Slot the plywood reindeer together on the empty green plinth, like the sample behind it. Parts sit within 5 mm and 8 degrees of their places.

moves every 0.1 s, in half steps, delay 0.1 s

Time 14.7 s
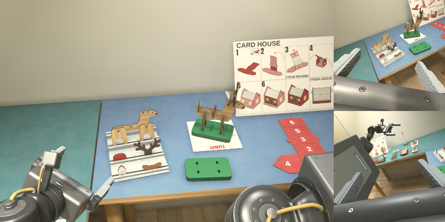C536 R614618410407507463465520591110e724653410 L455623372525533591585538463110e469636265

hold
R500498500 L500496500
R500490500e500490500 L500488500e500490500
R500478500e500478500 L500478500e500478500
R500466500e500464500 L500468500e502466500
R500456500e500458500 L500458500e500458500
R500446500e499450502 L500446500e498450500
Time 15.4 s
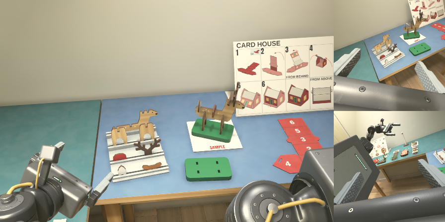C536 R614614410407507463465520591110e724650410 L455619372525533591585538463110e469632265

R500440500e499446504 L500440500e496446501
R500446500e499450502 L502446500e498448500
R502450500e500452500 L502450500e500452500
R502454500e500454500 L500452500e500452500
R500454500e502454500 L500454500e500454500
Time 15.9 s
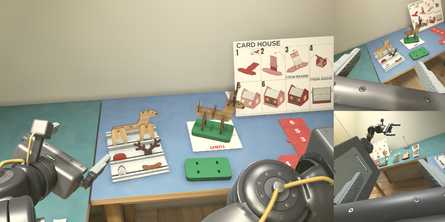C536 R614601410407507463465520591110e723637411 L455606372526533591585538463110e468620265

R500458500e500458498 L500458500e502458500
R500454500e500454500 L500454500e500454500
R500454500e500454500 L500452500e500454500
R500456498e502454500 L500456500e500454500
R500456500e500456500 L500456500e500456500
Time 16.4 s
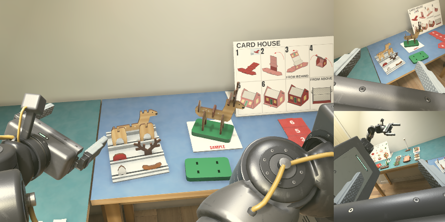C536 R614588410407507463465520591110e723624411 L455593372525533591585538463110e468606265

R500454500e500454500 L500454500e500454500
R500454500e500454500 L500454500e500454500
R500456500e500456498 L500456500e500456500
R500454500e500454498 L500454500e502454500
R500452500e500452498 L500452500e500452500
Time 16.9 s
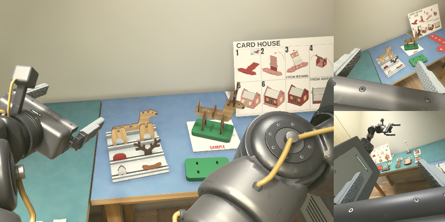C536 R614579410407507463465520591110e723615411 L455583372525533591585538463110e468597265

R502448500e500450500 L500448500e500450500
R502450500e500450500 L502450500e500450500
R500456500e501454498 L502456500e501454498
R500468500e502460493 L500468500e503462497
R500480500e503474495 L500480500e504476499
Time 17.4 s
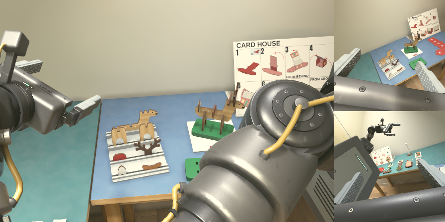C536 R614566410407507463465520591110e724601410 L455571372525533591585538463110e469583265

hold
hold
R500498500
hold
hold
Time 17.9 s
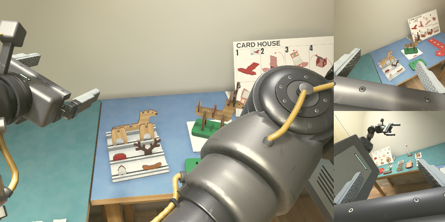C536 R614564410407507463465520591110e724600410 L455569372525533591585538463110e469582265

hold
B502500495
L500498500 B508500481
B515499462
L502500510 B522499446
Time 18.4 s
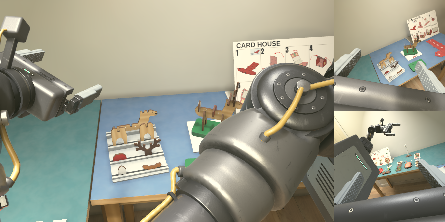C536 R618564411406507468470520593110e728600407 L457569381530532590583538458110e466582275

R505502511 B526499437
L504500509 B528498434
L503498503 B525499438
B521499449
B515499466
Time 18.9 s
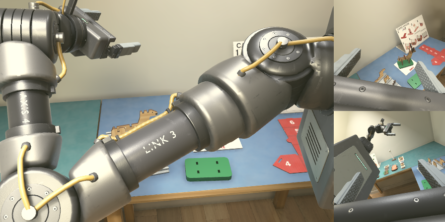C536 R638564420401507489491521597110e743600390 L475569426549533581572538441110e459582319

L496498491 B507500483
hold
R495498495 L494500491
hold
hold
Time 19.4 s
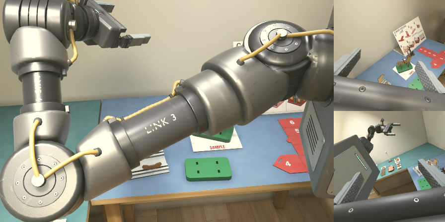C536 R640564419401507492493520598110e745600388 L477569430551533579570538439110e458582324

hold
L502514518498494499486
L501528529497488495472
L499538537494478491500
L498540540491470488472
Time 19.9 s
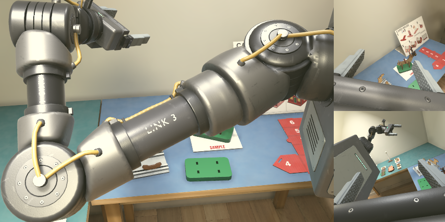C536 R640564420401507492493520598110e745600388 L477574435546533582575534444082e459585325

L498544542490464484500
L498544540490464484485
L498544540488464485500
L497544538488464485486e493512522
L497546536488462485500
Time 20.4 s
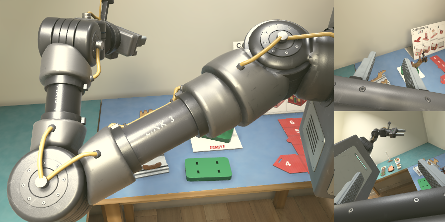C536 R640564420401507492493520598110e745600388 L477583444527537589591520464047e459588327

L495546536490462486486
L497546536488464486500
L498548533488464485500
L498550532488464485500
L496548532490464486500
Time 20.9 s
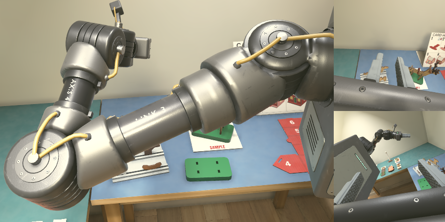C536 R640564420401507492493520598110e745600388 L476596453502544590600504496027e454587337

L496548532488464486500e471470565
L496550532488462485500e470460578
L498550532488462485500
L497552530488462485500
L499552527488464485500
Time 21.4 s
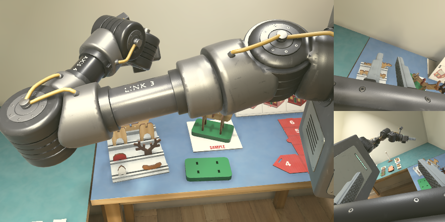C536 R640564420401507492494520598110e745599388 L475607461483552583597493524027e449579351

L499552527488464485500
L498552525488464485500
L498552525490462484500
L498552525490462484500
L500554523488462485500
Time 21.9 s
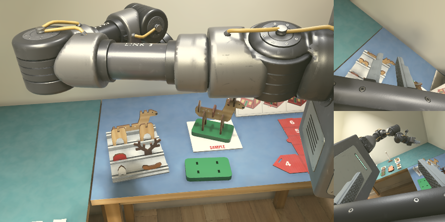C536 R640564420401507492494520598110e745599388 L475621468466564569582484556027e448564386

L499554521488464485500
L501556518488462485500
L501556518488462485500e541482597
L500556516488462485500e541480587
L500552516488464485500e537484571
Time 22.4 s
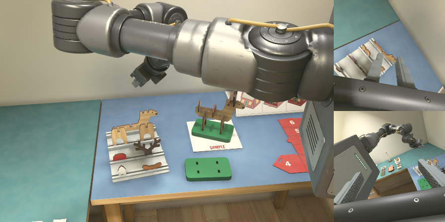C536 R640564420401507492494520598110e745599388 L475634472457574551561482577027e455561407

L501554514488464485500e538490567
L501556514488464485500e538494561
L501556512490464484500
L503556512490464484500
L504558509488464485500
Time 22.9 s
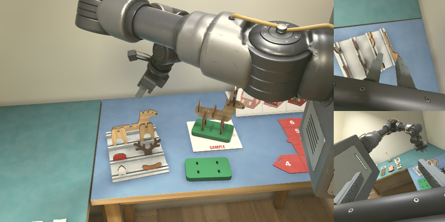C536 R640564420401507492494520598110e745599388 L475649476455585527529485595027e465559425

L504558509488464485500
L504558507488464485500
L505558505490464484500
L505558503490464484500
L504558501490464484500
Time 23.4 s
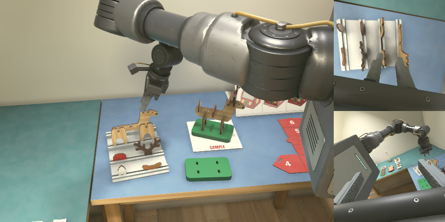C536 R640564420401507492494520598110e745599388 L476663478461592506497493600027e473565434

L504558501490464484500
L504554499491472488500
L502546500494484493500
L502528500499494496500
hold
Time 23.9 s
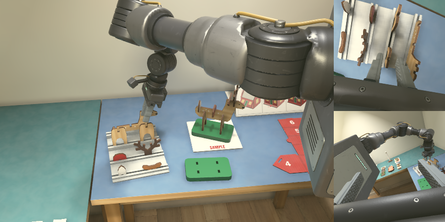C536 R640564420401507492494520598110e745599388 L477675478470595493477500597027e479573439

hold
L500498500500500500500
hold
L500500500
L500510500
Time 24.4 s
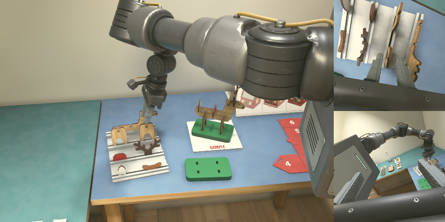C536 R640564420401507492493520598110e745599388 L477675478470595493477500597027e479573438

L500524502
L501542504
L501554504
L500552500
L500540500
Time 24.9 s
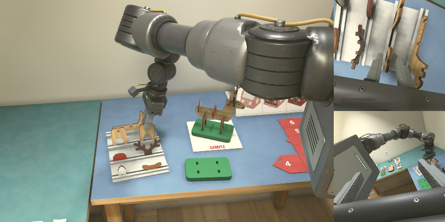C536 R640564420401507492493520598110e745599388 L477685478470595493477500597027e482579440

L500524500
L500512500
hold
hold
L502500500498500500474
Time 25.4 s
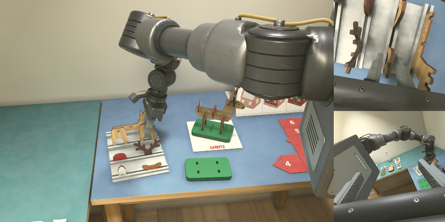C536 R640564420401507492493520598110e745599388 L477689478470595493477500597027e484582441

hold
hold
hold
hold
hold
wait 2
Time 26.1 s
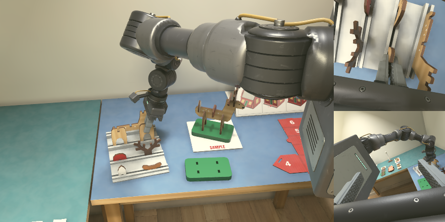C536 R640564420401507492493520598110e745599388 L477689478470595492477501597006e484582441

L500478500
L500458498500502500500
L507440496500512500500
L516436490500522500500
L531442484500534500500
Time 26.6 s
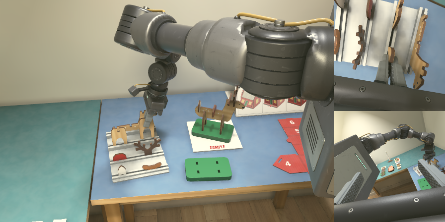C536 R640564420401507492493520598110e745600388 L478679478470595495484500599006e479575439

L540456478500540500500
L547470474500542500500e483472488
L551476473500542500500
L552482470500542500500
L552486470500542500500
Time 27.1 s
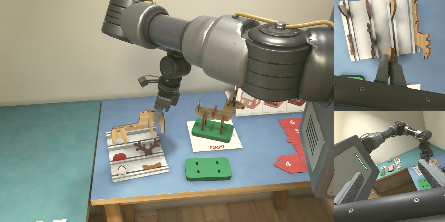C536 R640564420401507492493520598110e745600388 L488671472469595505515500599006e475569436

L554490470500544500500
L555492472500544500500
L556494469498542500500
L556496469498542500500
L556498469500542500500
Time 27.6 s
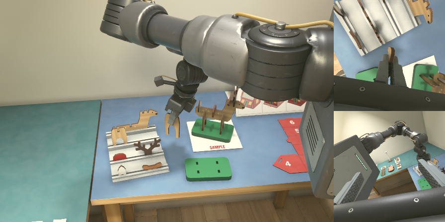C536 R640564420401507492493520598110e745600388 L503669464473595516553501585006e475568436

L558502469500544498500
L558504469500542498500e516502515
L556506467500542500500e517504518
L556506469500542500500
L556510467500544500500
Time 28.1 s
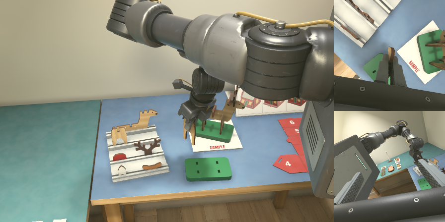C536 R640564420401507492493520598110e745600388 L515670457480595524577500563006e478569438

L556512469500544500500
L556516467500542500500
L556518469500542498500
L554522470500542498500
L551530473500544500500
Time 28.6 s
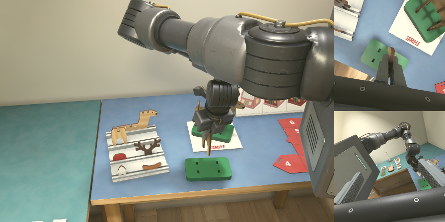C536 R640564420401507492493520598110e745600388 L530674449491595530596500528006e484577442

L547536474500542500500
L534540481500534500500
L522540488500524500500
L509526494
L503512495
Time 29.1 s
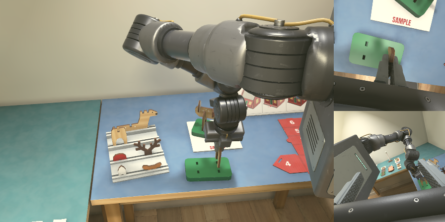C536 R640564420401507492493520598110e745600388 L538682445498595531600501504006e486584441

hold
hold
hold
L502508500500502500500
L502518501
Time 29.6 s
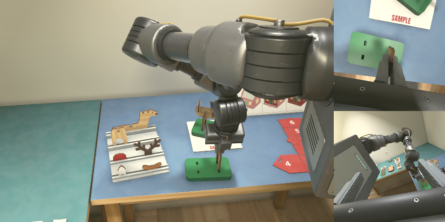C536 R640564420401507492493520598110e745600388 L538683444499595531600501503006e485586441

L502526500500502498500e496512493
L500526500e498512490
L500522500e496510493
L500518500e498512492
L500510500e499506496
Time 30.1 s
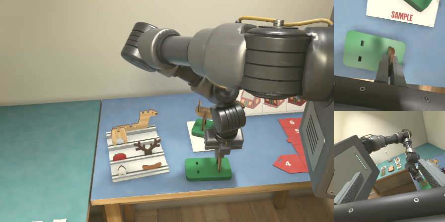C536 R640564420401507492493520598110e745600388 L538689444499595531600500502006e485589439

Le500502498
hold
hold
L500502500500500500520
hold
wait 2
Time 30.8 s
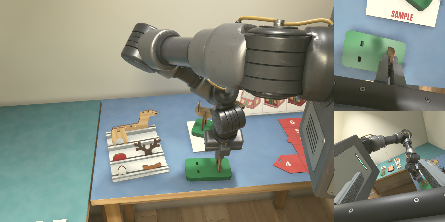C536 R640564420401507492493520598110e745600388 L538689444499595531600500502008e485589439

hold
hold
hold
hold
hold
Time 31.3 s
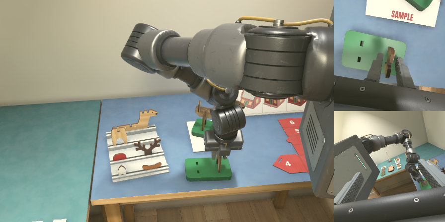C536 R640564420401507492493520598110e745600388 L538690444499595531600500502026e485589439

hold
L500480500
L500460500
L498442500
L494440501500496500500
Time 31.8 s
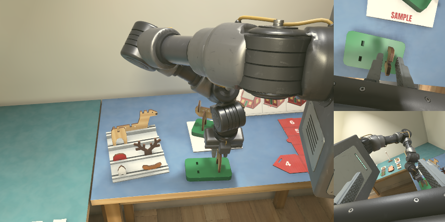C536 R640564420401507492493520598110e745600388 L538686444500595531600500502026e485587440

L473444509500484500500
L453458516500472500500
L435470521500462500500
L430478524500458500500
L428484524499458502500
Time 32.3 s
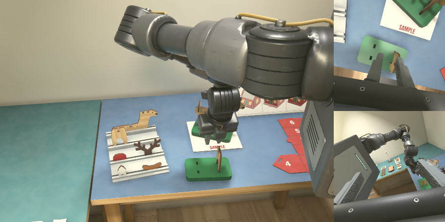C536 R640564420401507492493520598110e745600388 L531674447495595531598499518026e480578439

L430488524499458502500
L428490524500458502500
L427492523500458500500e467478469
L427492523500458500500e470478472
L427494523500456500500e475482475
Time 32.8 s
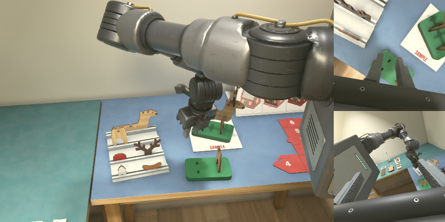C536 R640564420401507492493520598110e745600388 L511671454483595526584500554026e470571430

L428494524500456500500
L428496524500458500500
L429498522500458500500
L429498522500458502500
L429498522500458502500
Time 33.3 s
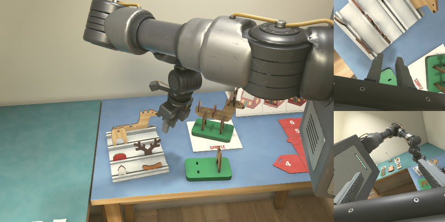C536 R640564420401507492493520598110e745599388 L495670459476595519562500579026e466569425

L429498522500458500500
L429500522500458500500
L431502522500458500500
L429504522500456502500e503498505
L431504522500458502500e506498509
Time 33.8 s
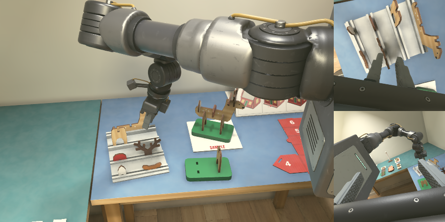C536 R640564420401507492493520598110e745599388 L476670465471595508526500596026e464568423

L429504522500458502500e506500509
L433508521500458500500e509508510
L431512522500458500500e515510519
L435514521500460500500
L445518518500468502500
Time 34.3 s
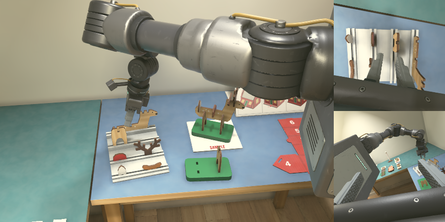C536 R640564420401507492494520598110e745599388 L461672470469595498494500600026e466569426

L460522514500478502500
L479516507
hold
L498500499502500500500
hold
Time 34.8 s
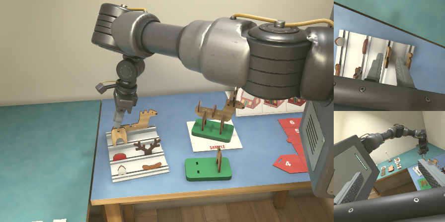C536 R640564420401507492493520598110e745600388 L452676473469595493478500597026e470573429

hold
L502518500
L502536501
L502550500
L500552502
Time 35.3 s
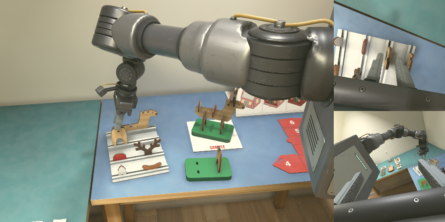C536 R640564420401507492493520598110e745600388 L452680472470595493477500597026e471576430

L500546500
L500534500
hold
L501506498
hold
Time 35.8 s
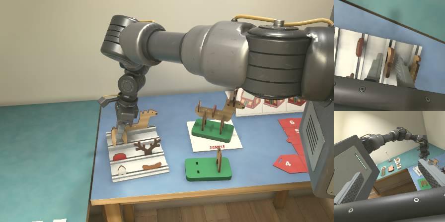C536 R640564420401507492493520598110e745600388 L452689473470595493477500597026e474581432

L500500500500500500474
hold
hold
hold
hold
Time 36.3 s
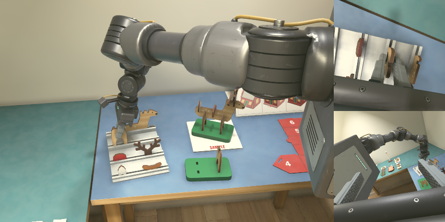C536 R640564420401507492493520598110e745600388 L452689473470595493477500597009e474581432

hold
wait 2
L500482500
L502464500
L511452503500506500500
L525454508500514500500
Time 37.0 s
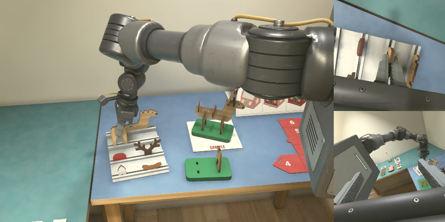C536 R640564420401507492493520598110e745600388 L453684473470595493478500597006e472577431

L540464512500524500500
L553474513500534500500
L561484513500540500500e499480502
L563488511500540500500e501482504
L564492507500540500500e504484507
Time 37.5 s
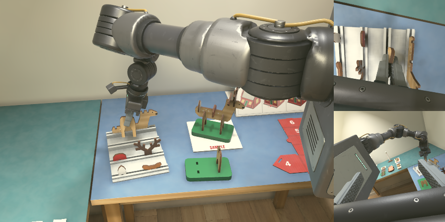C536 R640564420401507492493520598110e745600388 L462677475469595500499499600006e470573430

L565492502500540500500e503490505
L566494500498542499500
L565494498500542498500
L564498492500540500500
L563498488500540500500
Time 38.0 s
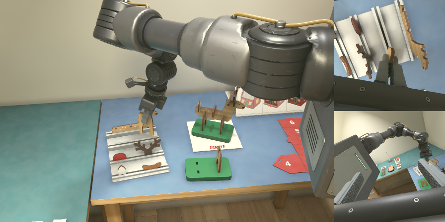C536 R640564420401507492493520598110e745600388 L480676476471595512537500593006e471570431

L564500484500542500500
L561500480500540500500
L560502475500540500500
L561502472500540498500
L556502469500540498500
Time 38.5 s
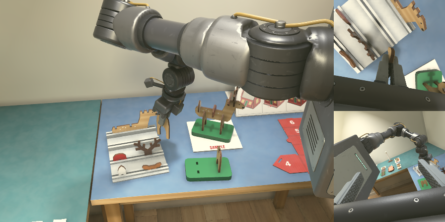C536 R640564420401507492493520598110e745600388 L494676472476595520564500577006e471570431

L555502465500540500500
L552504462500542500500e500500500
L552506460500542500500
L547506457500540498500
L546508453500540498500e490518486
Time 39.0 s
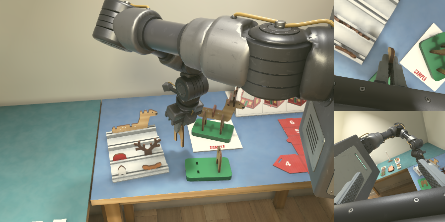C536 R640564420401507492493520598110e745599388 L507676463484595527586500551006e471571431

L543510450500540500500e485526481
L541512448500540500500
L536512448500542500500
L532516448500540500500
L526520454500530500500
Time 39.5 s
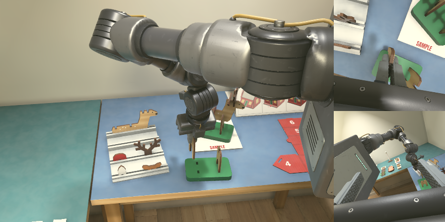C536 R640564420401507492493520598110e745600388 L517679451494595530598500519006e468576427

L518524465500520498500
L509516479500510498500
L502506493500504500500
hold
hold
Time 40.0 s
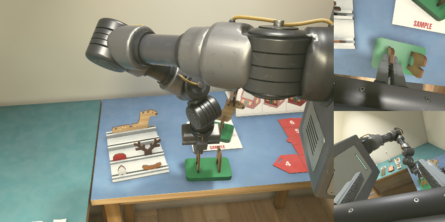C536 R640564420401507492493520598110e745600388 L521683444499595531600500502006e467580424

L500510500
L500518502
L500526500
L500524500
L500522500
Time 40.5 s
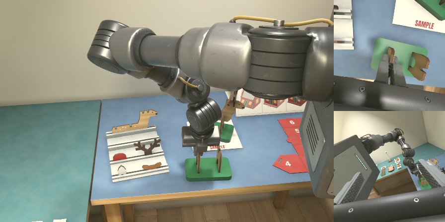C536 R640564420401507492493520598110e745600388 L521687444499595531600500503006e468583425

L500516500
L502510500
hold
hold
hold
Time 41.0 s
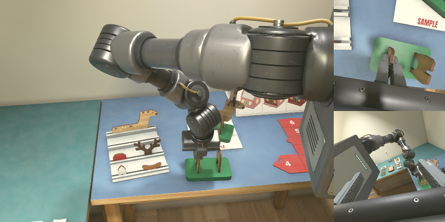C536 R640564419401507492493520598110e745600388 L521689444499595531600500503006e468584425

hold
hold
L500502500500500498520
hold
hold
hold
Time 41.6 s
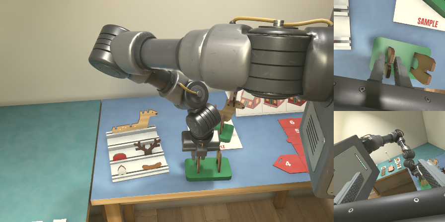C536 R640564420401507492493520598110e745600388 L521690444500595531600500502026e468584424

hold
hold
hold
hold
hold
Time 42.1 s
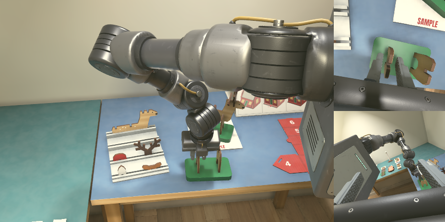C536 R640564420401507492493520598110e745600388 L521689444500595531600500502026e468584424

L500480500
L500460500
L500442502
L497438505500496500500
L485444516500484502500e501460514
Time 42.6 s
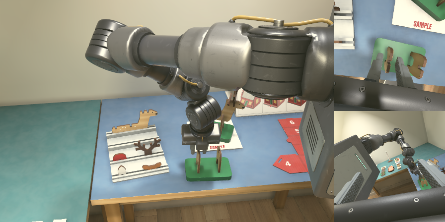C536 R640564420401507492493520598110e745600388 L521680445500595531600499503026e466579424

L472458528500470502500
L464472538498460500500
L461482541498458500500
L461486543500458500500
L461486543500458500500
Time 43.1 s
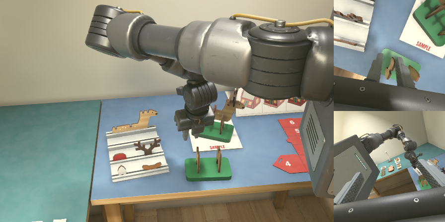C536 R640564420401507492493520598110e745600388 L513673453490595529594500533026e467572427

L461488543500458500500
L461490543500458502500
L459494543500458502500
L459494543500458500500
L459496543500458500500e515488517
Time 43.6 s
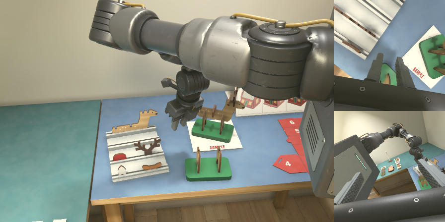C536 R640564420401507492493520598110e745600388 L504671463481595524579500561026e469570429

L461496541500460500500
L461496541500460502500
L461498541500458502500
L463500542500458500500
L461500541500458500500
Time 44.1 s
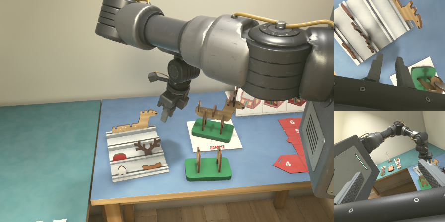C536 R640564420401507492494520598110e745600388 L494670474473595515550500587026e473569433

L461500543500458500500
L461502541500458502500
L463504540500460502500
L463504542500460500500
L463504542500458500500
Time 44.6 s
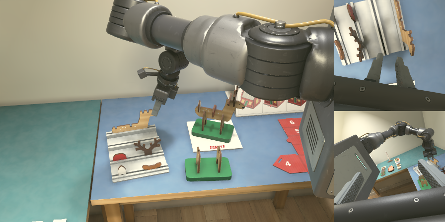C536 R640564420401507492494520598110e745600388 L485671484470595505516500599026e479570439

L463506540500458500500
L465510540500458502500
L467514539502460501500
L471520532500468500500
L477522524500476500500
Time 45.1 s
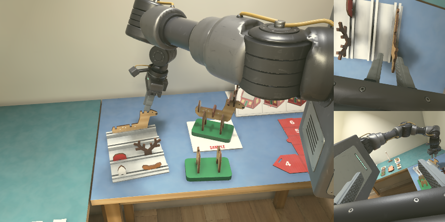C536 R640564420401507492494520598110e745600388 L476674494470595494483500598026e490576446

L487516514
L493506506502496501500
L498500500
hold
hold
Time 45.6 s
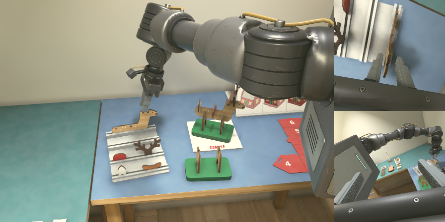C536 R640564419401507492493520598110e745600388 L474676495470595493477500597026e494579448

L500516502
L499532502
L500546500
L498546499
L500540498
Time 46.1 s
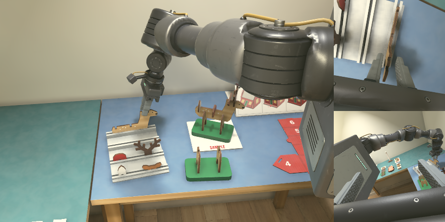C536 R640564420401507492493520598110e745600388 L474682496470595493477500597026e497583449

L500530500
L502516500
hold
hold
L498500500500500500474
hold
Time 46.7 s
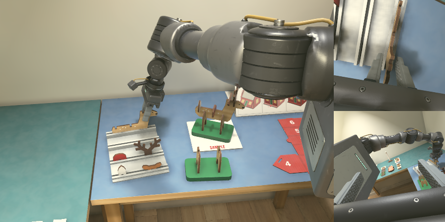C536 R640564420401507492493520598110e745600388 L474687496470595493478500597026e500588449

hold
hold
hold
hold
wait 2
L500480500
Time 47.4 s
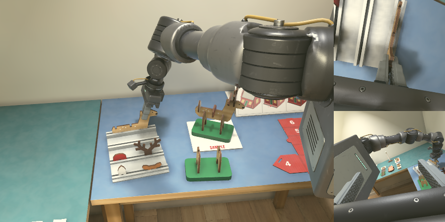C536 R640564420401507492493520598110e745600388 L474687496470595493477500597006e501589449

L501460498
L510436491e455438493
L528426479500504500500
L550424461498506500500
L571434447498506500500
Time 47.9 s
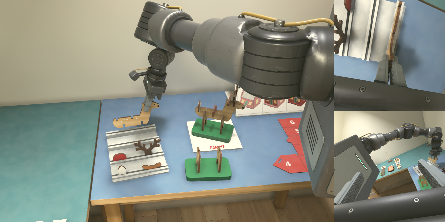C536 R640564420401507492493520598110e745600388 L479673492469595494480499598006e489575446

L585448437500508500500e467448486
L592458433500508498500e484446496
L593466429498508499500e501452506
L593470429498506499500e514458513
L595476428498506500500e528460520
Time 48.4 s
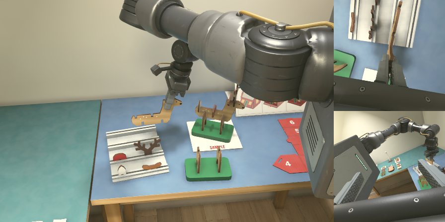C536 R640564420401507492493520598110e745600388 L498663478469595496485499599006e485565444

L597480426498508500500e539466525
L597486428498508500500e549478531
L599488427498508499500e567474537
L599492427498506499500e574480539
L597496428498508500500e585496540
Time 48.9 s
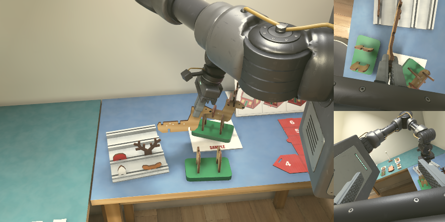C536 R640564420401507492493520598110e745600388 L524659459469595498492499600006e498556452

L595504428498508500500e599502541
L589508434498508500500e609498538
L568514450e587506527
L545520466e558516516
L520516482
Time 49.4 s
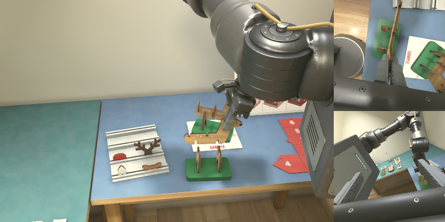C536 R641564420401507492493520598110e745600388 L542661445469595499497500600006e519558460

hold
hold
L500500500
hold
hold
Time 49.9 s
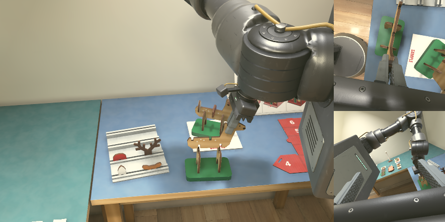C536 R640564420401507492493520598110e745600388 L543662444469595499497500600006e521558460

L500510500
L498522499
L498530499
L498530499502502500500
L500530500
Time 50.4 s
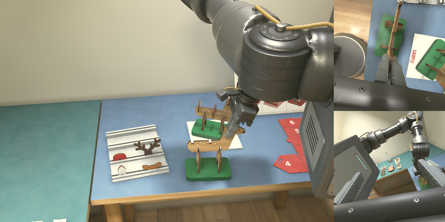C536 R640564420401507492493520598110e745600388 L543666444469595499497500600006e521562460

L500530500
L500528500
L500522500
L500512500
L500504500
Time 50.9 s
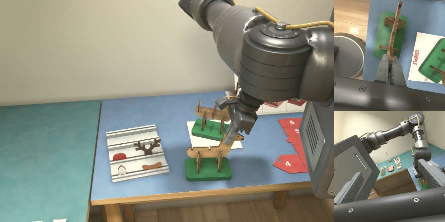C536 R640564420401507492493520598110e745600388 L543673444469595500498500600006e522568460

hold
hold
hold
L500502500500498498520
hold
hold
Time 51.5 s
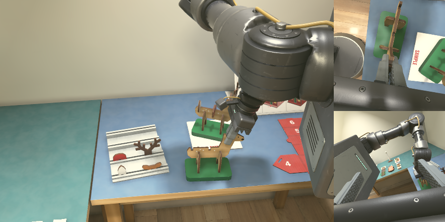C536 R640564420401507492493520598110e745600388 L543673444469595499497500600020e521568460

hold
hold
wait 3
L500486500
L500468500
L500446500
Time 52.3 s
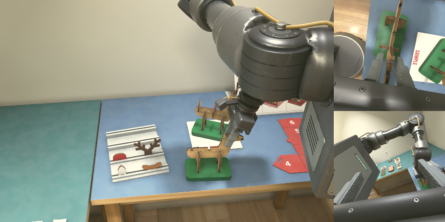C536 R640564420401507492493520598110e745600388 L543673444469595499497500600026e521568460

L500434498e496440499
L498438500
L500452500
L500474500
hold
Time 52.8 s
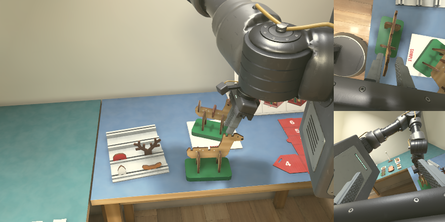C536 R640564419401507492493520598110e745600388 L543659444470595500497500600026e520556460

hold
hold
hold
B498500505
B493500519
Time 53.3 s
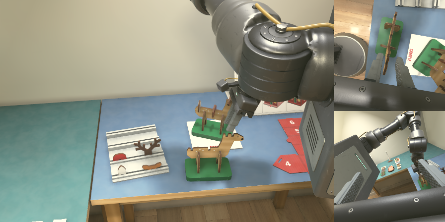C536 R640564420401507492493520598110e745600388 L543658444470595499497500600026e520555460

R498500499 L498500499 B486500538
L495500495 B480499553
B476499561
L494500493 B477499559
B481499549
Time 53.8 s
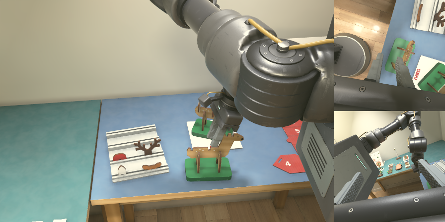C536 R626564416403507477479520596110e736600399 L526658425470595495482500598026e503555440

B489499532
hold
L506500509
R504502507
hold
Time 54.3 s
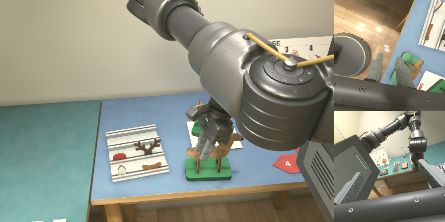C536 R620564414405507469471520594110e729600407 L520658415471595492474500597026e493555425

hold
hold
hold
hold
L485502514
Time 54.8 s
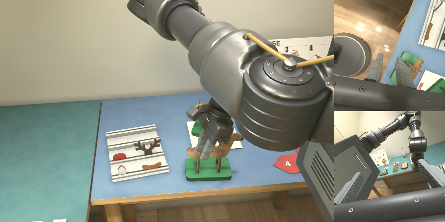C536 R620564413405507470471520594110e729600406 L520658415470595493474500597026e493555425

L463504526
L434506541
L414510553500502500500
L401514564
L400516569e448498464
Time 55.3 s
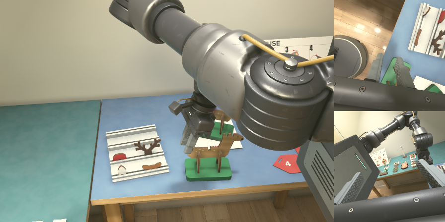C536 R620564413405507470471520594110e729600406 L504660425471595492475500597026e481555418

L400518569e457508468
L400520571502502501500e459522469
L403524566e469530477
L402526568500502500500e478534485
Re500500500 L401534566500502500500e487546491
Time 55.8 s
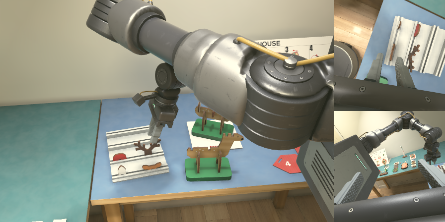C536 R620564413405507470471520594110e729600406 L482664441470595492476500597026e473558412

L405540565e497558497
L412550561502502501500e510562506
L423558555e522568513
L449556536e524562514
L474550521e520552507
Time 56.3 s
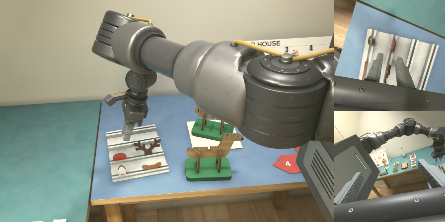C536 R620564414405507470471520594110e729599406 L461676455470595492477500597026e474571412

L494530508e512528505
L500512502500502500500
hold
L502500500
hold
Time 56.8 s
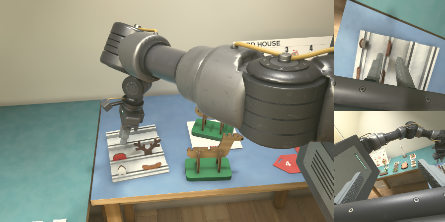C536 R620564413405507469471520594110e729600406 L459681457470595493478500597026e477578413

L500508500
L501522496
L501540496500500502500
L501558498
L501566498
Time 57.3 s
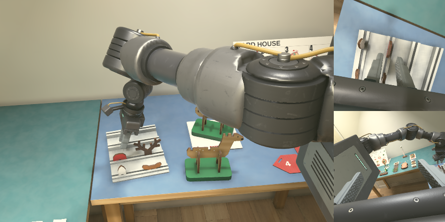C536 R620564413405507469471520594110e729600406 L459686456470595493478500597026e478581414

L500562498502500500500
L500548500
L500534500
L500520500
L500510498
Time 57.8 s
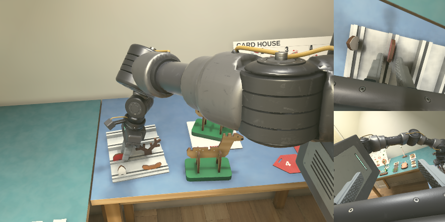C536 R620564414405507470471520594110e729600406 L459699456470595493478500597026e484591415

hold
hold
L500500500500500500474
hold
hold
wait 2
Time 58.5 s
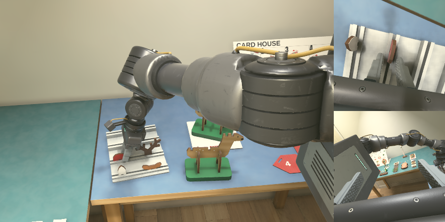C536 R620564413405507469471520594110e729600406 L459699456470595494478499597022e485593415

hold
hold
hold
hold
hold
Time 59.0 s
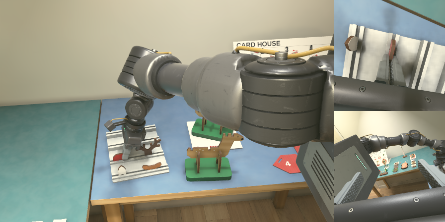C536 R620564414405507469471520594110e729600406 L459699456470595494478499597005e485593415

hold
L500478500
L500456500500502500500
L502434500500514500500
L506424499500528500500
L510418499500538500500
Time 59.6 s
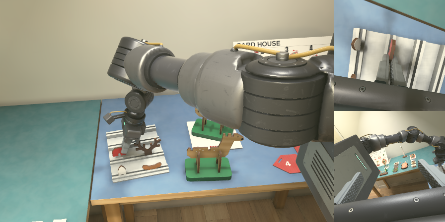C536 R620564414405507469471520594110e729600406 L459691456469595496483499599005e480586413

L516422498500540500500
L524426496498542500500
L532430494498542500500
L540436494500542500500
L547442490500542500500
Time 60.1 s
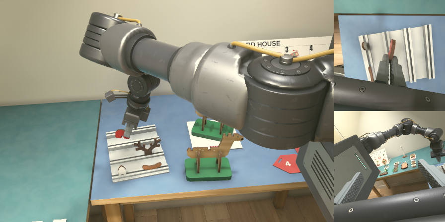C536 R620564414405507469471520594110e729600406 L464672455469595506518499598005e468570407

L557448488500542498500
L563456486500542498500
L566466483500542500500
L572474484500544500500
L576482481498544500500
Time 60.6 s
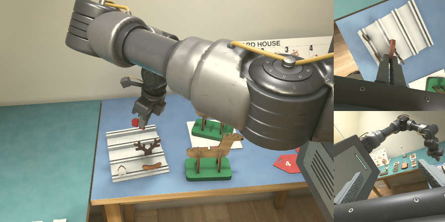C536 R620564413405507469471520594110e729600406 L479661452473595517552499585005e464561403

L576486483498542500500
L578494482500542500500
L578500480500542498500
L578506480500542498500
L576508481500542500500
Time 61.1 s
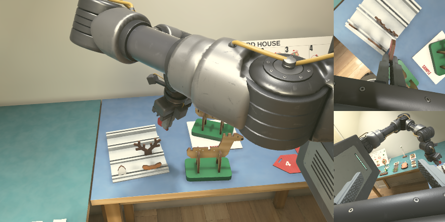C536 R620564413405507469471520594110e729600406 L499659447482595526581500559005e466560405

L578512480500544500500
L578516480500544500500e523510527
L576522481500542500500
L576524481500542500500
L573530479500542498500
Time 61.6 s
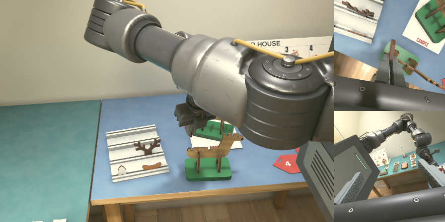C536 R620564413405507469471520594110e729600406 L516663443491595530596500529005e471562410

L567534481500542498500
L554538486500532498500
L539536490500522500500
L521522495
L507508496
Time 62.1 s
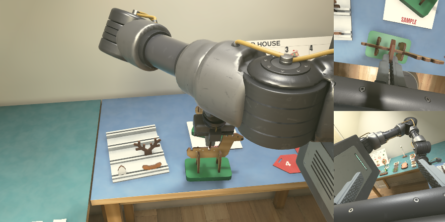C536 R620564414405507469471520594110e729600406 L530671439499595531600500502005e478572415

hold
hold
hold
L499510502
L497522505500498500500
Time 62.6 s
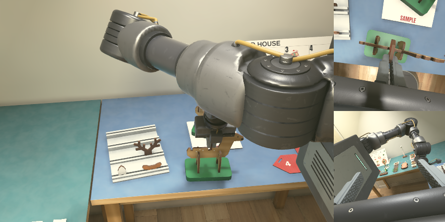C536 R620564413405507469471520594110e729600406 L530671439500595531600500502005e478572415

L497530505e504516501
L499530502
L500528500
L500524498
L500514498
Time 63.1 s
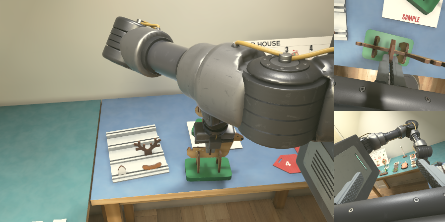C536 R620564414405507469471520594110e729600406 L530678440499595531600500503005e478576415

hold
hold
hold
L500500500500500500521
hold
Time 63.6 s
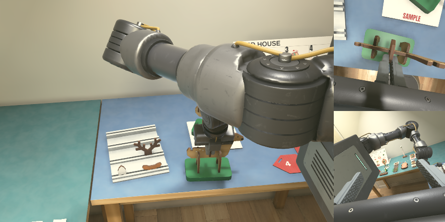C536 R620564413405507469471520594110e729600406 L530679439499595531600500503005e478577415

hold
hold
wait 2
L500482500
L498464500
L490450501500494500500
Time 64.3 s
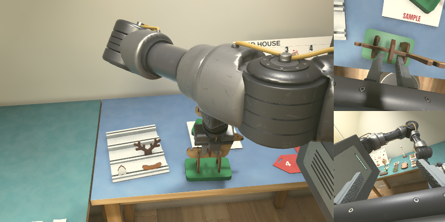C536 R620564414405507469471520594110e729600406 L530677440499595531600500503026e478575415

L479452499500488500500
L465462501500476500500
L451476500500466502500
L444488500500460502500
L442492500500460502500e485484491
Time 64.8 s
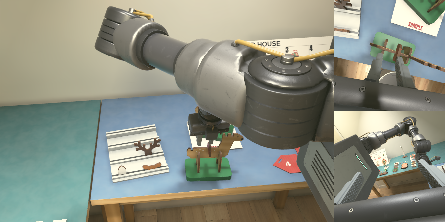C536 R620564413405507469471520594110e729600406 L524669440495595531598500517026e475569413

L443496502500460500500e487484489
L442496500500460500500e486490485
L440498499500458502500e484494487
L440500499500458502500
L442502500500460502500
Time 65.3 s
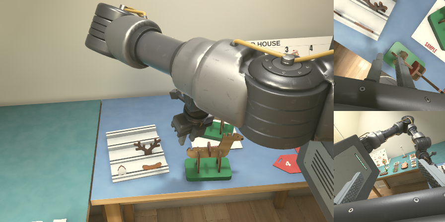C536 R620564413405507469471520594110e729600406 L508667440483595527585500553026e470566409

L442504500500460500500
L442504498500460500500
L442504498500460502500
L444504498500460502500
L444506498500460502500
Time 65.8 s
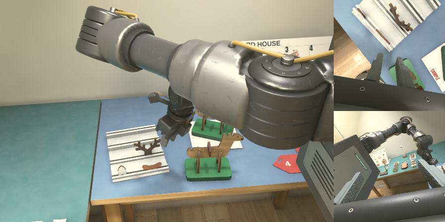C536 R620564413405507470471520594110e729600406 L495668440475595521565500576026e467566406

L444508500500458500500
L444508500500460502500
L444510498500460502500e492498494
L443512496500460502500
L446512497500460500500
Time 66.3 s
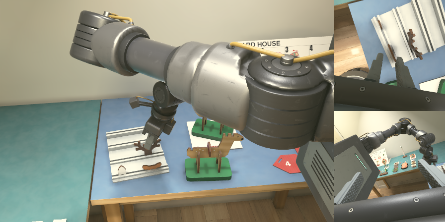C536 R620564413405507470471520594110e729600406 L480671439468594510532501595026e464567403

L448512497500460500500
L448516499502460501500
L450518498500460502500
L450522498500460502500
L454526497500462502500
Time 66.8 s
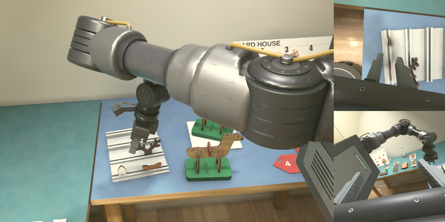C536 R620564413405507470471520594110e729600406 L468674439466594500502500600026e464570402

L462530497502468500500
L475530498502476500500
L487520499
L496510499
hold
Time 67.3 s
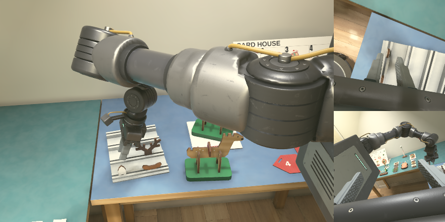C536 R620564414405507470471520594110e729600406 L460681438467594493478500597026e465575402

hold
hold
L500520502
L500540502498498500500
L500560500
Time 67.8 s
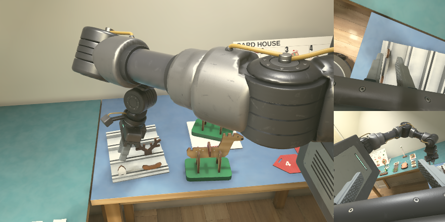C536 R620564413405507469471520594110e729600406 L460682439467594493478499598026e465576402

L500566500
L502558500
L500540500
L500518500
L500506498
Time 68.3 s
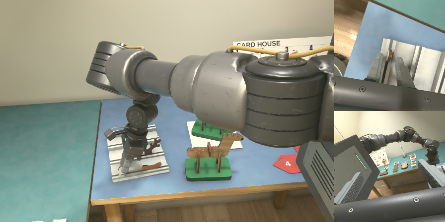C536 R620564414405507470471520594110e729600406 L460695439466594492477500597026e470585405

hold
L500500500500500500474
L500500500
hold
hold
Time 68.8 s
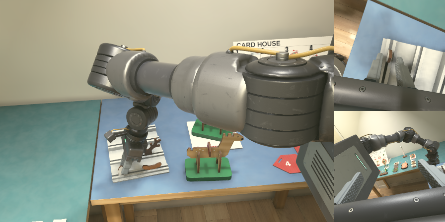C536 R620564414405507469471520594110e729600406 L460696439466594492477500597015e470586405

hold
hold
hold
hold
L500480500e494480500
L500460500500504500500e484466496
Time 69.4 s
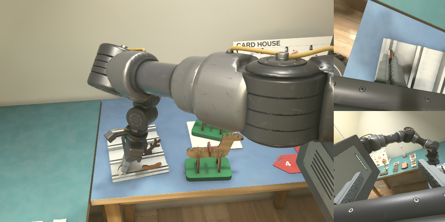C536 R620564414405507469471520594110e729600406 L460695439466594492477500597005e470585405

L506446500500516500500e477454489
L511446501500528500500e476456487
L519448503500536500500
L526452504500540500500
L532458504500542500500
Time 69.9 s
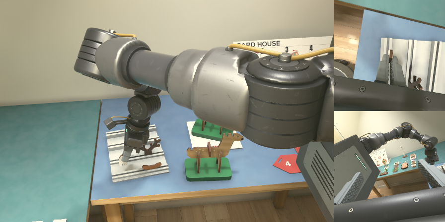C536 R620564413405507469471520594110e729600406 L463683439465594500500500600005e465575402

L534464504500542500500
L538468503500542500500e485492483
L542470502500542500500
L544472503500542500500
L544474503500542500500
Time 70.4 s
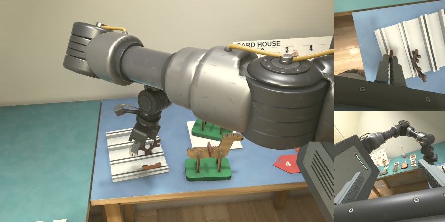C536 R620564413405507469471520594110e729600406 L472675440467594511532500595005e461571399

L547476505500542500500
L549478504500540500500
L550480504500542500500
L550480504500542500500
L550482504500542498500
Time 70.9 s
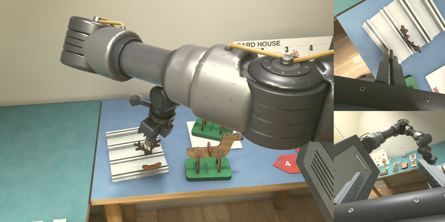C536 R620564414405507469471520594110e729600406 L485669441473594523566500575005e461568399

L552484503500542498500e505486505
L552488501500542500500
L552488501500542500500
L554490501500540500500
L554490503500540500500
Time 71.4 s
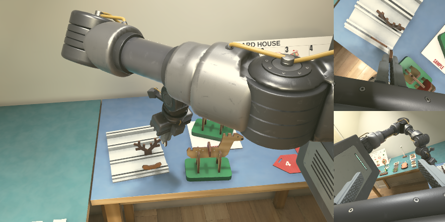C536 R620564414405507469471520594110e729600406 L498666441483594530588500548005e462566400

L554494501500542500500
L554496501500542498500
L556500500500542498500
L554504501500540500500
L546512501500534500500
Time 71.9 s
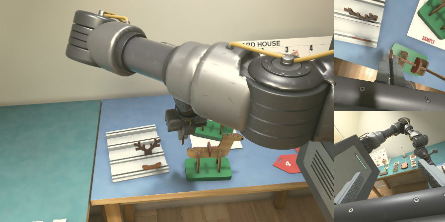C536 R620564413405507469471520594110e729600406 L511665442495594534599500515005e464567402

L535520499500526500500
L520516499
hold
L500500500
L500500500
hold
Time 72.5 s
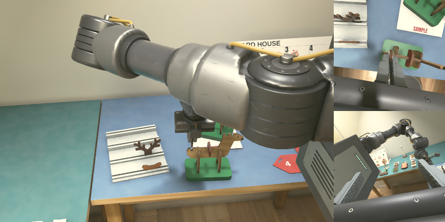C536 R620564413405507469471520594110e729600406 L516668442499594535600500503005e465569404

L500506500
L500516500e500508502
L500524500e503512503
L498528500e505514503
L500528500
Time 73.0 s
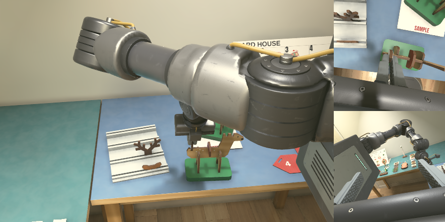C536 R620564413405507470471520594110e729600406 L516671442499594535600500503005e466571404

L500524500
L500518498
L500508500
hold
hold
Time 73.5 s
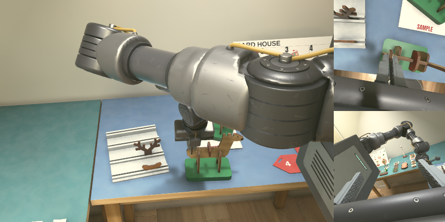C536 R620564413405507469471520594110e729600406 L516676442499594535600500503005e466574404

L500500500500502500521
hold
L500500500500500500500
hold
hold
hold
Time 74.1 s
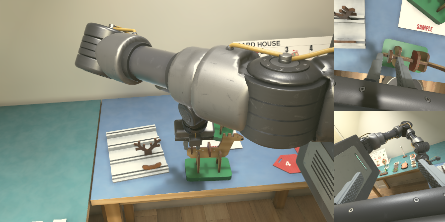C536 R620564413405507469471520594110e729600406 L516676442499594535600500503026e466574404

hold
hold
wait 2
L500480498
L500462498500498500500
L496450501500490500500
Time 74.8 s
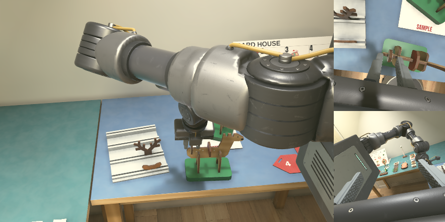C536 R620564414405507469471520594110e729600406 L515674442499594535600500503026e466574404

L492454502500480500500
L484466504500470498500
L476478504500462498500
L470488505498458500500
L470494503498456500500e517486518
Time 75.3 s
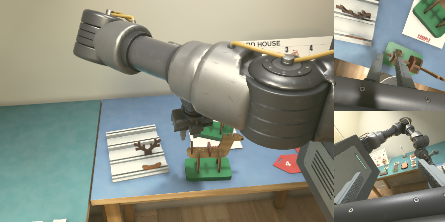C536 R620564413405507469471520594110e729600406 L511665442491594533596499528026e466567405

L470498505500458500500
L468500506500458500500
L468504504500458500500
L468506504498456500500
L469510502498458499500
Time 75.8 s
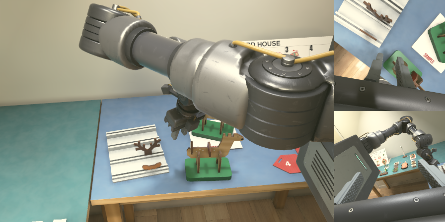C536 R620564413405507469471520594110e729600406 L504665444481594528582499558026e469566408

L470510503500458498500
L469510502500458500500
L472510503500458500500
L474512503500458500500
L474514503500458500500e511506510
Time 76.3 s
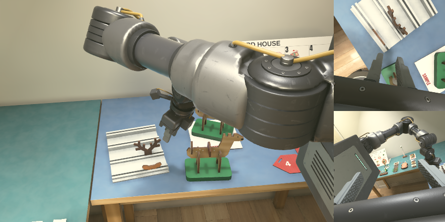C536 R620564413405507470471520594110e729600406 L497668444473595518553499585026e471568409

L474516503498458500500e511504512
L476518502500458500500
L478520502500458498500
L479520499500458498500
L480520501500458500500
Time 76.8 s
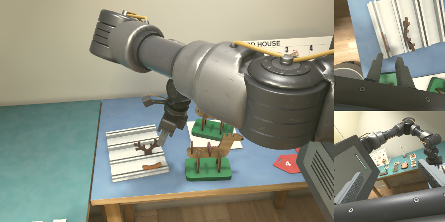C536 R620564414405507470471520594110e729600406 L491672445469595508524499597026e473570411

L482522501498458500500
L485524500500458500500
L489526499500460498500
L493526498500464500500
L493526498500470500500
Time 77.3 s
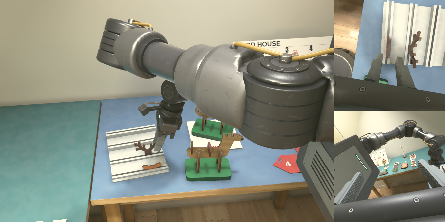C536 R620564414405507470471520594110e729600406 L487678445469595496485500599026e476576413

L498518499500482500500
hold
hold
L500498500500500500500
hold
L498508500
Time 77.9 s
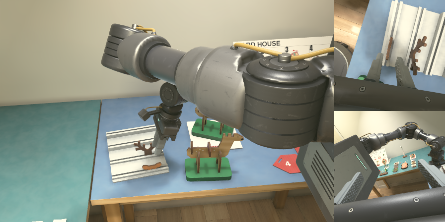C536 R620564413405507469471520594110e729600406 L487681445470595493477500597026e477578413

L498522500
L500542498
L500560500
L500566500e522538505
L500560500e522534505
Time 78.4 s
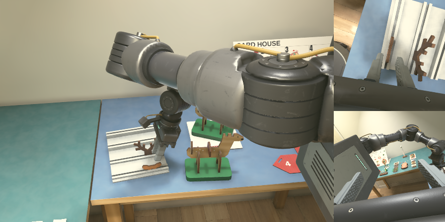C536 R620564413405507470471520594110e729600406 L487690445470595493477500597026e479583414

L502546500
L502534500
L500522498
hold
hold
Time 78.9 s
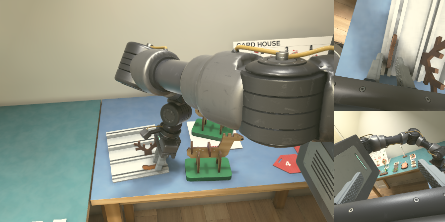C536 R620564413405507469471520594110e729600406 L487699445470595493477500597026e483590415

hold
L500500500500500500474
hold
hold
hold
hold
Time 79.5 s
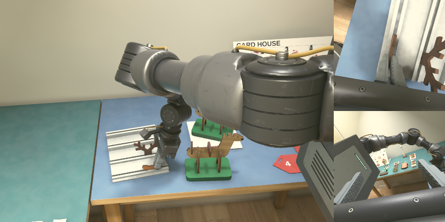C536 R620564413405507469471520594110e729600406 L487699445470595493477500597006e483590414

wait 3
L500480500
L500458500500502500500
L502440501500514500500
L506436500500528500500
L511436501500538500500
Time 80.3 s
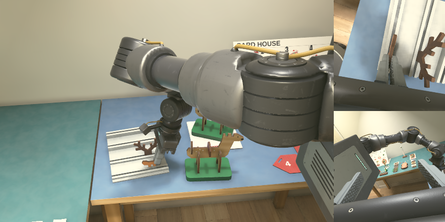C536 R620564414405507469471520594110e729600406 L487693445470595494481500598005e480585414

L515440500500540500500
L519444501500542500500e485454498
L525448500500542500500
L531448498498542500500
L534450497498542500500
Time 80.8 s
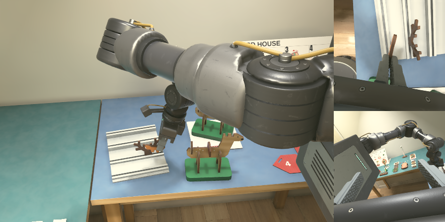C536 R620564414405507469471520594110e729600406 L492677445470595506518499598005e475572413

L539452498500542500500
L541456498500542500500
L545460497500542500500
L547464498500542500500
L551466497500540500500
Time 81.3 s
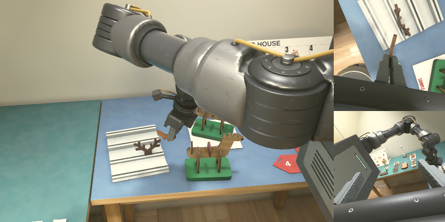C536 R620564413405507469471520594110e729600406 L500667444473595515548500587005e474567413

L555468496500542500500e514476513
L554472494500542500500e514476515
L556474494500542500500
L558476494500542500500
L559480495500542500500
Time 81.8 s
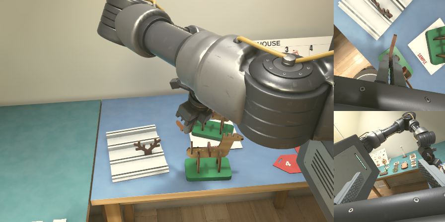C536 R620564414405507469471520594110e729599406 L513659443479595524576500565005e478561416

L559482495500542498500
L561486495500542498500
L562488493500542500500
L562492493500542500500
L562496493500540500500
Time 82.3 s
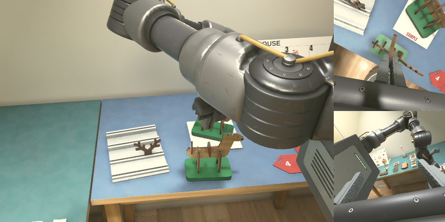C536 R620564413405507469471520594110e729599406 L530655442490595530595500531005e484560420

L560504493500540500500e530502519
L552514493500532500500e529510515
L538520495500524500500
L522516497
hold
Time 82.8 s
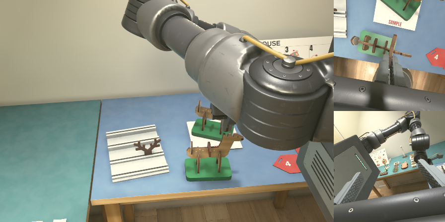C536 R620564414405507469471520594110e729600406 L541657440498595531600500505005e489562423

L500500500
hold
hold
L500510500500502500500
L500522498
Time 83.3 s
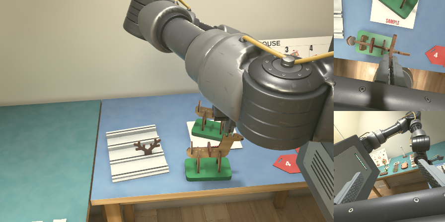C536 R620564413405507469471520594110e729600406 L542658440499595532600500503005e490563423

L500530498
L500530500
L500528500
L500522500
hold
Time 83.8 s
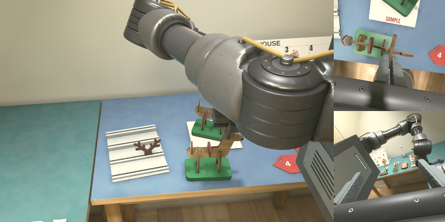C536 R620564414405507470471520594110e729600406 L542664440499595531600500503005e489569423

L500504500
hold
hold
hold
hold
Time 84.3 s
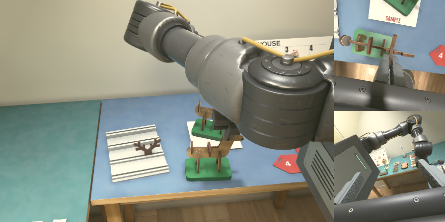C536 R620564413405507470471520594110e729600406 L542665440499595532600500503005e489569423

L500502500498500500521
hold
hold
hold
hold
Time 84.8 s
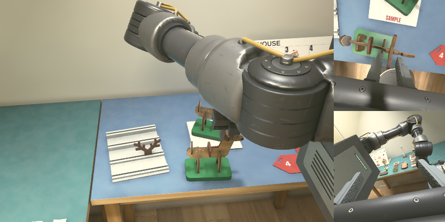C536 R620564414405507469471520594110e729600406 L542666440499595531600500503026e490569423

L500498498
hold
hold
hold
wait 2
L500480500
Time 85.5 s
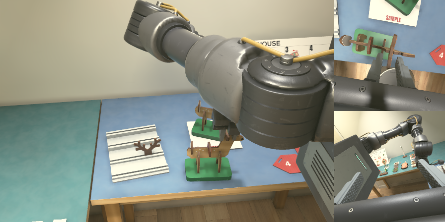C536 R620564414405507469471520594110e729600406 L542665440499595531600500503026e489569423

L498462500
L485454508502490500500
L468464512500478500500
L455478518500466500500
L448490522500460502500
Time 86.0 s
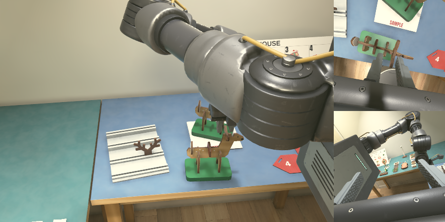C536 R620564413405507469471520594110e729600406 L539657442496595531599500512026e488563422

L444498522500458502500e490486494
L444502522500458502500
L443506521500456500500
L445508520500456500500
L443508521500456502500
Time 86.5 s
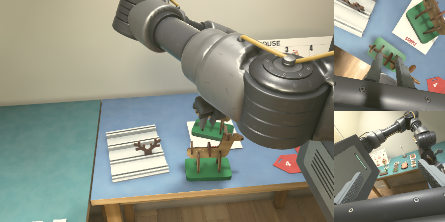C536 R620564413405507469471520594110e729599406 L525658447485595528589500546026e484561420

L445510520500458502500
L447512520502458501500
L447514520502458501500
L447514518500458502500
L447516518500458500500
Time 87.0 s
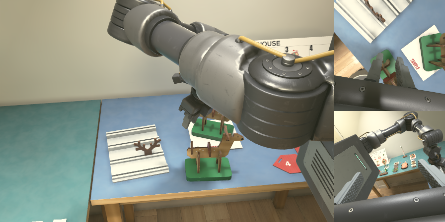C536 R620564413405507470471520594110e729599406 L511661452474594520564501577026e481563418

L449516517500458500500
L449518519500456502500e500508502
L449520517500456502500e507512504
L453522518502458501500e505514503
L453524516502458501500
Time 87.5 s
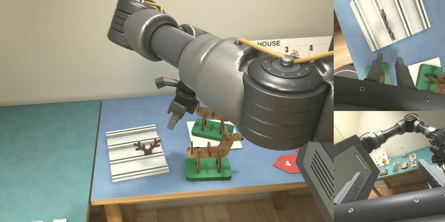C536 R620564414405507470471520594110e729600406 L498666457468594510532501595026e482566418

L453526516500458502500
L454528514500458500500
L458532515500458500500
L460536514502456501500
L466540513500458502500
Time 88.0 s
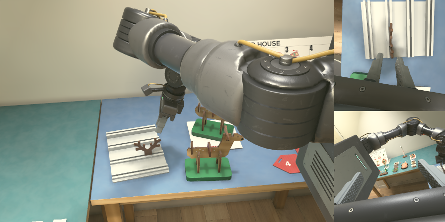C536 R620564413405507470471520594110e729600406 L488672460466594499499501600026e484572419

L475542508500468502500
L484540504500476500500
L492526502502488500500
L496510501502494500500
L500500500
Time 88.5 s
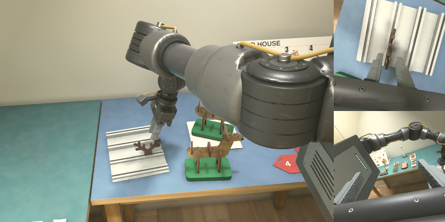C536 R620564414405507470471520594110e729600406 L484681462467594492478500597026e489580421

hold
hold
L500516500
L498534500
L500550498
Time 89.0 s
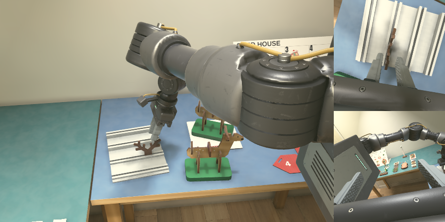C536 R620564413405507469471520594110e729600406 L484682462467594493477500597026e490581421

L500552498
L500544500
L500532500
L502518500
hold
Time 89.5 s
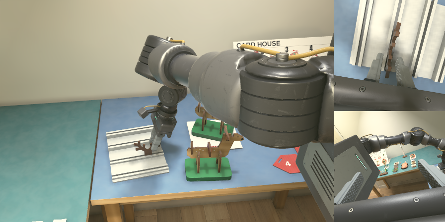C536 R620564414405507470471520594110e729600406 L484693462467594492477500597026e495590421

hold
L500500500500500500474
hold
hold
hold
hold
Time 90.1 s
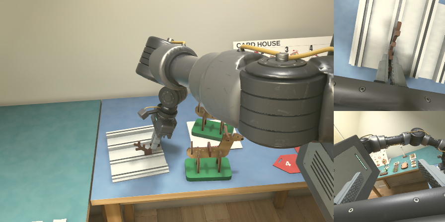C536 R620564414405507469471520594110e729600406 L484693462467594492477500597006e495590421

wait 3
L500478500
L500456500500502500500
L504436499500514500500e467444498
L512432497500528500500
L521432493498538500500
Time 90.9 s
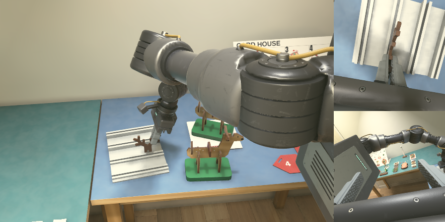C536 R620564414405507469471520594110e729600406 L484685462466594495483499599006e489581421

L529436491498540500500
L534440489500542500500
L538444488500542500500
L542448485500542500500
L546452484500542500500
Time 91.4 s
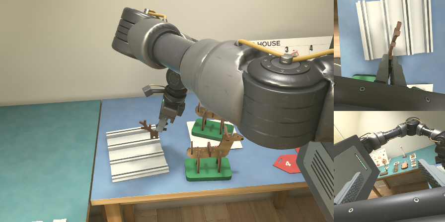C536 R620564414405507469471520594110e729600406 L492669459466594507518500598006e482569418

L549456483498542500500
L551458483498542500500
L556460484500542500500e503464503
L555462482500542498500
L557464481500542498500
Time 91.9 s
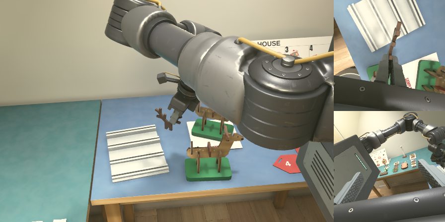C536 R620564414405507469471520594110e729600406 L503660456470594517549500587006e481562418

L559466479500542500500e515466509
L561470478500542500500e524456513
L563470478498542500500
L563472478498542500500
L563474478500542500500
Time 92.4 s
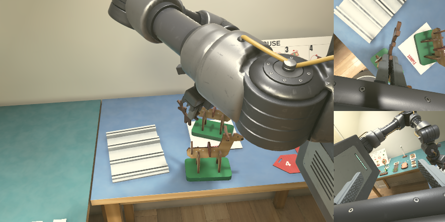C536 R620564413405507469471520594110e729600406 L519651450479594527579500562006e485552420

L564480476500542498500
L564482476500542498500
L564486476500542500500
L568490477500542500500
L568500475500542500500
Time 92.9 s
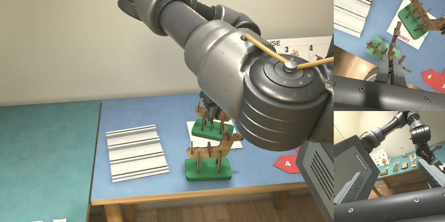C536 R620564413405507469471520594110e729600406 L533647445489594532594500533006e489550422

L564512476500542500500e534510518
L547526482500534500500
L530534488500522498500
L513526493500510498500
hold
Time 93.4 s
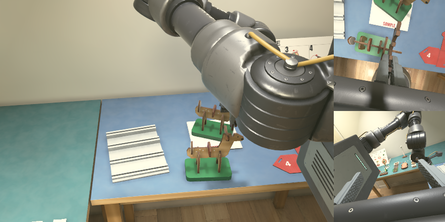C536 R620564413405507469471520594110e729600406 L547651440499594534600500503006e496555426

hold
hold
hold
hold
L500510502
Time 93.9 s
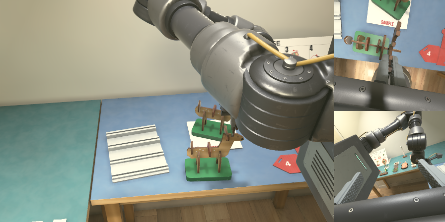C536 R620564413405507469471520594110e729600406 L547651439500594534600499502006e496555426

L502522501
L502530500
L502530500
L500526500
L500522500
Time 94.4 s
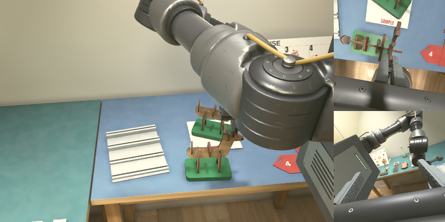C536 R620564414405507470471520594110e729600406 L547656440499594534600500503006e496560426

hold
hold
L500500498
L500500498498500500500
hold
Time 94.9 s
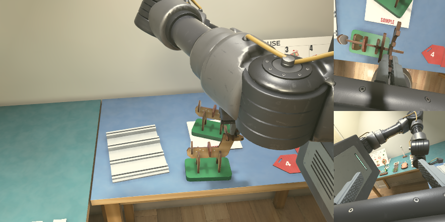C536 R620564413405507469471520594110e729600406 L547659440500594534600499503006e496562426

hold
hold
L500500500500500500520
hold
hold
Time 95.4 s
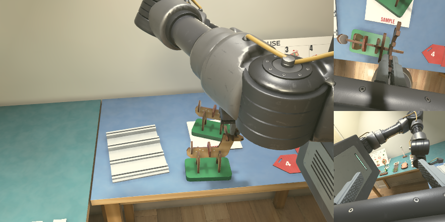C536 R620564413405507469471520594110e729600406 L547659439499594534600500503017e496562426

hold
hold
L500500500
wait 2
L500484500
L500464500
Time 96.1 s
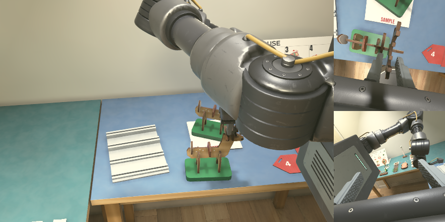C536 R620564413405507469471520594110e729600406 L547659439499594533600500503026e496562426

L500442500
L504426499500498500540
L522420497500500502540e528424505
L544422495500500500540e556420511
L568434493500500500540e586414515
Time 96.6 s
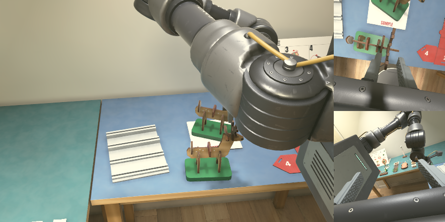C536 R620564413405507469471520594110e729600406 L549644439499594534600500503046e501546427

L584446491500500500540e605420515
L592460489500500502540e613438515
L590472488500500500529e606462510
L572482490e580480507
L550488494
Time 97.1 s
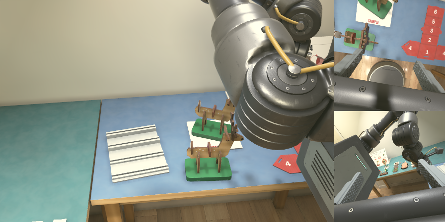C536 R620564413405507469471520594110e729600406 L570633437499594534600500503110e525533430

L524496496
hold
L500500500500500500500
hold
hold
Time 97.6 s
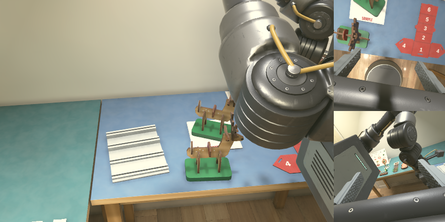C536 R620564414405507469471520594110e729600406 L574632436499594534600500503110e529533430

L502500500
hold
L500500500
hold
hold
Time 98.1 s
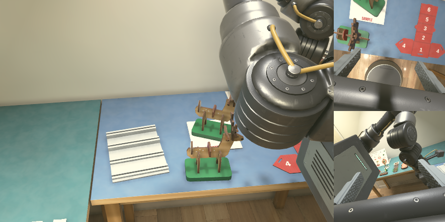C536 R620564414405507469471520594110e729600406 L575632436499594534600500503110e529533430

hold
hold
hold
hold
hold
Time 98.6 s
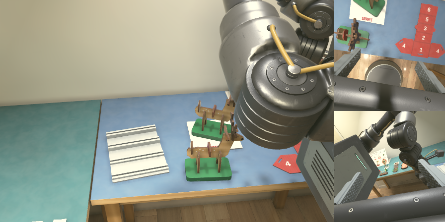C536 R620564413405507470471520594110e729600406 L575632436499594534600500503110e529533430

done
